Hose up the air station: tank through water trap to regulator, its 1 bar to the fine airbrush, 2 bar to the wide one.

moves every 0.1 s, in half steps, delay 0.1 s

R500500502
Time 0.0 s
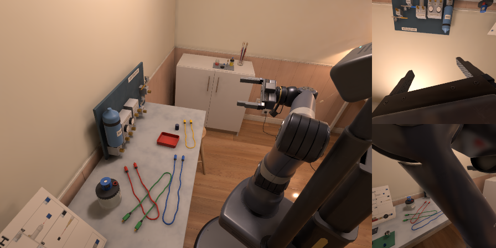C536 R561588429404507525479538410110e576572342

B502498504
B507494515
B515489529
B522484543
B528480554
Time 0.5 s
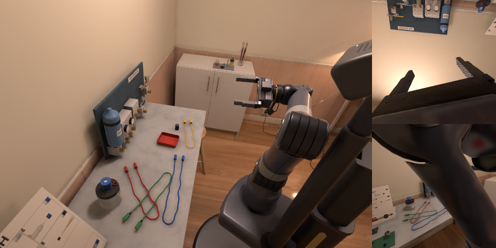C536 R556588431402507520484538409110e576572344

B532477563
B535475569
B536474572
B537475572
B535476568
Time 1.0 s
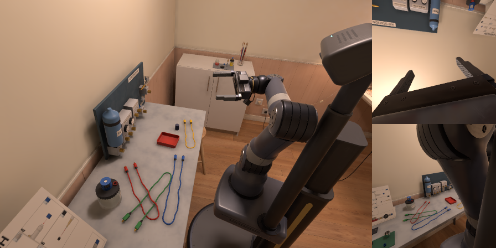C536 R536588438400507494508538408110e577572358

B531478561
B526481552
B520486540
B513490527
B506495512
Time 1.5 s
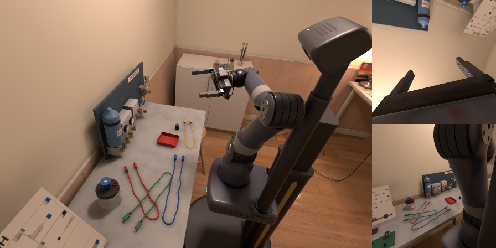C536 R518589439404507475526537411110e574572370

hold
hold
hold
hold
R497510532511502493460
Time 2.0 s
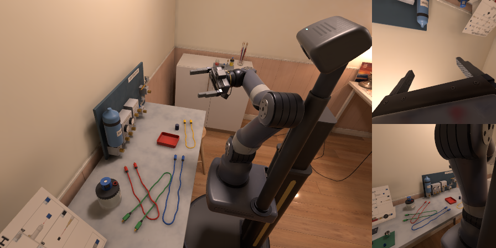C536 R517588438404507474527538411110e574572371

R495522563523502486460
R488538583536496481460
R476552586548488476460
R465560566552478475460
R456562538550470477460
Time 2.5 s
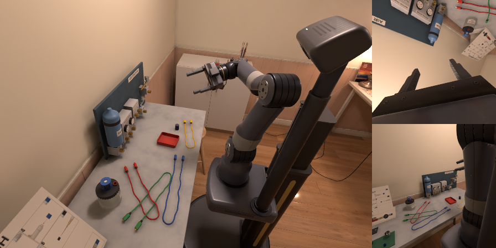C536 R514598456408530474540558429074e576565387

R449558510549462480460
R444552491548456484465
R444548475545454489500
R443546460541450492500
R444540448540448494500
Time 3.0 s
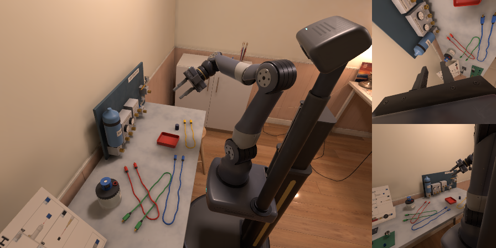C536 R499613455428558461568571481029e579561404

R448536439539448499500
R451532428537446501500
R456530420533444502500
R460528413532444504500
R465524408531444507500
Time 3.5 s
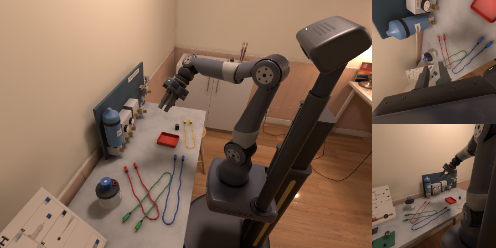C536 R486622439450573454565568536026e577560412

R472522402529442509500
R477522399530442511500
R483520397528442514500
R487520396524442515500
R489522396522442515500
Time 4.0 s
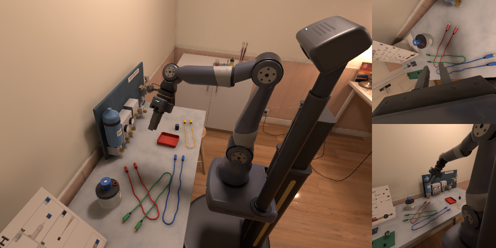C536 R478630410470584455521552583026e575560414

R493524395523440517500
R497528394521440518500
R500530393519442520500
R502536392519442520500
R505542394517442520500
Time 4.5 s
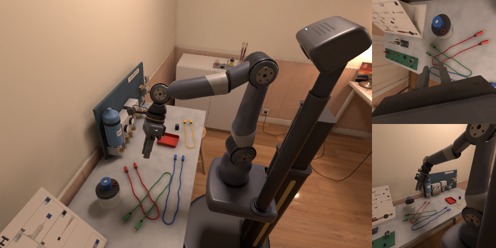C536 R476638380480589460463531588026e569560414

R507550393515442521500
R507560395513442521500
R505574404511446520500
R501586419508454517500
R494600444507466513500
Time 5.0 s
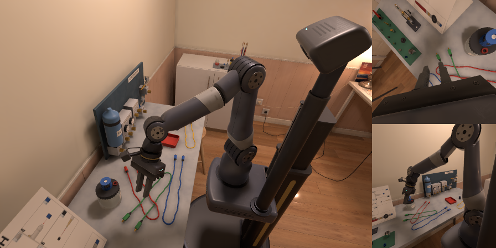C536 R476655352483591463419509558026e556562407

R486610468505476511500
R484598492504486507500
R483574508503496503500
R490540511
R499512506
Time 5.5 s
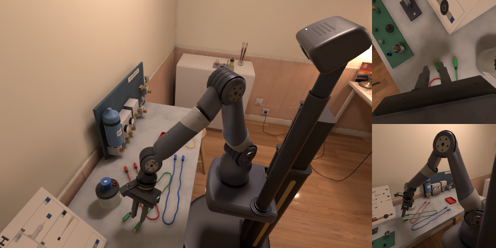C536 R472679347483592465410500544026e540569397

hold
hold
R500498502
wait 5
R502496501
hold
hold
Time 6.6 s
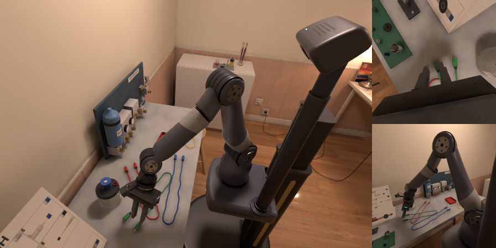C536 R472680347483592465410500544026e539569396

R500500502
R500502502
R497516503
R495534503502502500500
R497548503
R500552502
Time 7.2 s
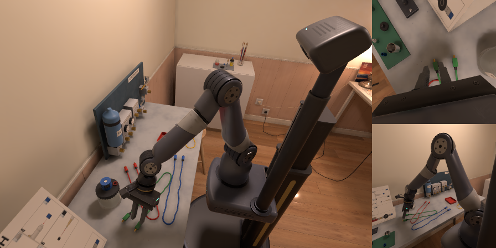C536 R472684347483592465411500545026e536571395

R500544502
R500530502
R503516503
hold
hold
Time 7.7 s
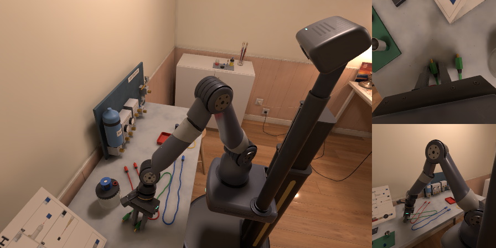C536 R472694347483592466411500545026e530574392

R502500501502500500474
hold
hold
hold
hold
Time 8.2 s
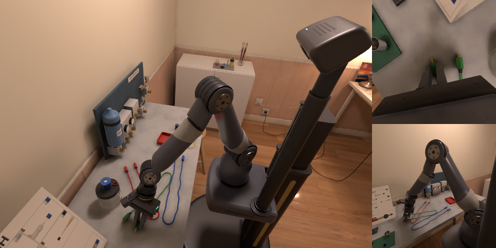C536 R472694347483592466411500545013e531574392

hold
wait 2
R499466504
R498430509500502500500
R499398515502510500500
R499384521504518499500
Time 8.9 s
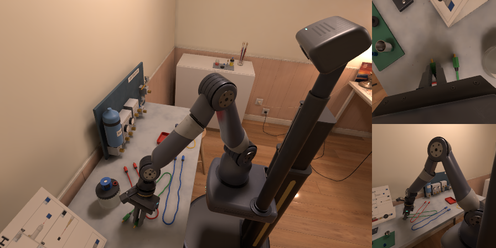C536 R471687348482592466411500546013e535572394

R498376525506524501500
R497378532508526500500
R495382540506528501500
R493386553506532501500
R489398573506534501500
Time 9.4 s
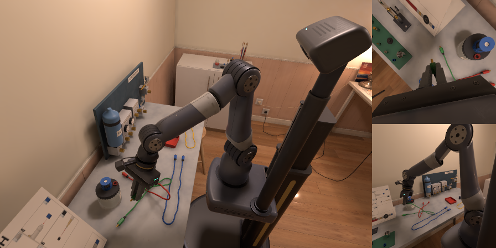C536 R470654356476594476423497564013e553563404

R488414592504534499500
R485438607502534500500
R484458617502534500500
R484476626502536500500
R484490629502536500500
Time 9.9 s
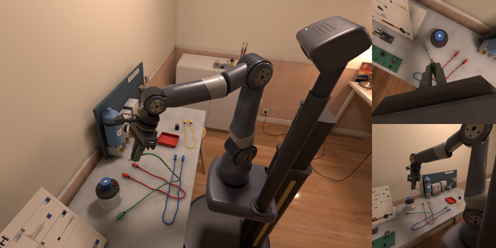C536 R467633381470595488448495585013e564561412

R484504628500534500500
R481516624499534502500
R476534621499534502500
R474552611499534504500
R469578592498532507500
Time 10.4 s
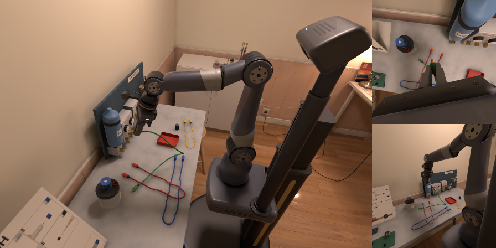C536 R462635415467594497478496598013e564561415

R469598565496530507500
R468614539496528507500
R469620518496526509500
R471624509498522509500
R472620505498518509500
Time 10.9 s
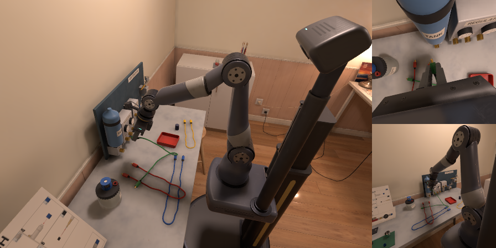C536 R454662431461592504507499600013e548564418

R476602504499512504500
R484572500499506502500
R492544500
R498520500
R500508500
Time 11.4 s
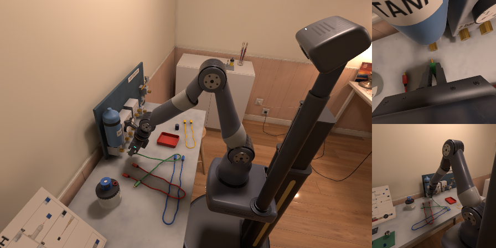C536 R448685432458591507517500599013e531571420

hold
hold
hold
hold
hold
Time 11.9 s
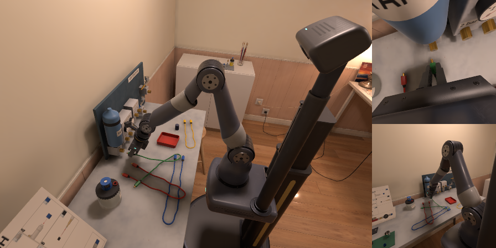C536 R448686432458591507517500599013e530571420

hold
R496500509
R492500516
R488500517
R483498516
R482498511
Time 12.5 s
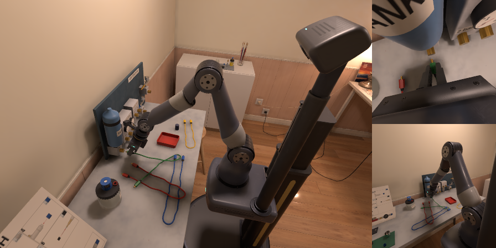C536 R445686435458591507516501599013e529572421

R483500504
R482498502500500502500
R476498504501500506500
hold
R476498504
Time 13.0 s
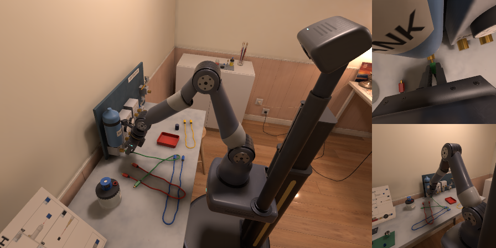C536 R443686436459591507517500599013e527574422

hold
hold
R478498503501500506500
R472498505
R470498505500500508500
R468498506
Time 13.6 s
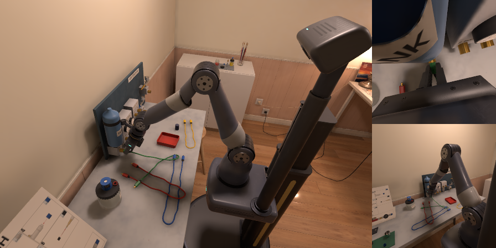C536 R441686436458591507517500599013e526574422

hold
R470498505
R480500503501500506500
R492500502501500504500
R498500500500498502500
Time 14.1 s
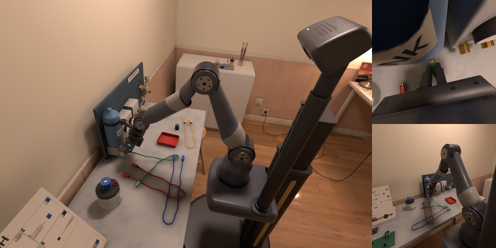C536 R441686436459591507517500599013e525574422

R504500499
hold
R504500499500500500500
hold
hold
R504500499500500500513
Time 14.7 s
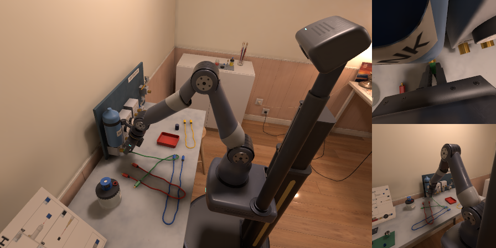C536 R441686436458591507517500599013e526574422

hold
hold
hold
R502494501
R508474500
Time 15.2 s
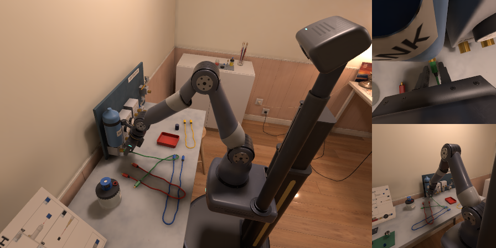C536 R442686436458591507517500599026e526574422

R517454496500498500500
R536442481501490498500
R552442467503480495500
R554458450506466490500
R542480438507452486500
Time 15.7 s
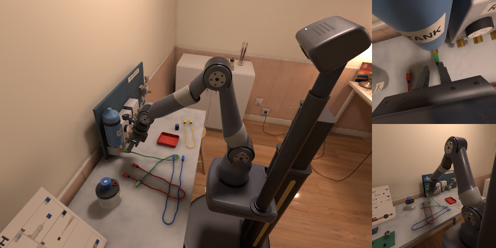C536 R449675431459591505509499600026e538568419

R530490431505444486500
R524494430503442489500
R518494432504442491500
R517496434502442493500
R516498432499442496500
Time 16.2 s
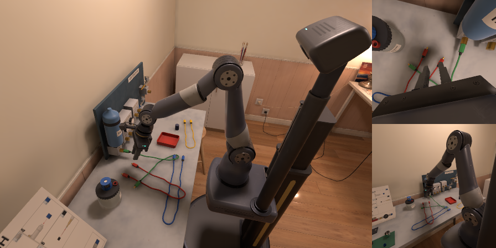C536 R457671413470595492459495591026e543566415

R518500432497442497500
R519512436495444497500
R519526444493450498500
R514540466494466499500
R509546485496482501500
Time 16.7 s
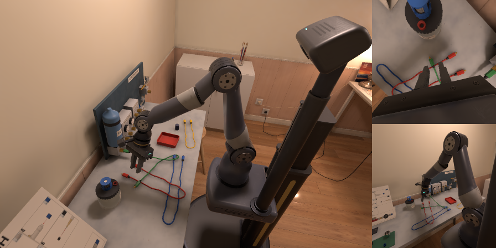C536 R462674395482595476419499558026e540567413

R503530497
R502508501500498500500
hold
R500498502
hold
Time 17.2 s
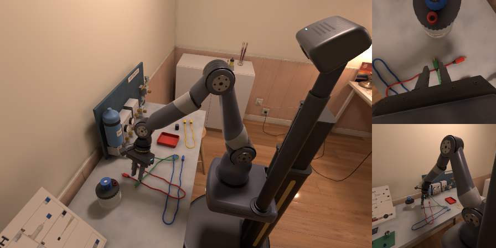C536 R463680393484595473414500551026e536569412

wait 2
R500518500
R498536499500502500500
R500548500
R502550501500502500500
R500542502
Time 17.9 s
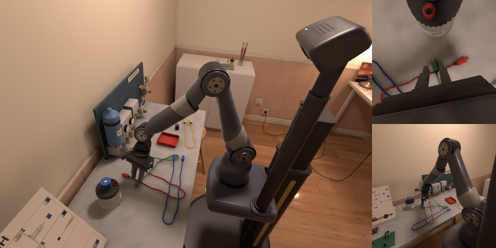C536 R462686393484595473414500552026e531571412

R500528500
R502514500
hold
R502500501
hold
R502500501500500500475
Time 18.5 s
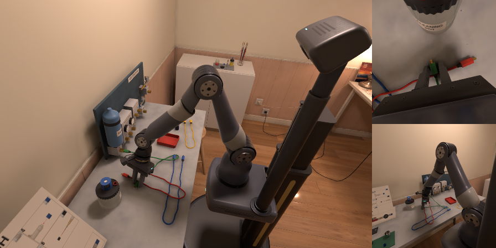C536 R462694393484595474415500552026e526573411

hold
hold
hold
hold
hold
R499468504
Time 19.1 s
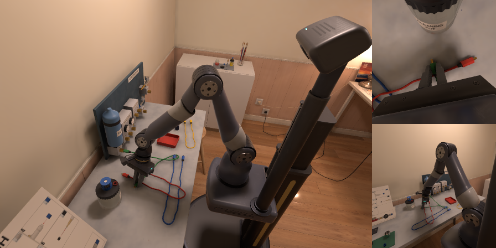C536 R462694393484595473415500552014e526573411

R500432510500502500500
R501402522504512501500
R503388536507522502500
R502384551509528504500
R502390565512532505500
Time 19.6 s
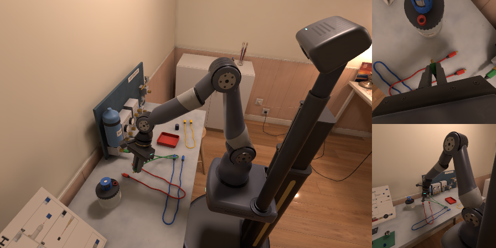C536 R462672399480596479421497562014e540567413

R503412588514536505500
R502432611512538507500
R503454623510540506500
R507468628509542504500
R507480630505542503500
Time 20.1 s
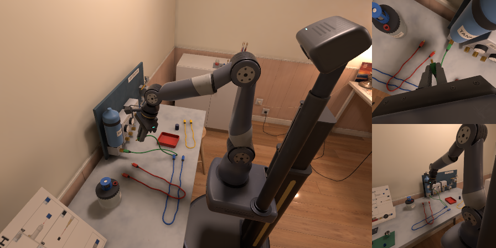C536 R463652427471596498448486584014e557562417

R507490630500540502500
R507496630496538501500
R505500631492538502500
R504502627491536504500
R504504627489536505500
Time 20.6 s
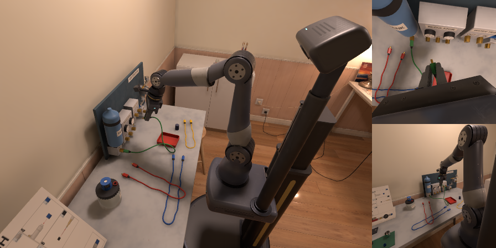C536 R465650462469595505483489598014e555563423

R502508627489534507500
R499516622490530509500
R488540602492526508500
R475562576494522508500
R471568542497514505500
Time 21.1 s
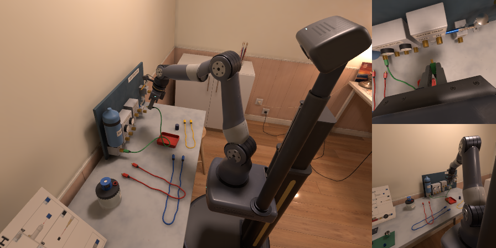C536 R464656493465593505512499599013e545568438

R479558515500506502500
R488536501
R495518497
R500506498
R500502500
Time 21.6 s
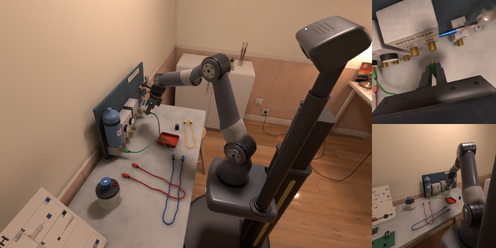C536 R459668497463593506517500599013e538573444

hold
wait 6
R501498498
hold
hold
hold
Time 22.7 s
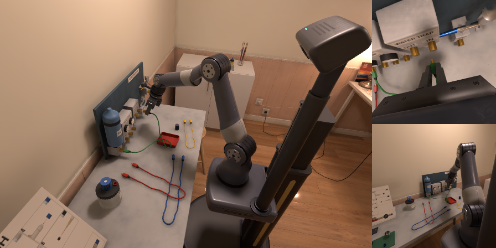C536 R459668497463593506517500599013e537573444

R498500507
R491500513
R487500514
R484500512
R483500508
R483500504
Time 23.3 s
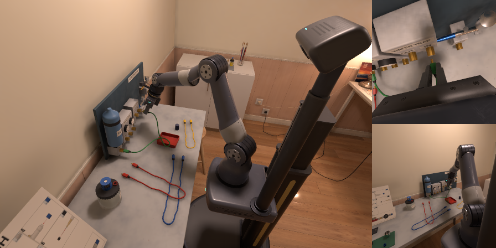C536 R456668499464593506517500599013e535575447

R482498502500500502500
R480498501501500506500
R480498501
hold
hold
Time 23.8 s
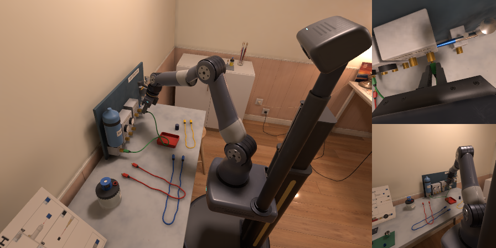C536 R454668500463593506517500599013e533577447

R480498503501498506500
R474500504
R468498504502500508500
R468498504
hold
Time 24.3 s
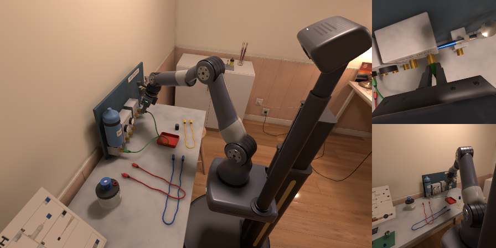C536 R453668500463593506517500599013e532577448

hold
R482500502503498505500
R494500499503498503500
R500500498500498502500
R503500497
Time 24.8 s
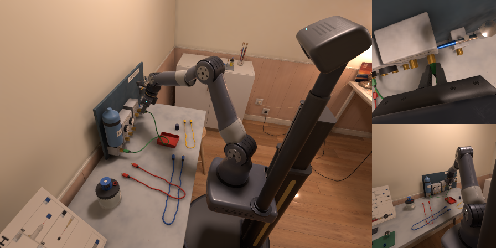C536 R453668500464593506517500599013e532577448

R503500497
R503500497
hold
hold
R503500497500500500513
hold
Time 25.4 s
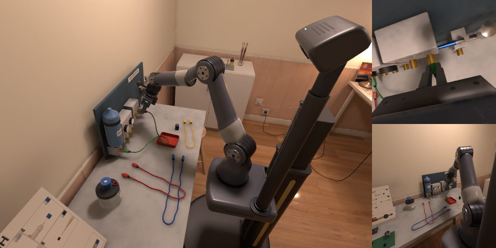C536 R453668500463593506517500599013e533577448

hold
hold
R514490497
R533472492
R547458474502502500500
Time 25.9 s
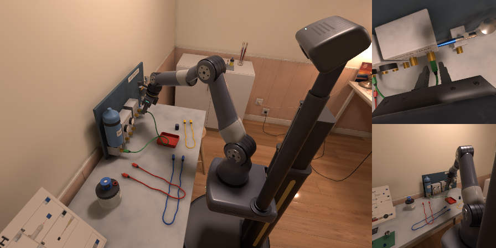C536 R455667500463593506517500599026e534576447

R553454446502504500500
R540466418501508498500
R514490398503512495500
R495510386501514496500
R486518384498514499500
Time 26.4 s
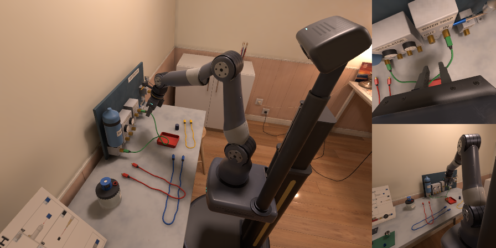C536 R463660480466593511524497597026e546567433

R484520384496514499500
R482524383494514499500
R482524385492514502500
R483522391495514503500
R486520401497512503500
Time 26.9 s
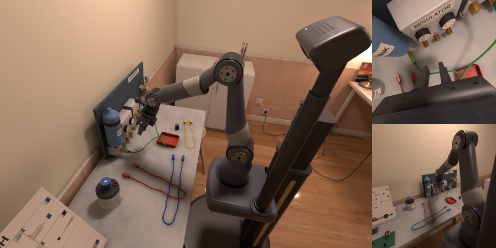C536 R458666448467594512537501593026e546565423

R485520407499512502500
R489524412500510502500
R491528414502510501500
R495538431502508500500
R499552461500504500500
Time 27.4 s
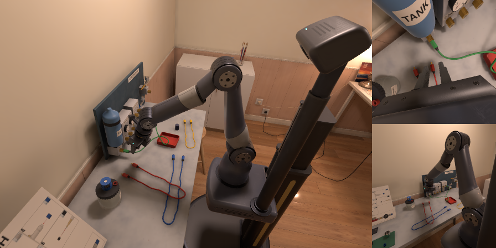C536 R455673423467593517546500589026e542566415

R501546485
R503522497
hold
hold
hold
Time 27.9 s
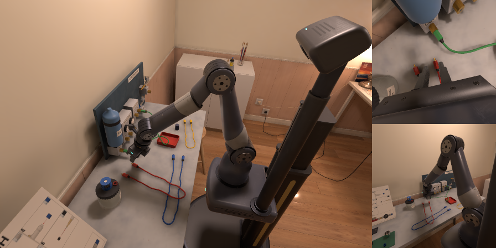C536 R455680420468593517547500588026e536568412

R500498500
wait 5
R501500504
hold
hold
hold
R501516504500502500500
R500534508500504498500
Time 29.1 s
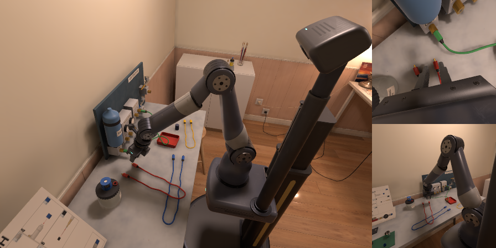C536 R455681420468593517547500588026e536568413

R500546508
R501550504
R502544501
R502530500498500500500
R502514500
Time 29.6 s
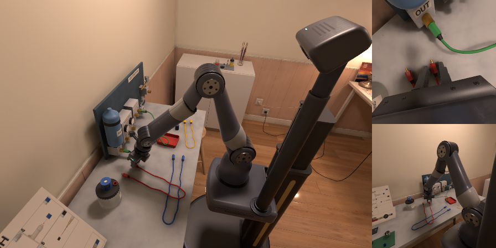C536 R455692421469593518549500587026e528573412

hold
hold
R502502500500500498474
hold
hold
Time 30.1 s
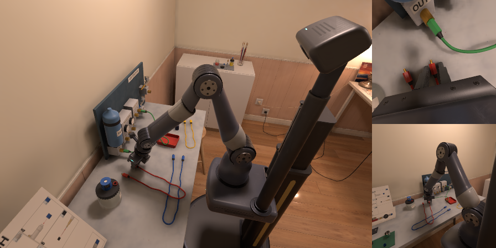C536 R455694421469594517549500587021e526573412

hold
hold
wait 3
R500476502
R501446504
R505418511498494500500
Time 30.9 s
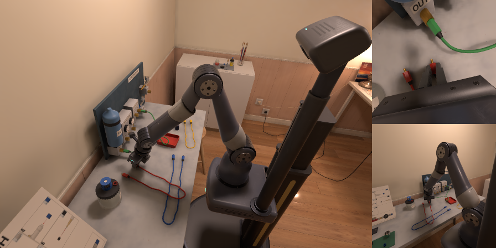C536 R455692421469594517549500587013e528573413

R512408522498488500500
R518420539498486500500
R522446556498486500500
R525468570500486500500
R529482575502484500500
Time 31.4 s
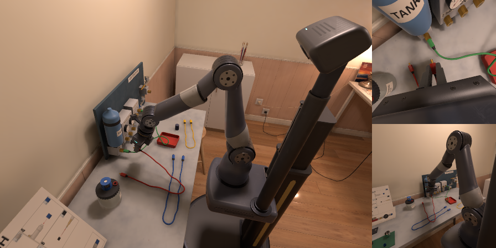C536 R458672429467594512540502592013e544565417

R529494575504484499500
R527500578504484499500
R520502580502484501500
R506508577502486501500
R472524561502486501500
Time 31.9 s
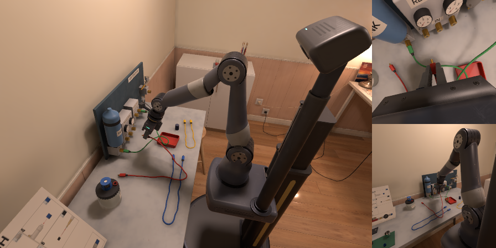C536 R465670450466594508526501597013e549564423

R442540541500488502500
R448546523500492502500
R469540510
R486526501
R494514499
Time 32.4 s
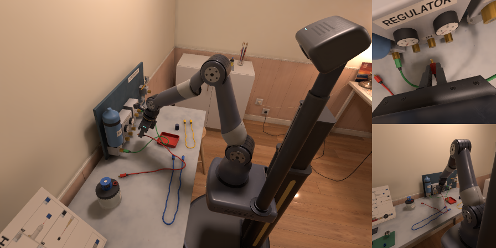C536 R455680460464593506517501599013e535570431

hold
R500502500
hold
hold
hold
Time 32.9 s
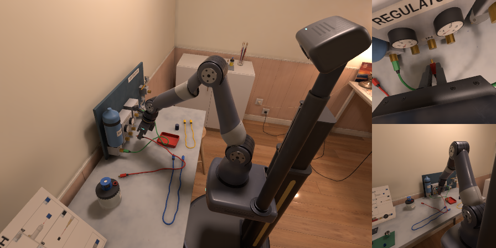C536 R454682460464593506517500599013e533571432

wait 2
R494498508
R487498515500502498500
R483500516
R481498515
R482498509
R483498504
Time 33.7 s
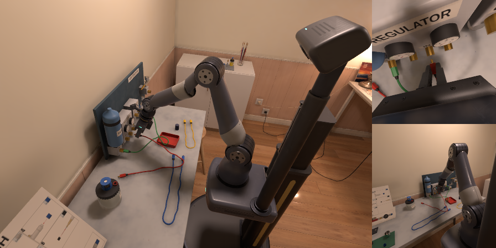C536 R450682464465593506518501598013e530573433

R482498502500500502500
R481498505501500506500
R483498504
R484498504
hold
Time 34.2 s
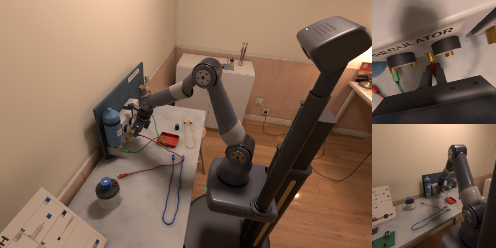C536 R447682464464593506518501598013e528575434

hold
R481498505
R474496504501500506500
R468496506502500508500
R468496506
R470496505502500510500
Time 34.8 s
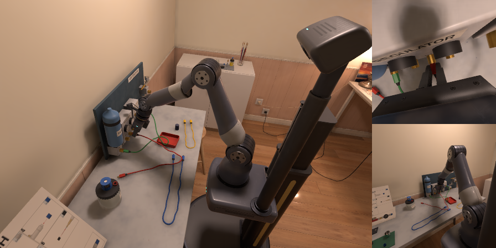C536 R446682465465594506518501598013e527575434

hold
R483498504502500508500
R494498501501500504500
R500498500500500502500
R504498499
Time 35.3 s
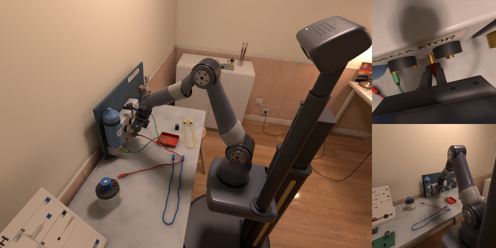C536 R446682465465594506518501598013e527575434

R504498499
hold
hold
R504498499500500500513
hold
hold
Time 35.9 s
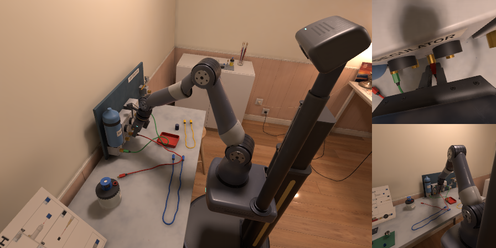C536 R446682464465593506518501598018e528575434

hold
R506486499
R511462495
R523446478500498500500
R538440452500492498500
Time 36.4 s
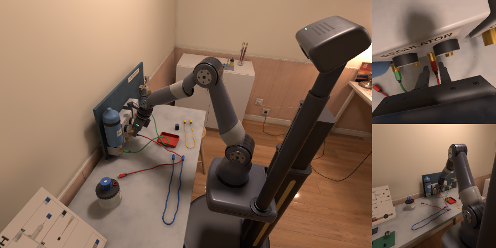C536 R448679464465593506518501598026e531573433

R532452422501482498500
R508476397503474497500
R488496384503466497500
R477502382503462497500
R473502381500460500500
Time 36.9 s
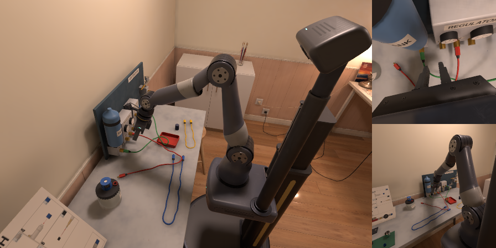C536 R452669441466594501498498600026e540567423

R471504382498458500500
R474512385496460501500
R477522388495464503500
R485536415495474503500
R494548458497486503500
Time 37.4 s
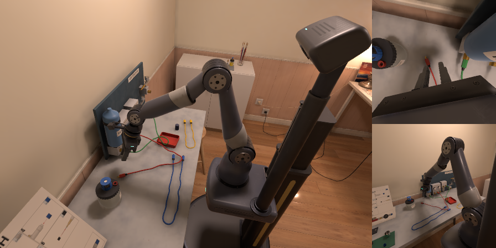C536 R444672409467594488462499593026e533570415

R499542488498494500500
R502520500498498500500
hold
hold
hold
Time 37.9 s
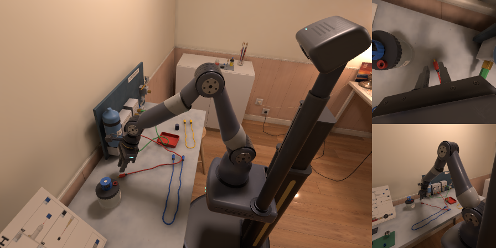C536 R443680404467593484456500590026e528572413

R500500502
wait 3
R500516502
R501534504
R501548504
R500550502
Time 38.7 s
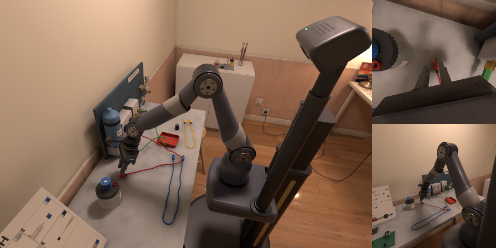C536 R443684404467593484456500590026e526574414

R502542501500502498500
R502528501
R502514501500500500500
hold
hold
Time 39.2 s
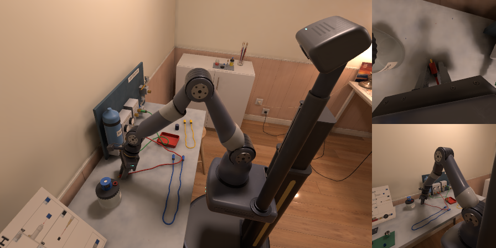C536 R443694404468593484457500590026e520578414

R502500500500500500474
hold
hold
R500500502
hold
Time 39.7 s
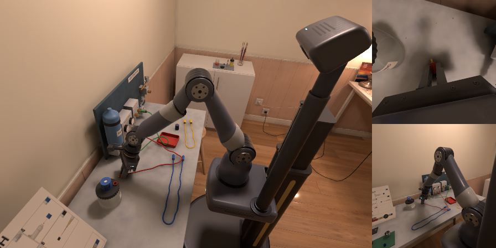C536 R443694404468593484457500590013e520578413

hold
R501466504
R501430506
R505402511500504500500
R508386517502508500500
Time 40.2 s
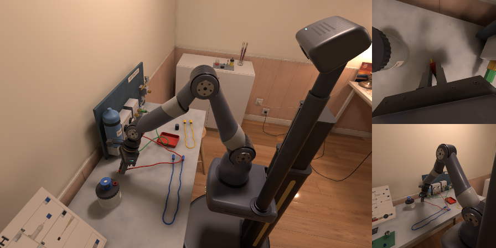C536 R443684405468593484457500590013e524575414

R509378520504510501500
R510380522504512501500
R508382525504514499500
R511380528504514499500
R517382535504516499500
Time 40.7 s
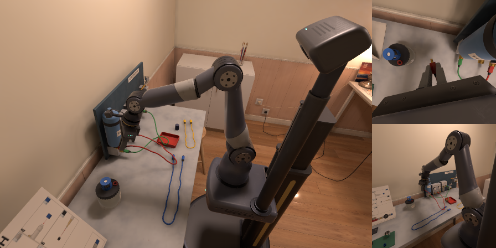C536 R445651411467594491467497594013e542566415

R523386544506516499500
R533398558506516499500
R542416572504516499500
R554446588504516499500
R561472598503516497500
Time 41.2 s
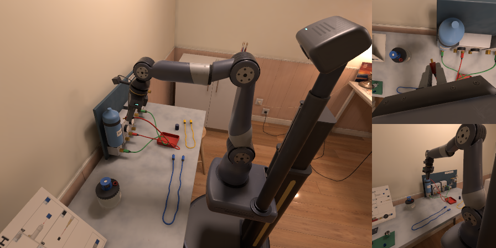C536 R454624427466594500482493598013e556562416

R561490605503516497500
R556498610504516499500
R543500615502516500500
R532502620500516500500
R518510623498516500500
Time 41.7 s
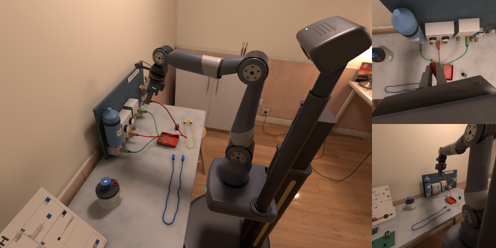C536 R468622456468595507497492600013e565561418

R506520618497514503500
R492548601495512505500
R482578579495512505500
R473602548495512505500
R468612522495510505500
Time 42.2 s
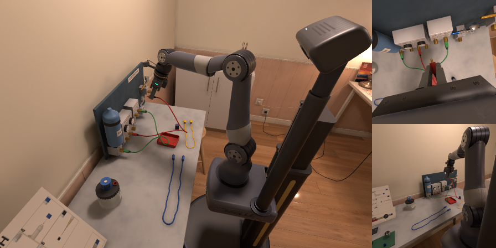C536 R468635483466594506510497599013e555563428

R467618510495510505500
R468614504497510503500
R476592502
R482568500
R490538500
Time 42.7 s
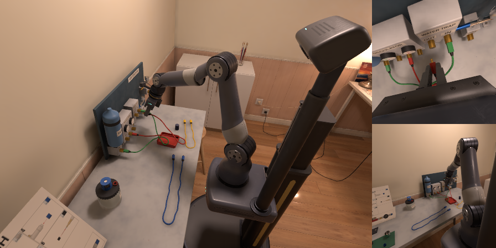C536 R460664485464593506517500599013e542569437

R496518499
hold
R500502500
hold
hold
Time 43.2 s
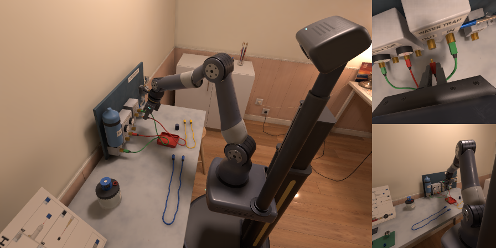C536 R458668485464593506517500599013e539571439

hold
R502498500
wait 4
R501498498
hold
hold
hold
R496500507
R487500515
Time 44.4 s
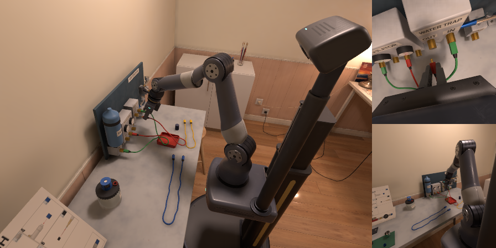C536 R458668485464593506517500599013e539571439

R481500515
R480500511500502500500
R481498507
R483498504
R482498502500500502500
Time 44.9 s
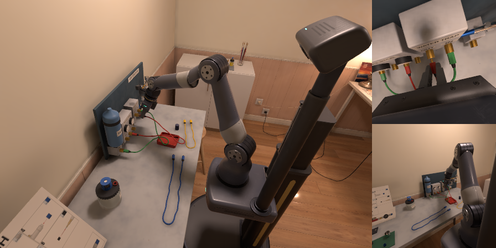C536 R453668488464593506518500598013e535573441

R478498503501500506500
hold
R484498502
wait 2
R480498503501498506500
R474498504502498508500
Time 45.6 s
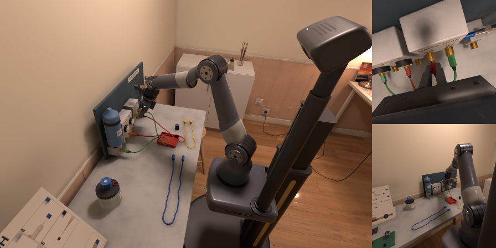C536 R452668489464593506518500598013e534574442

R470498505
R470498505502500508500
R468498506
R470498505
R482500502501500506500
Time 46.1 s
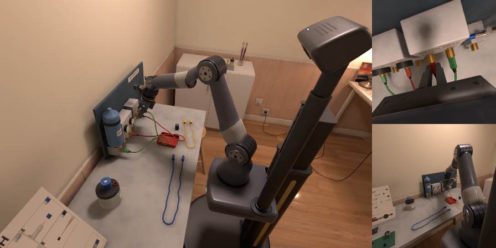C536 R451668489464593506517500599013e533575442

R494500501501500504500
R500500500500500502500
R504500499
hold
hold
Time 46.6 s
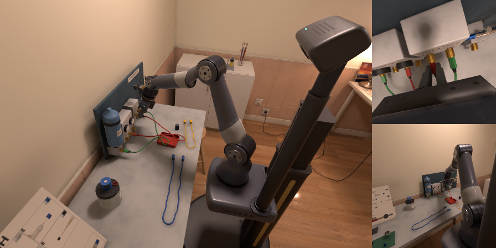C536 R451668489464593506517500599013e533574442

R504500499500500500513
hold
hold
hold
R504496499
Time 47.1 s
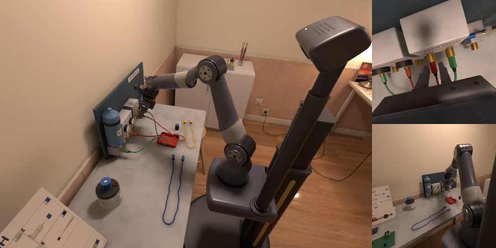C536 R451668489464593506517500598026e534574442

R522482497
R544466495500502500500
R574454500500514498500
R597456509499530494500
R610476527498546492500
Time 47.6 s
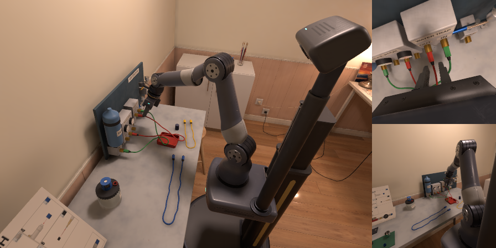C536 R460662489465593507522500598026e542569438

R611502543498556492500
R607518550497562495500
R601524551497566497500
R597526550498566499500
R597528550498564500500
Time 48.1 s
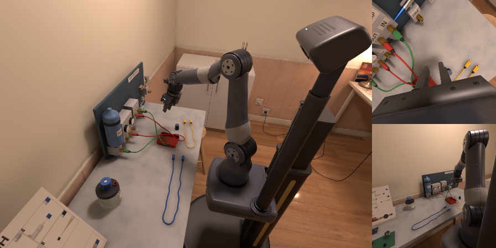C536 R490662499477595520568501574026e554564434

R599530550502564501500
R598530548504562501500
R598534546506556501500
R593540543508550500500
R561550528508534498500
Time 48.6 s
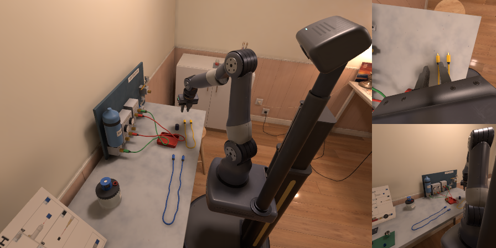C536 R516671512491594532597501524026e559564437

R528554512504518499500
R507534502
R502512500
hold
hold
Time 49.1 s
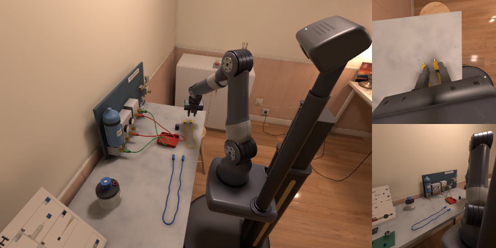C536 R525680516497593536600500507026e557566443

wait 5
R500516500
R502536500
R502548500
R502550500
R501542498
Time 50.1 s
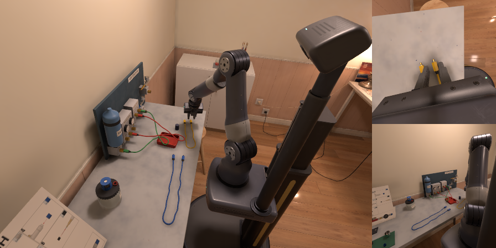C536 R525687516497593536600500507026e554568447

R500530498
R500514500
hold
hold
hold
R500500500500500500474
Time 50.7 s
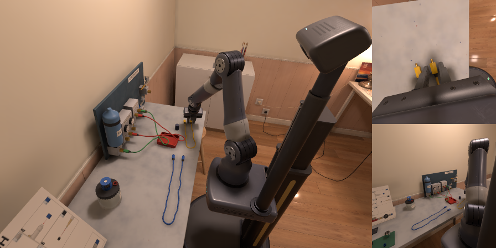C536 R525694516497593536600500507026e552571451

hold
hold
hold
hold
hold
R498470499
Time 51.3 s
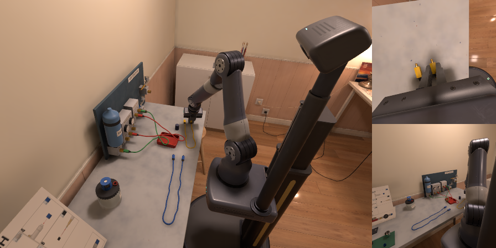C536 R525694516497593536600500507013e552571451

R495440497
R492416492498490499500
R485404487496480499500
R477396481494472499500
R469396475492466502500
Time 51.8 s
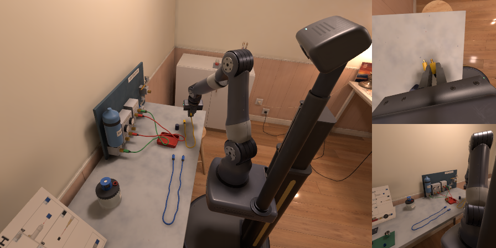C536 R523677514495594534599500515013e558565440

R452404464494462501500
R435416452496458501500
R419440440498456500500
R410460434500456500500
R404478429500454500500
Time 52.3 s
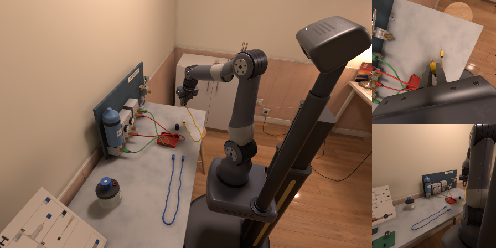C536 R508653503483595526587502549013e564562427

R402488429502454500500
R402498429502454500500
R400506428502454500500
R400516428500456500500
R403528433500456502500
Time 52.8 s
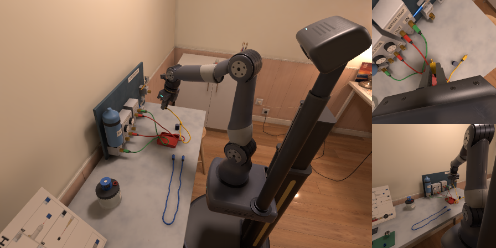C536 R481650484475595519558499582013e558562426

R412552445501458506500
R426576460499464506500
R448596482499468506500
R466606496501472506500
R481590505501484506500
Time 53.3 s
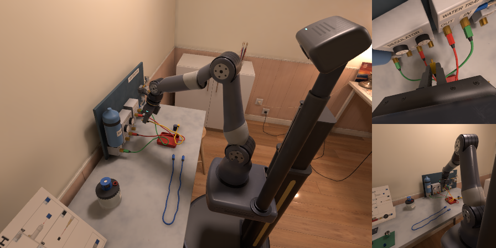C536 R459666471467594508524500597013e543567431

R487564505
R495538503
R498520500
R500506500
R500502500
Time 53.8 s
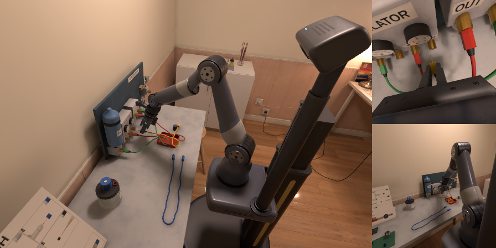C536 R456682471464593506517500599013e533572436

hold
hold
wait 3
R496500509
R487500515
R483500516
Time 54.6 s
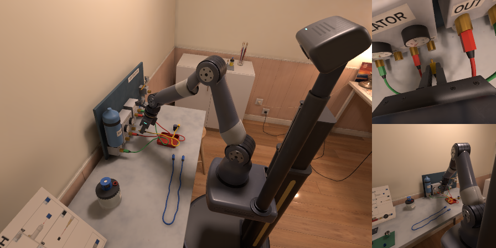C536 R455682473464593506517500598013e533573437

R482498513
R482498509
R483500504
R480498503500498502500
R478498503501498506500
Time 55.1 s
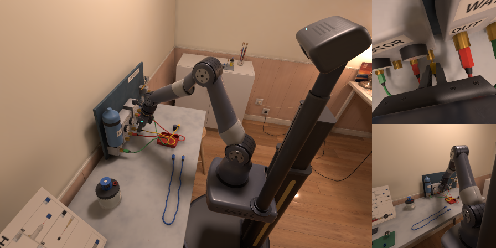C536 R451682475465593506517500599013e529575439

R476498504
hold
hold
R479500505
R472500505502500508500
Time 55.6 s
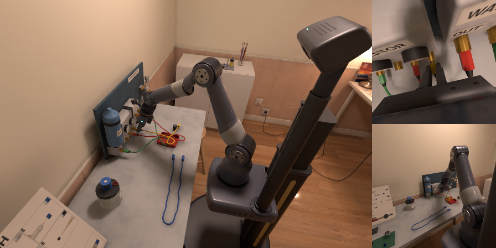C536 R450682475464593506517500599013e529576439

R467498506
R463498507502500510500
R463500507
R470498505
R481500505503500505500
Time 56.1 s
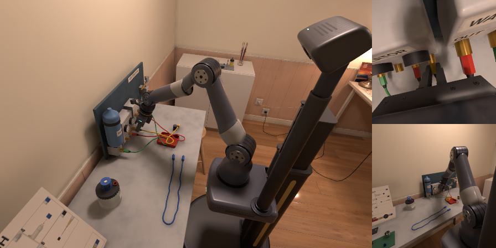C536 R448682475464593505517501599013e528577439

R492500502503500503500
R500500500500500502500
R504500499
hold
R504500499500500500500
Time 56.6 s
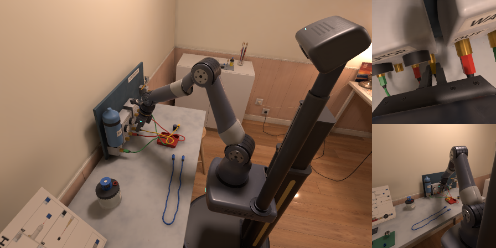C536 R448682475464593506517500599013e528576439

hold
hold
R504500499500500500513
hold
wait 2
R506484501
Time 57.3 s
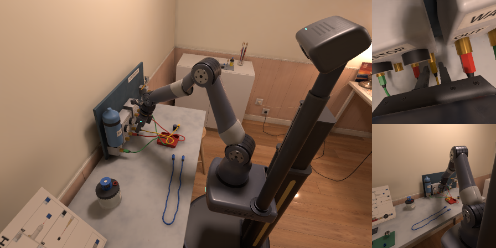C536 R449682475464593506517500599026e528576439

R515458501
R529432501498508499500
R550414504495520495500
R567416512492534494500
R578432526488548493500
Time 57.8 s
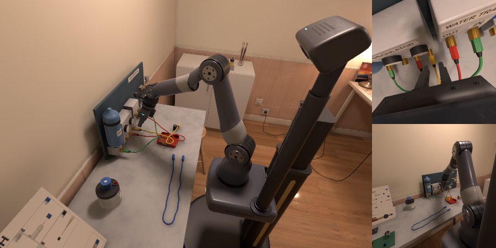C536 R455669476466594507523502597026e537570435

R583454537488558493500
R583472545488564493500
R580486550488566495500
R579494553489566497500
R577500553491566496500
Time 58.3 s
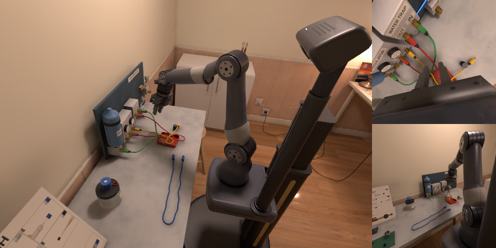C536 R477658486477596512570508570026e551565432

R575506554490566494500
R574516550488566493500
R575528547487564491500
R566548541491562488500
R550574529493560487500
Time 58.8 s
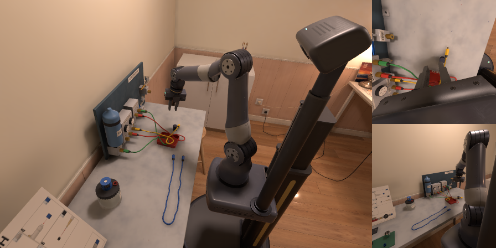C536 R497661499490599512599508515026e554565436

R531584515495546489500
R518578506498530492500
R509552502501514498500
R502522500502504500500
hold
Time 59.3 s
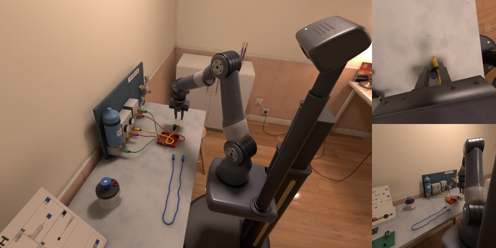C536 R506680504502599510598500478026e547570446

hold
hold
hold
R502512493498510500505
R501528489496520501500
R500542492498522500500
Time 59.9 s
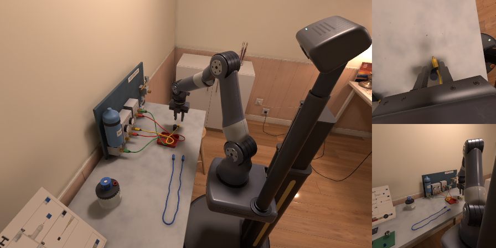C536 R506682503503600509596500473031e546570447

R501546496498522500500
R501542498498514500500
R502532500
R502516500
R500504500
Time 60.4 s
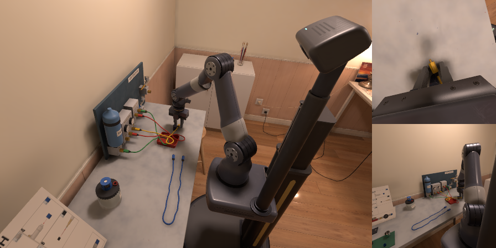C536 R506693502504600507592499461031e542574452

hold
hold
R502498500500500502469
hold
R502500500500500500500
R500500500
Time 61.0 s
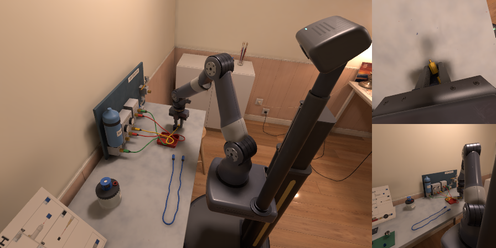C536 R506693502503600507592500461020e542574452

hold
hold
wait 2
R516476498
R531450499500496500500
R531432499501482504500
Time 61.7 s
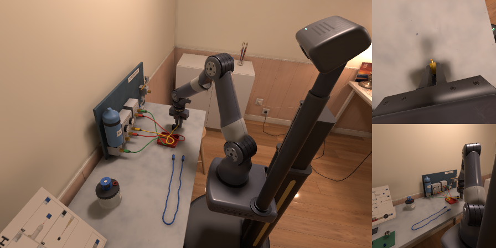C536 R507691502503600507592500461013e543573451

R523426501502468508500
R509424504504458509500
R494426508508454508500
R474432511510448508500
R458440514512444507500
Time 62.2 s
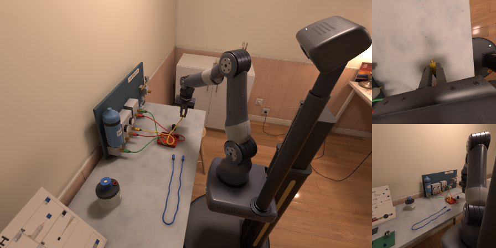C536 R511672503494599511599507491013e555566440

R443454520512442505500
R434466524514440505500
R430480525513438503500
R428490524513438501500
R428496524511442501500
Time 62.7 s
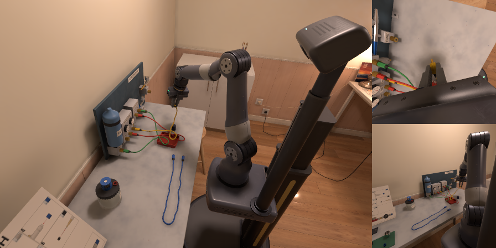C536 R495660509482597515588510546013e553566440

R432502523509444502500
R433508521509444504500
R433518521510446506500
R440532517508448506500
R448546513508452508500
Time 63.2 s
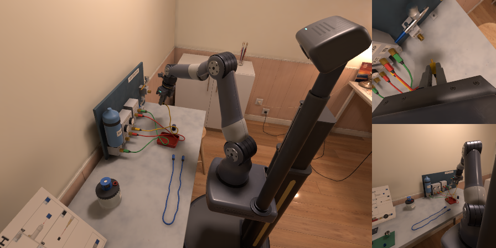C536 R476662515472595511552505585013e543573449

R459560510511456510500
R470570505512462507500
R480564503507478504500
R486550501502492501500
R492532500
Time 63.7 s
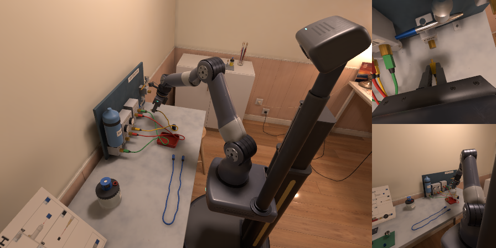C536 R465679518463593506518500598013e535581458

R498516499
R500506500
hold
hold
hold
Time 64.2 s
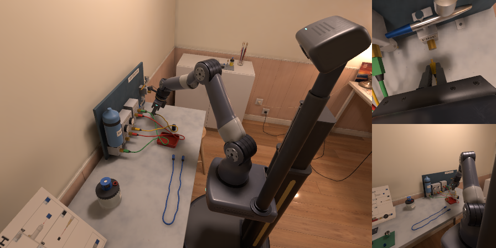C536 R464684518463593506517500599013e532584460

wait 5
R501498498
hold
hold
hold
R496500507500498502500
R489500515501498504500
R483500514
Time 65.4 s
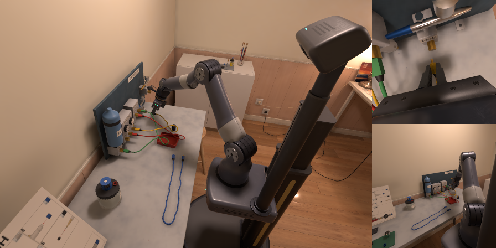C536 R463684519462592506516500599013e532584460

R480498511500500502500
R481498507
R483498504500498502500
R482498502501500504500
R480498503501500506500
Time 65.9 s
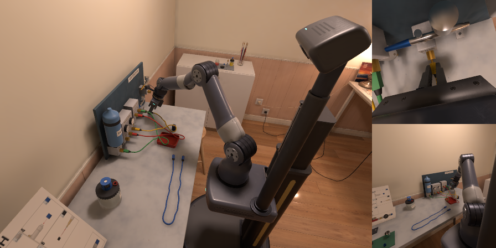C536 R458684521461592506516500599013e530587462

R480498503
hold
hold
R480498503501500506500
R474498504
R468498506502500508500
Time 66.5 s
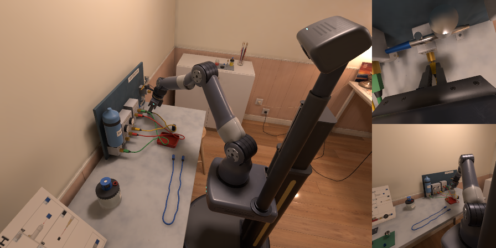C536 R458684522460592506516500599013e529588463

R465498507
R468498506
R472498505
R484498502503500505500
R494498501502500501500
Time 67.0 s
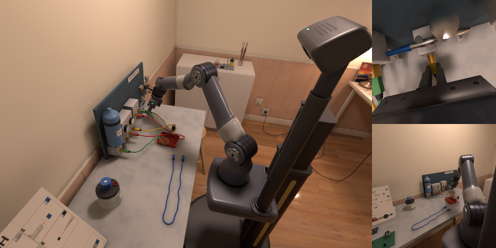C536 R456684522460592506516501599013e528589463

R502498500
R504498499500500500500
R505498497500500500500
hold
hold
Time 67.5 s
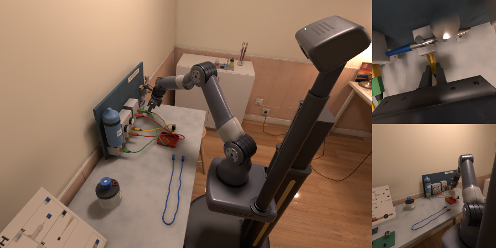C536 R456684522461592507516500599013e529588463

R503498497500500500523
hold
R506498499
hold
hold
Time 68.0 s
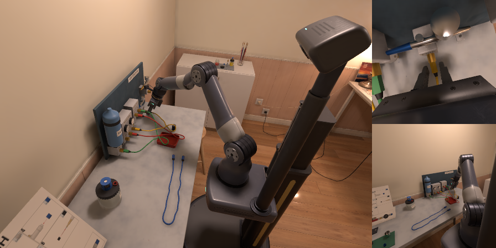C536 R457684522461592507516500599033e529588463

hold
R504496499
R519482495
R539468492500502500500
R552460487497514497500
R556462484494526493500
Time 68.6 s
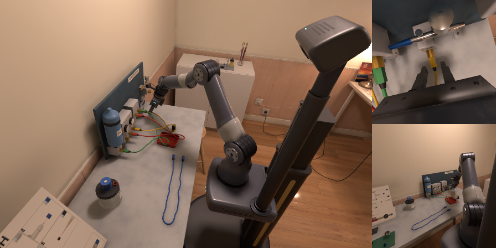C536 R461680521461592507517500599036e532584461

R551470483492536492500
R545478483492542492500
R538484480492544492500
R534488477494546493500
R529490476494546493500
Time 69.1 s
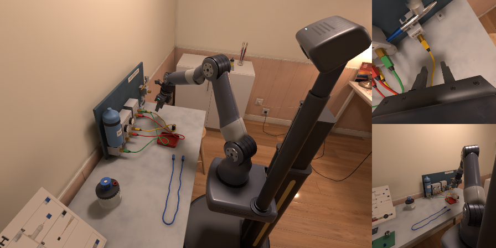C536 R474673516470595512549504587036e540576453

R529490476495544495500
R529492476497544495500
R527492477497544497500
R525494477497544497500
R527494477497546497500
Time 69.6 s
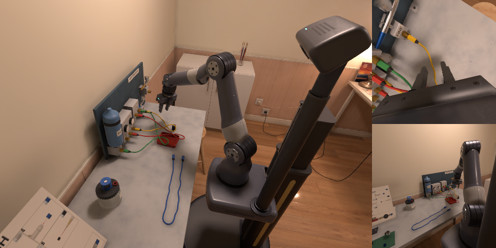C536 R482671510482596519581503559036e543571446

R527492477500546498500
R529494476501544498500
R529494476501544498500
R529494474502544500500
R531496474504544499500
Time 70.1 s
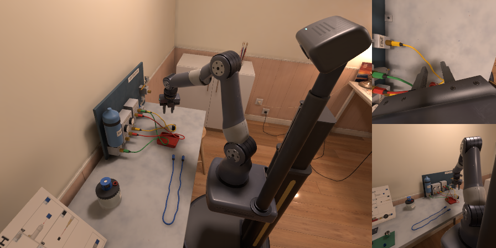C536 R489669504494597525598501520036e546568440

R533500475505544497500
R530510478506542499500
R528524481508540500500
R520538489506530499500
R509546496504520499500
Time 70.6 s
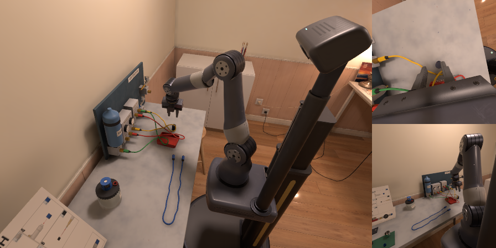C536 R498671497506595531598500480036e548567436

R504530499
hold
hold
R500500500
hold
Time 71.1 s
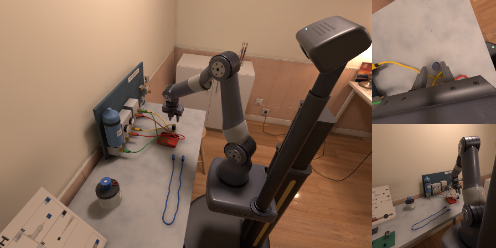C536 R499677497509594532596500472036e544568437

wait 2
R504516499
R504536499500502500500
R502548500
R502552500
R502544500
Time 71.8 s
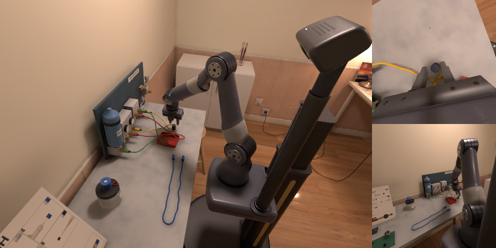C536 R499684497510594531596500471036e541570440

R502530500498500500500
R500514500
hold
hold
hold
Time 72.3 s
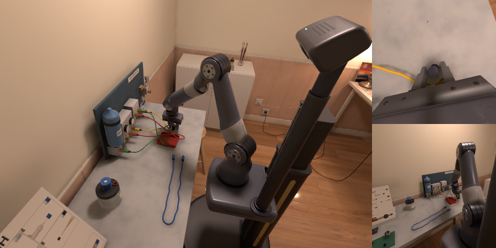C536 R499691497510595531596500471036e537573443

R502498500500500500497
R502500500500500500496
R502500500500500500497
hold
R500498500500500500497
hold
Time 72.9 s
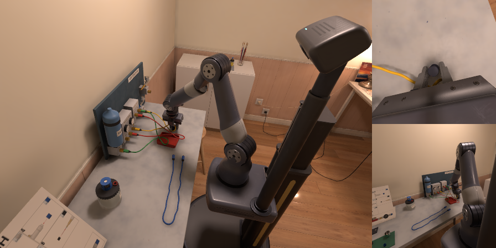C536 R499691497510595531596500471030e537573443

R500500500500500500497
hold
R502500500500500500497
hold
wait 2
R500494502500490500500
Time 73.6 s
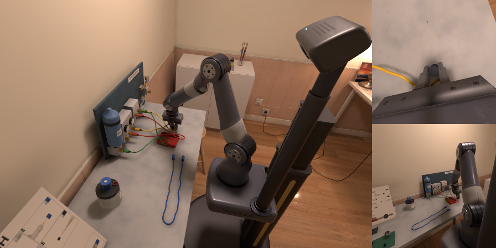C536 R499691497510595531596500471023e537573443

R502490501500480500500
R503490503502472501500
R503494503502466501500
R502498501500464500500
R503498503500464500500
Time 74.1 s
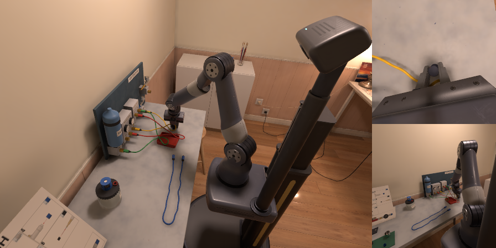C536 R500690497503594533600500491023e540571442

R505500503500464500500
R505502503500464500500
R502506501500472500500
R502506501500480500500
R500504500
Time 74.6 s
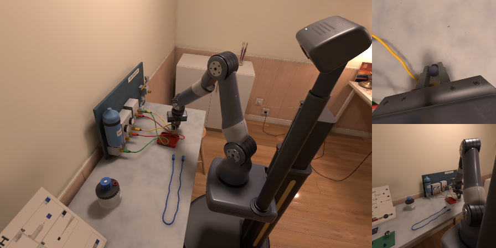C536 R500691498492595532597500523023e544570442

R500502500
R500500500500500500500
R502500500
R502500500500500500513
hold
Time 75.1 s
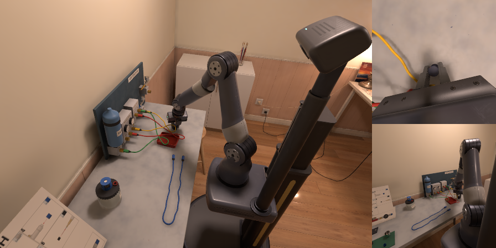C536 R500691498491595531596500527023e544570443

hold
hold
R500494500
R500472498
R501444494
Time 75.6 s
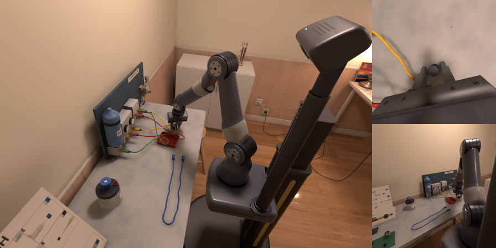C536 R500691498491595531596500527036e544570443

R502416481500502500500
R501406461500504502500
R500430424497508505500
R500464393494510508500
R499486381494512508500
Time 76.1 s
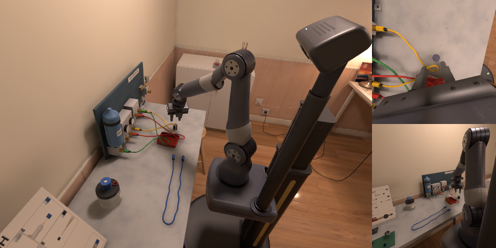C536 R500672488490595531597502524036e557563428

R501496378493514506500
R501500388495512503500
R502504401500512498500
R503506411503512495500
R502508415505512495500
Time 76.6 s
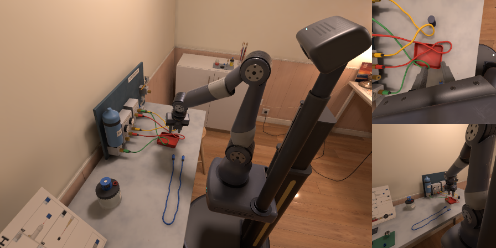C536 R500670458491595530599506512036e567560417

R502516417506510492500
R503528421506508492500
R501544446505506497500
R502552473501504498500
R501538489
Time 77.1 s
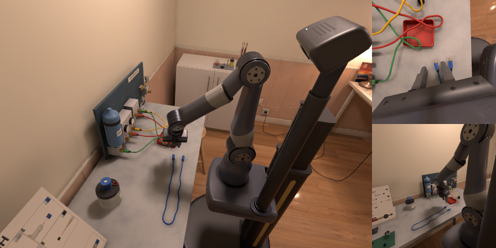C536 R501676438498593536600500504036e561561415

hold
hold
hold
hold
hold
hold
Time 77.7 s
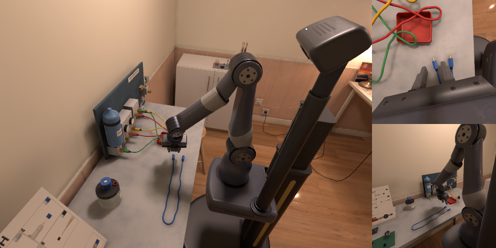C536 R501680436499593536600499503036e557562415

R499500502
hold
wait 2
R501516504500500502490
R501534506500502502500
R501546504
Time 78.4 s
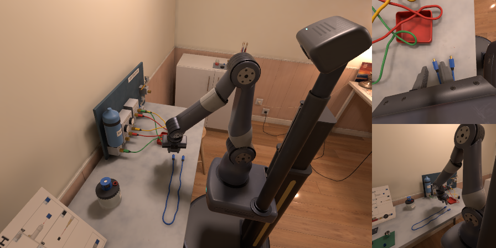C536 R501683437499593536600500503028e555562415

R500550502
R500542502
R500530500
R502514500
hold
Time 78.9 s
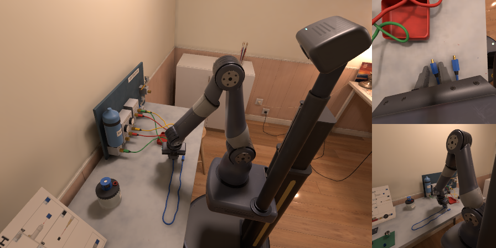C536 R501694437499593536600500502026e544565415

hold
R500502502500500500474
hold
hold
hold
hold
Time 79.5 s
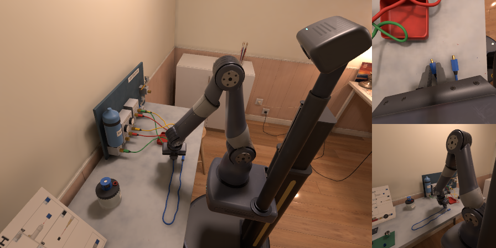C536 R501694437499593536600500502013e543565415

hold
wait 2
R499474502
R497444503
R496428501496490501500
R494426501494480499500
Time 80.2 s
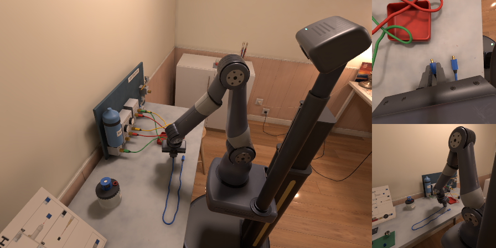C536 R500688437499593536600500502013e549564415

R492430502492476502500
R490434500491474504500
R490438500491472504500
R490442502491472504500
R484442504491470504500
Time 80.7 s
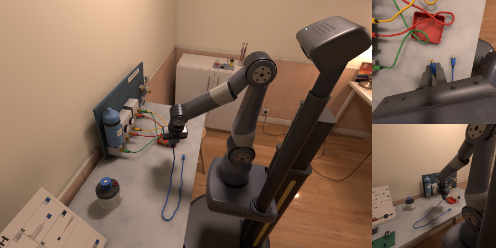C536 R498669437489596527597504525013e570560415

R479444505493468504500
R471446509497466503500
R462450511499466502500
R449458517500464502500
R435470522502458501500
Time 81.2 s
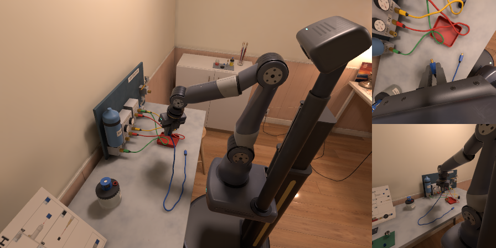C536 R491654439479596517585509552013e578560414

R426486526506456501500
R419500530511454501500
R416520529513452501500
R420538526511452501500
R431558519509454504500
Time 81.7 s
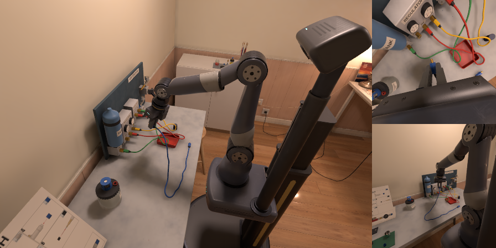C536 R471652446473595513556505583013e561561418

R444576514508456506500
R454588507506460507500
R462592505506468507500
R474578504503480503500
R484554502
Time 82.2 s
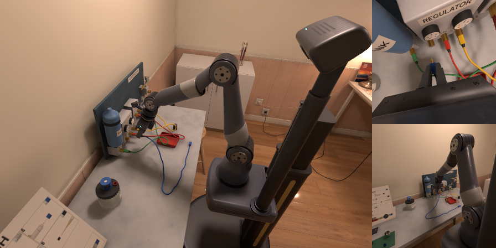C536 R455673449465593507520500598013e540567425

R492530500
R496516499
R500508500
hold
hold
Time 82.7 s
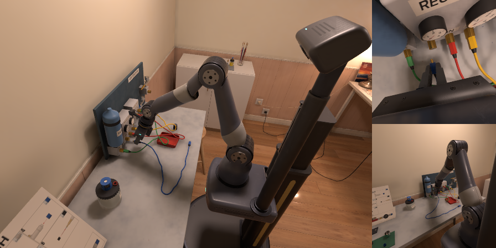C536 R452682450464593506517500599013e533571427

hold
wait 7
R496498507
R487500515500500502500
R482500517
R481500513
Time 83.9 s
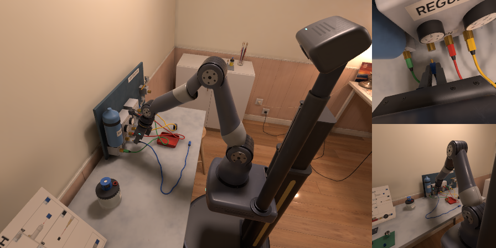C536 R451682451464593506517500599013e532571428

R482500509500498500500
R483498506
R483498504500500502500
R481498505501500506500
R483496504
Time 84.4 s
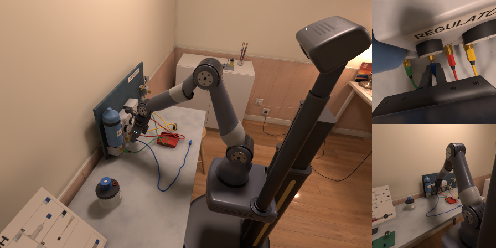C536 R446682453464593506516500599013e529573429

R484496504
hold
hold
R479496505
R475496506502500508500
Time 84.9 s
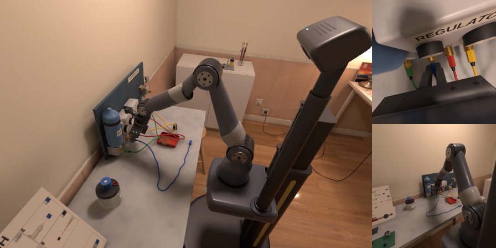C536 R446682453464593506516500599013e528574429

R468496506
R463496507502502510500
hold
R473496507
R484498504502500508500
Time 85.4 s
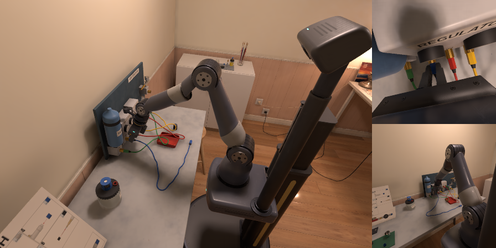C536 R445682454464593506517500599013e527574429

R497498503501500504500
R502498501
R506498501500500502500
R506498501
hold
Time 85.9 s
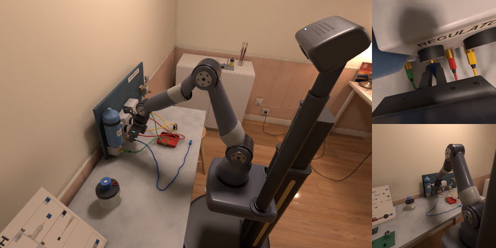C536 R445682454464593506517500599013e528574429

hold
R506498501500500500513
hold
hold
hold
R512490497
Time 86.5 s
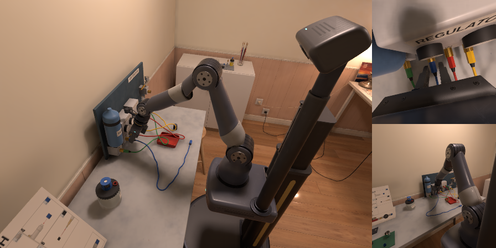C536 R445682454464593506517500599026e528574429

R530476495
R552464495500506500500
R571458497497518497500
R581462501495530495500
R582474507494540493500
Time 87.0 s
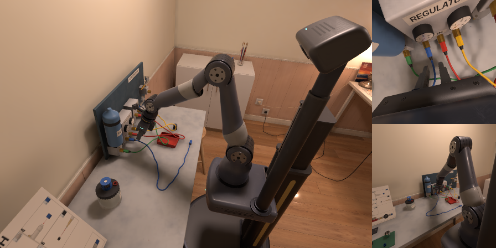C536 R458674453465594508526501597026e539568426

R579486511494546493500
R578492516494550493500
R579494518493552496500
R577496518493554498500
R574498517493554498500
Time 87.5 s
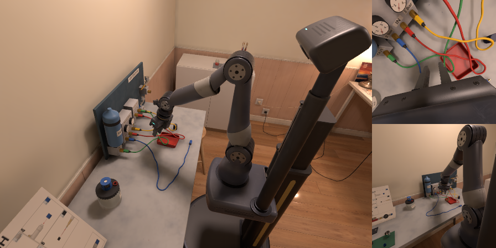C536 R479671456475596516566505575026e554563422

R572500517496554499500
R570500518498554499500
R568500516501552498500
R568500516503550497500
R568500516505548497500
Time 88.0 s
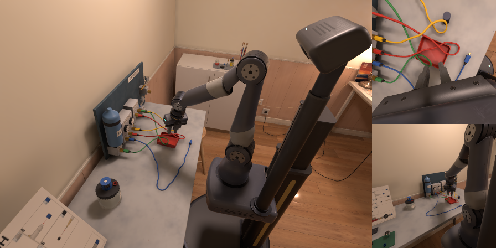C536 R499671461487596524594505534026e565561419

R568500518507546496500
R570500518511546495500
R572508517511546495500
R568520516512542497500
R552534512510532498500
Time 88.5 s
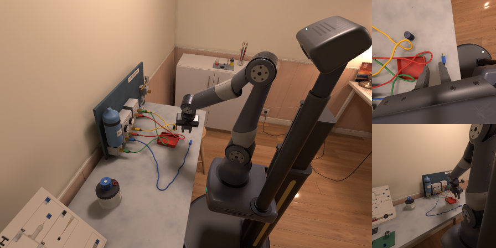C536 R518672465503594535600501491026e572560416

R530544505506520499500
R513540501504510499500
R502520500
R500504500
hold
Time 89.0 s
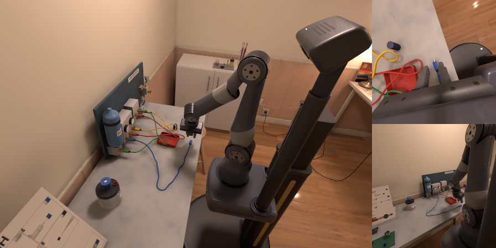C536 R524680466508592538598500478026e566561419

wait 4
R499500502
hold
hold
hold
R500516502
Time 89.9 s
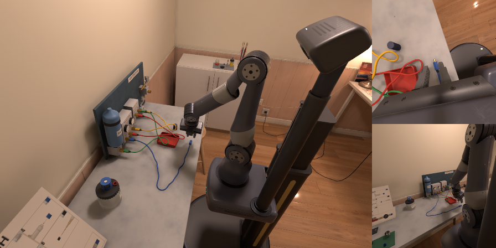C536 R524680466508592538598500478026e566561419

R501534504
R500546502
R500550500
R500542500
R500528500498500500500
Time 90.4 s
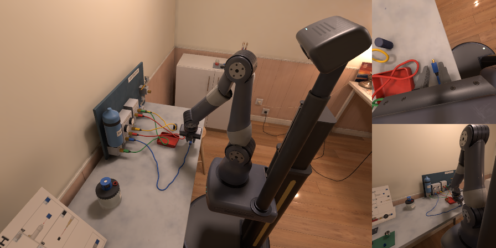C536 R524690467508592538598500478026e556562424

R502514500
hold
hold
R500500500500500500475
hold
hold
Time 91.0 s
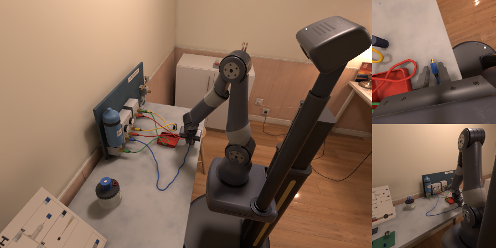C536 R524693467508592538598500478020e552564426

hold
hold
hold
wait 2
R500466502
R499434504500498500500
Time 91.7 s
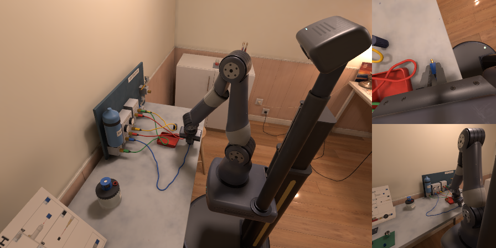C536 R524693467508592538598500478013e552564426

R499418504498494500500
R498418507496488499500
R496418509494484501500
R494418510494482501500
R494416510493480504500
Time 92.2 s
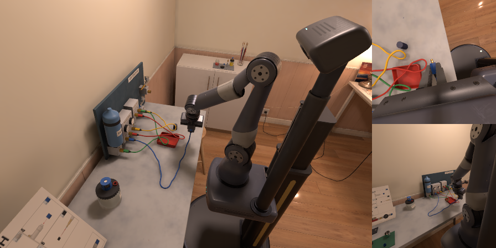C536 R523673468504593535599501486013e573560415

R493414512493478504500
R493410512493476504500
R493408512493476504500
R492404516495472503500
R489400523497470503500
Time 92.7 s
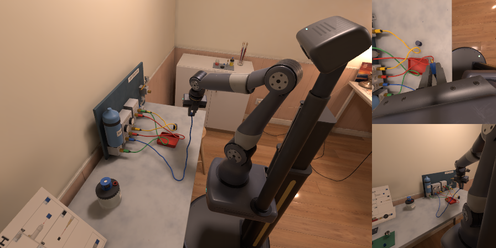C536 R521646471493596528599505509013e586562405

R484396535499466502500
R480398546500464500500
R475404564501464498500
R468416580505462497500
R464438595509462494500
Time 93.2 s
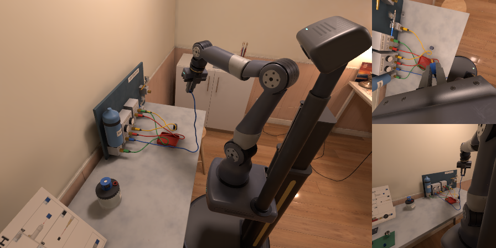C536 R515618484483596523591506541013e582561406

R460456607511462493500
R456476616511462493500
R454492616509462494500
R452506613507464496500
R449518609506464499500
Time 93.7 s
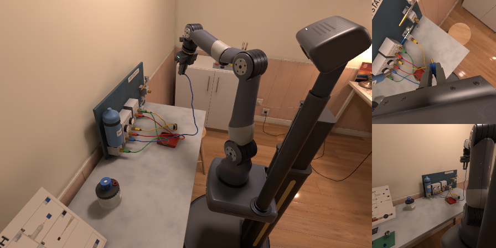C536 R504610514480595523570497571013e564562428

R443534603504464499500
R439552593502464501500
R435572570501464506500
R436586549498466509500
R437598528498468509500
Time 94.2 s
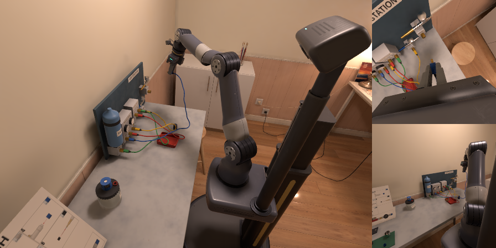C536 R487624538472594516542497591013e549573454

R440608515498470509500
R442608506500474508500
R448606505502478508500
R459588502501486504500
R471566501500494502500
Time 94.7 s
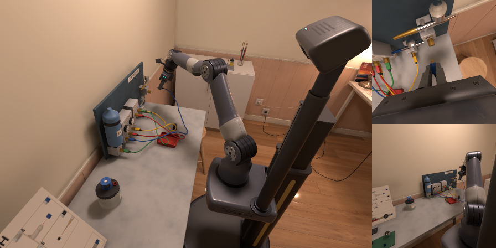C536 R472653542462592507518500598013e540584467

R485538499
R496518499
R500504498
hold
R500498500
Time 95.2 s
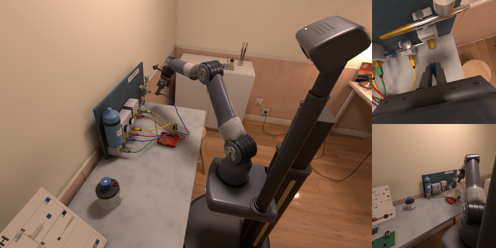C536 R469661542462592507517500599013e536588469

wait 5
R501498498
R503498495
hold
hold
hold
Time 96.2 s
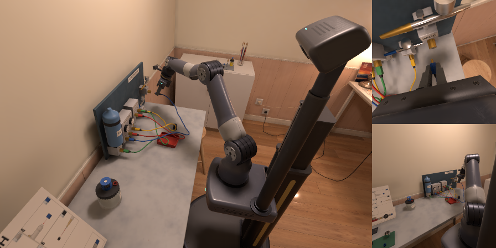C536 R469661542462592507517500599013e536588469

R493498506
R487498514500498500500
R481500513
R480500509
R481500505
R483498504
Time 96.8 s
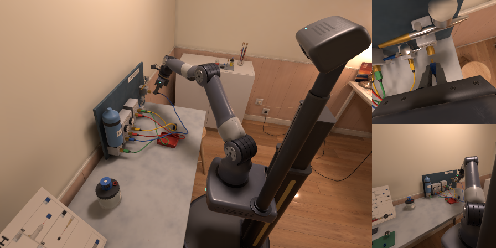C536 R465661545462592506516500599013e534593472

R482498502500500502500
R480496503501500506500
R480496501
hold
hold
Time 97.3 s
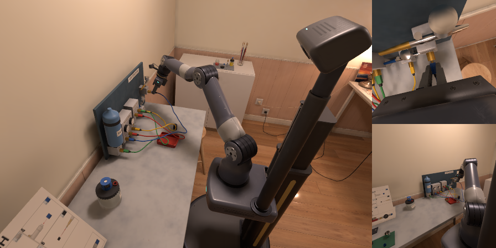C536 R462661546462592506517500599013e532596473

hold
R480498501
R474498504502500508500
R468498506
R464496505
R464496505504500509500
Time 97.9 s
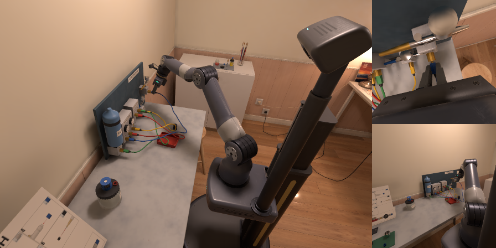C536 R462661546462592505516501599013e531597474

R466498504
R482498502503500505500
R496498499502500501500
R501498498502500501500
R505498497
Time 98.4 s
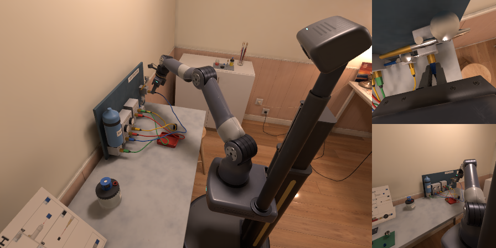C536 R461661546462592506516500599013e531597474

R505498497500500500500
hold
hold
R505498497500500500517
hold
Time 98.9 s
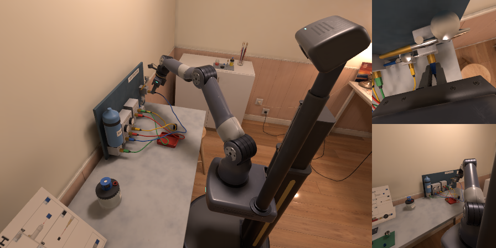C536 R461661546462592507517500599013e531596473

hold
hold
R504496499
R516484496
R532468494
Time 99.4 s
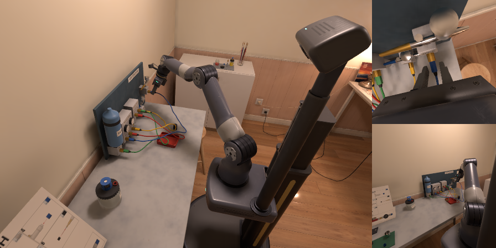C536 R462660546462592507517500599030e532595473

R547444490
R555426489
R555416489
R553412489500500498500
R555416489499500496500
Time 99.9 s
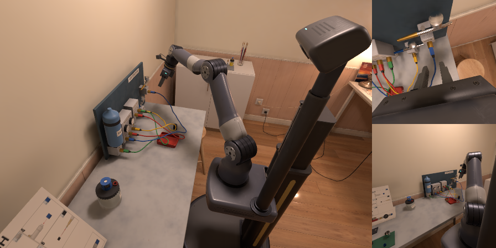C536 R475643544462592507517500599030e540585468

R559424490499500494500
R553440491
R541456492
R521476495
hold
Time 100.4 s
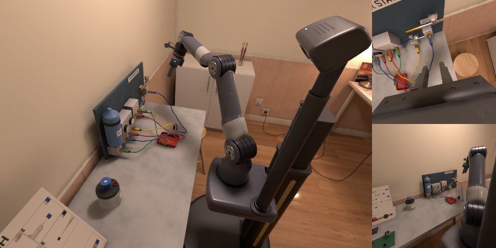C536 R488626542464593506517500599030e547579463

R500500500
hold
hold
hold
hold
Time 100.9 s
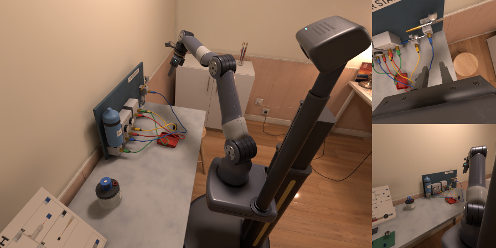C536 R488626542464593506517500599030e548579463

hold
hold
R501498498
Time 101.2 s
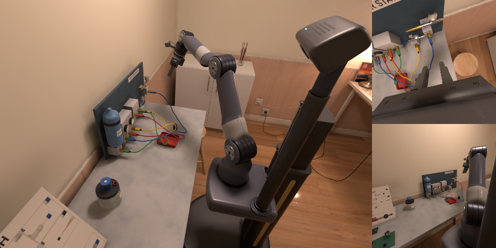C536 R488626542464593506517500599030e548579463

done
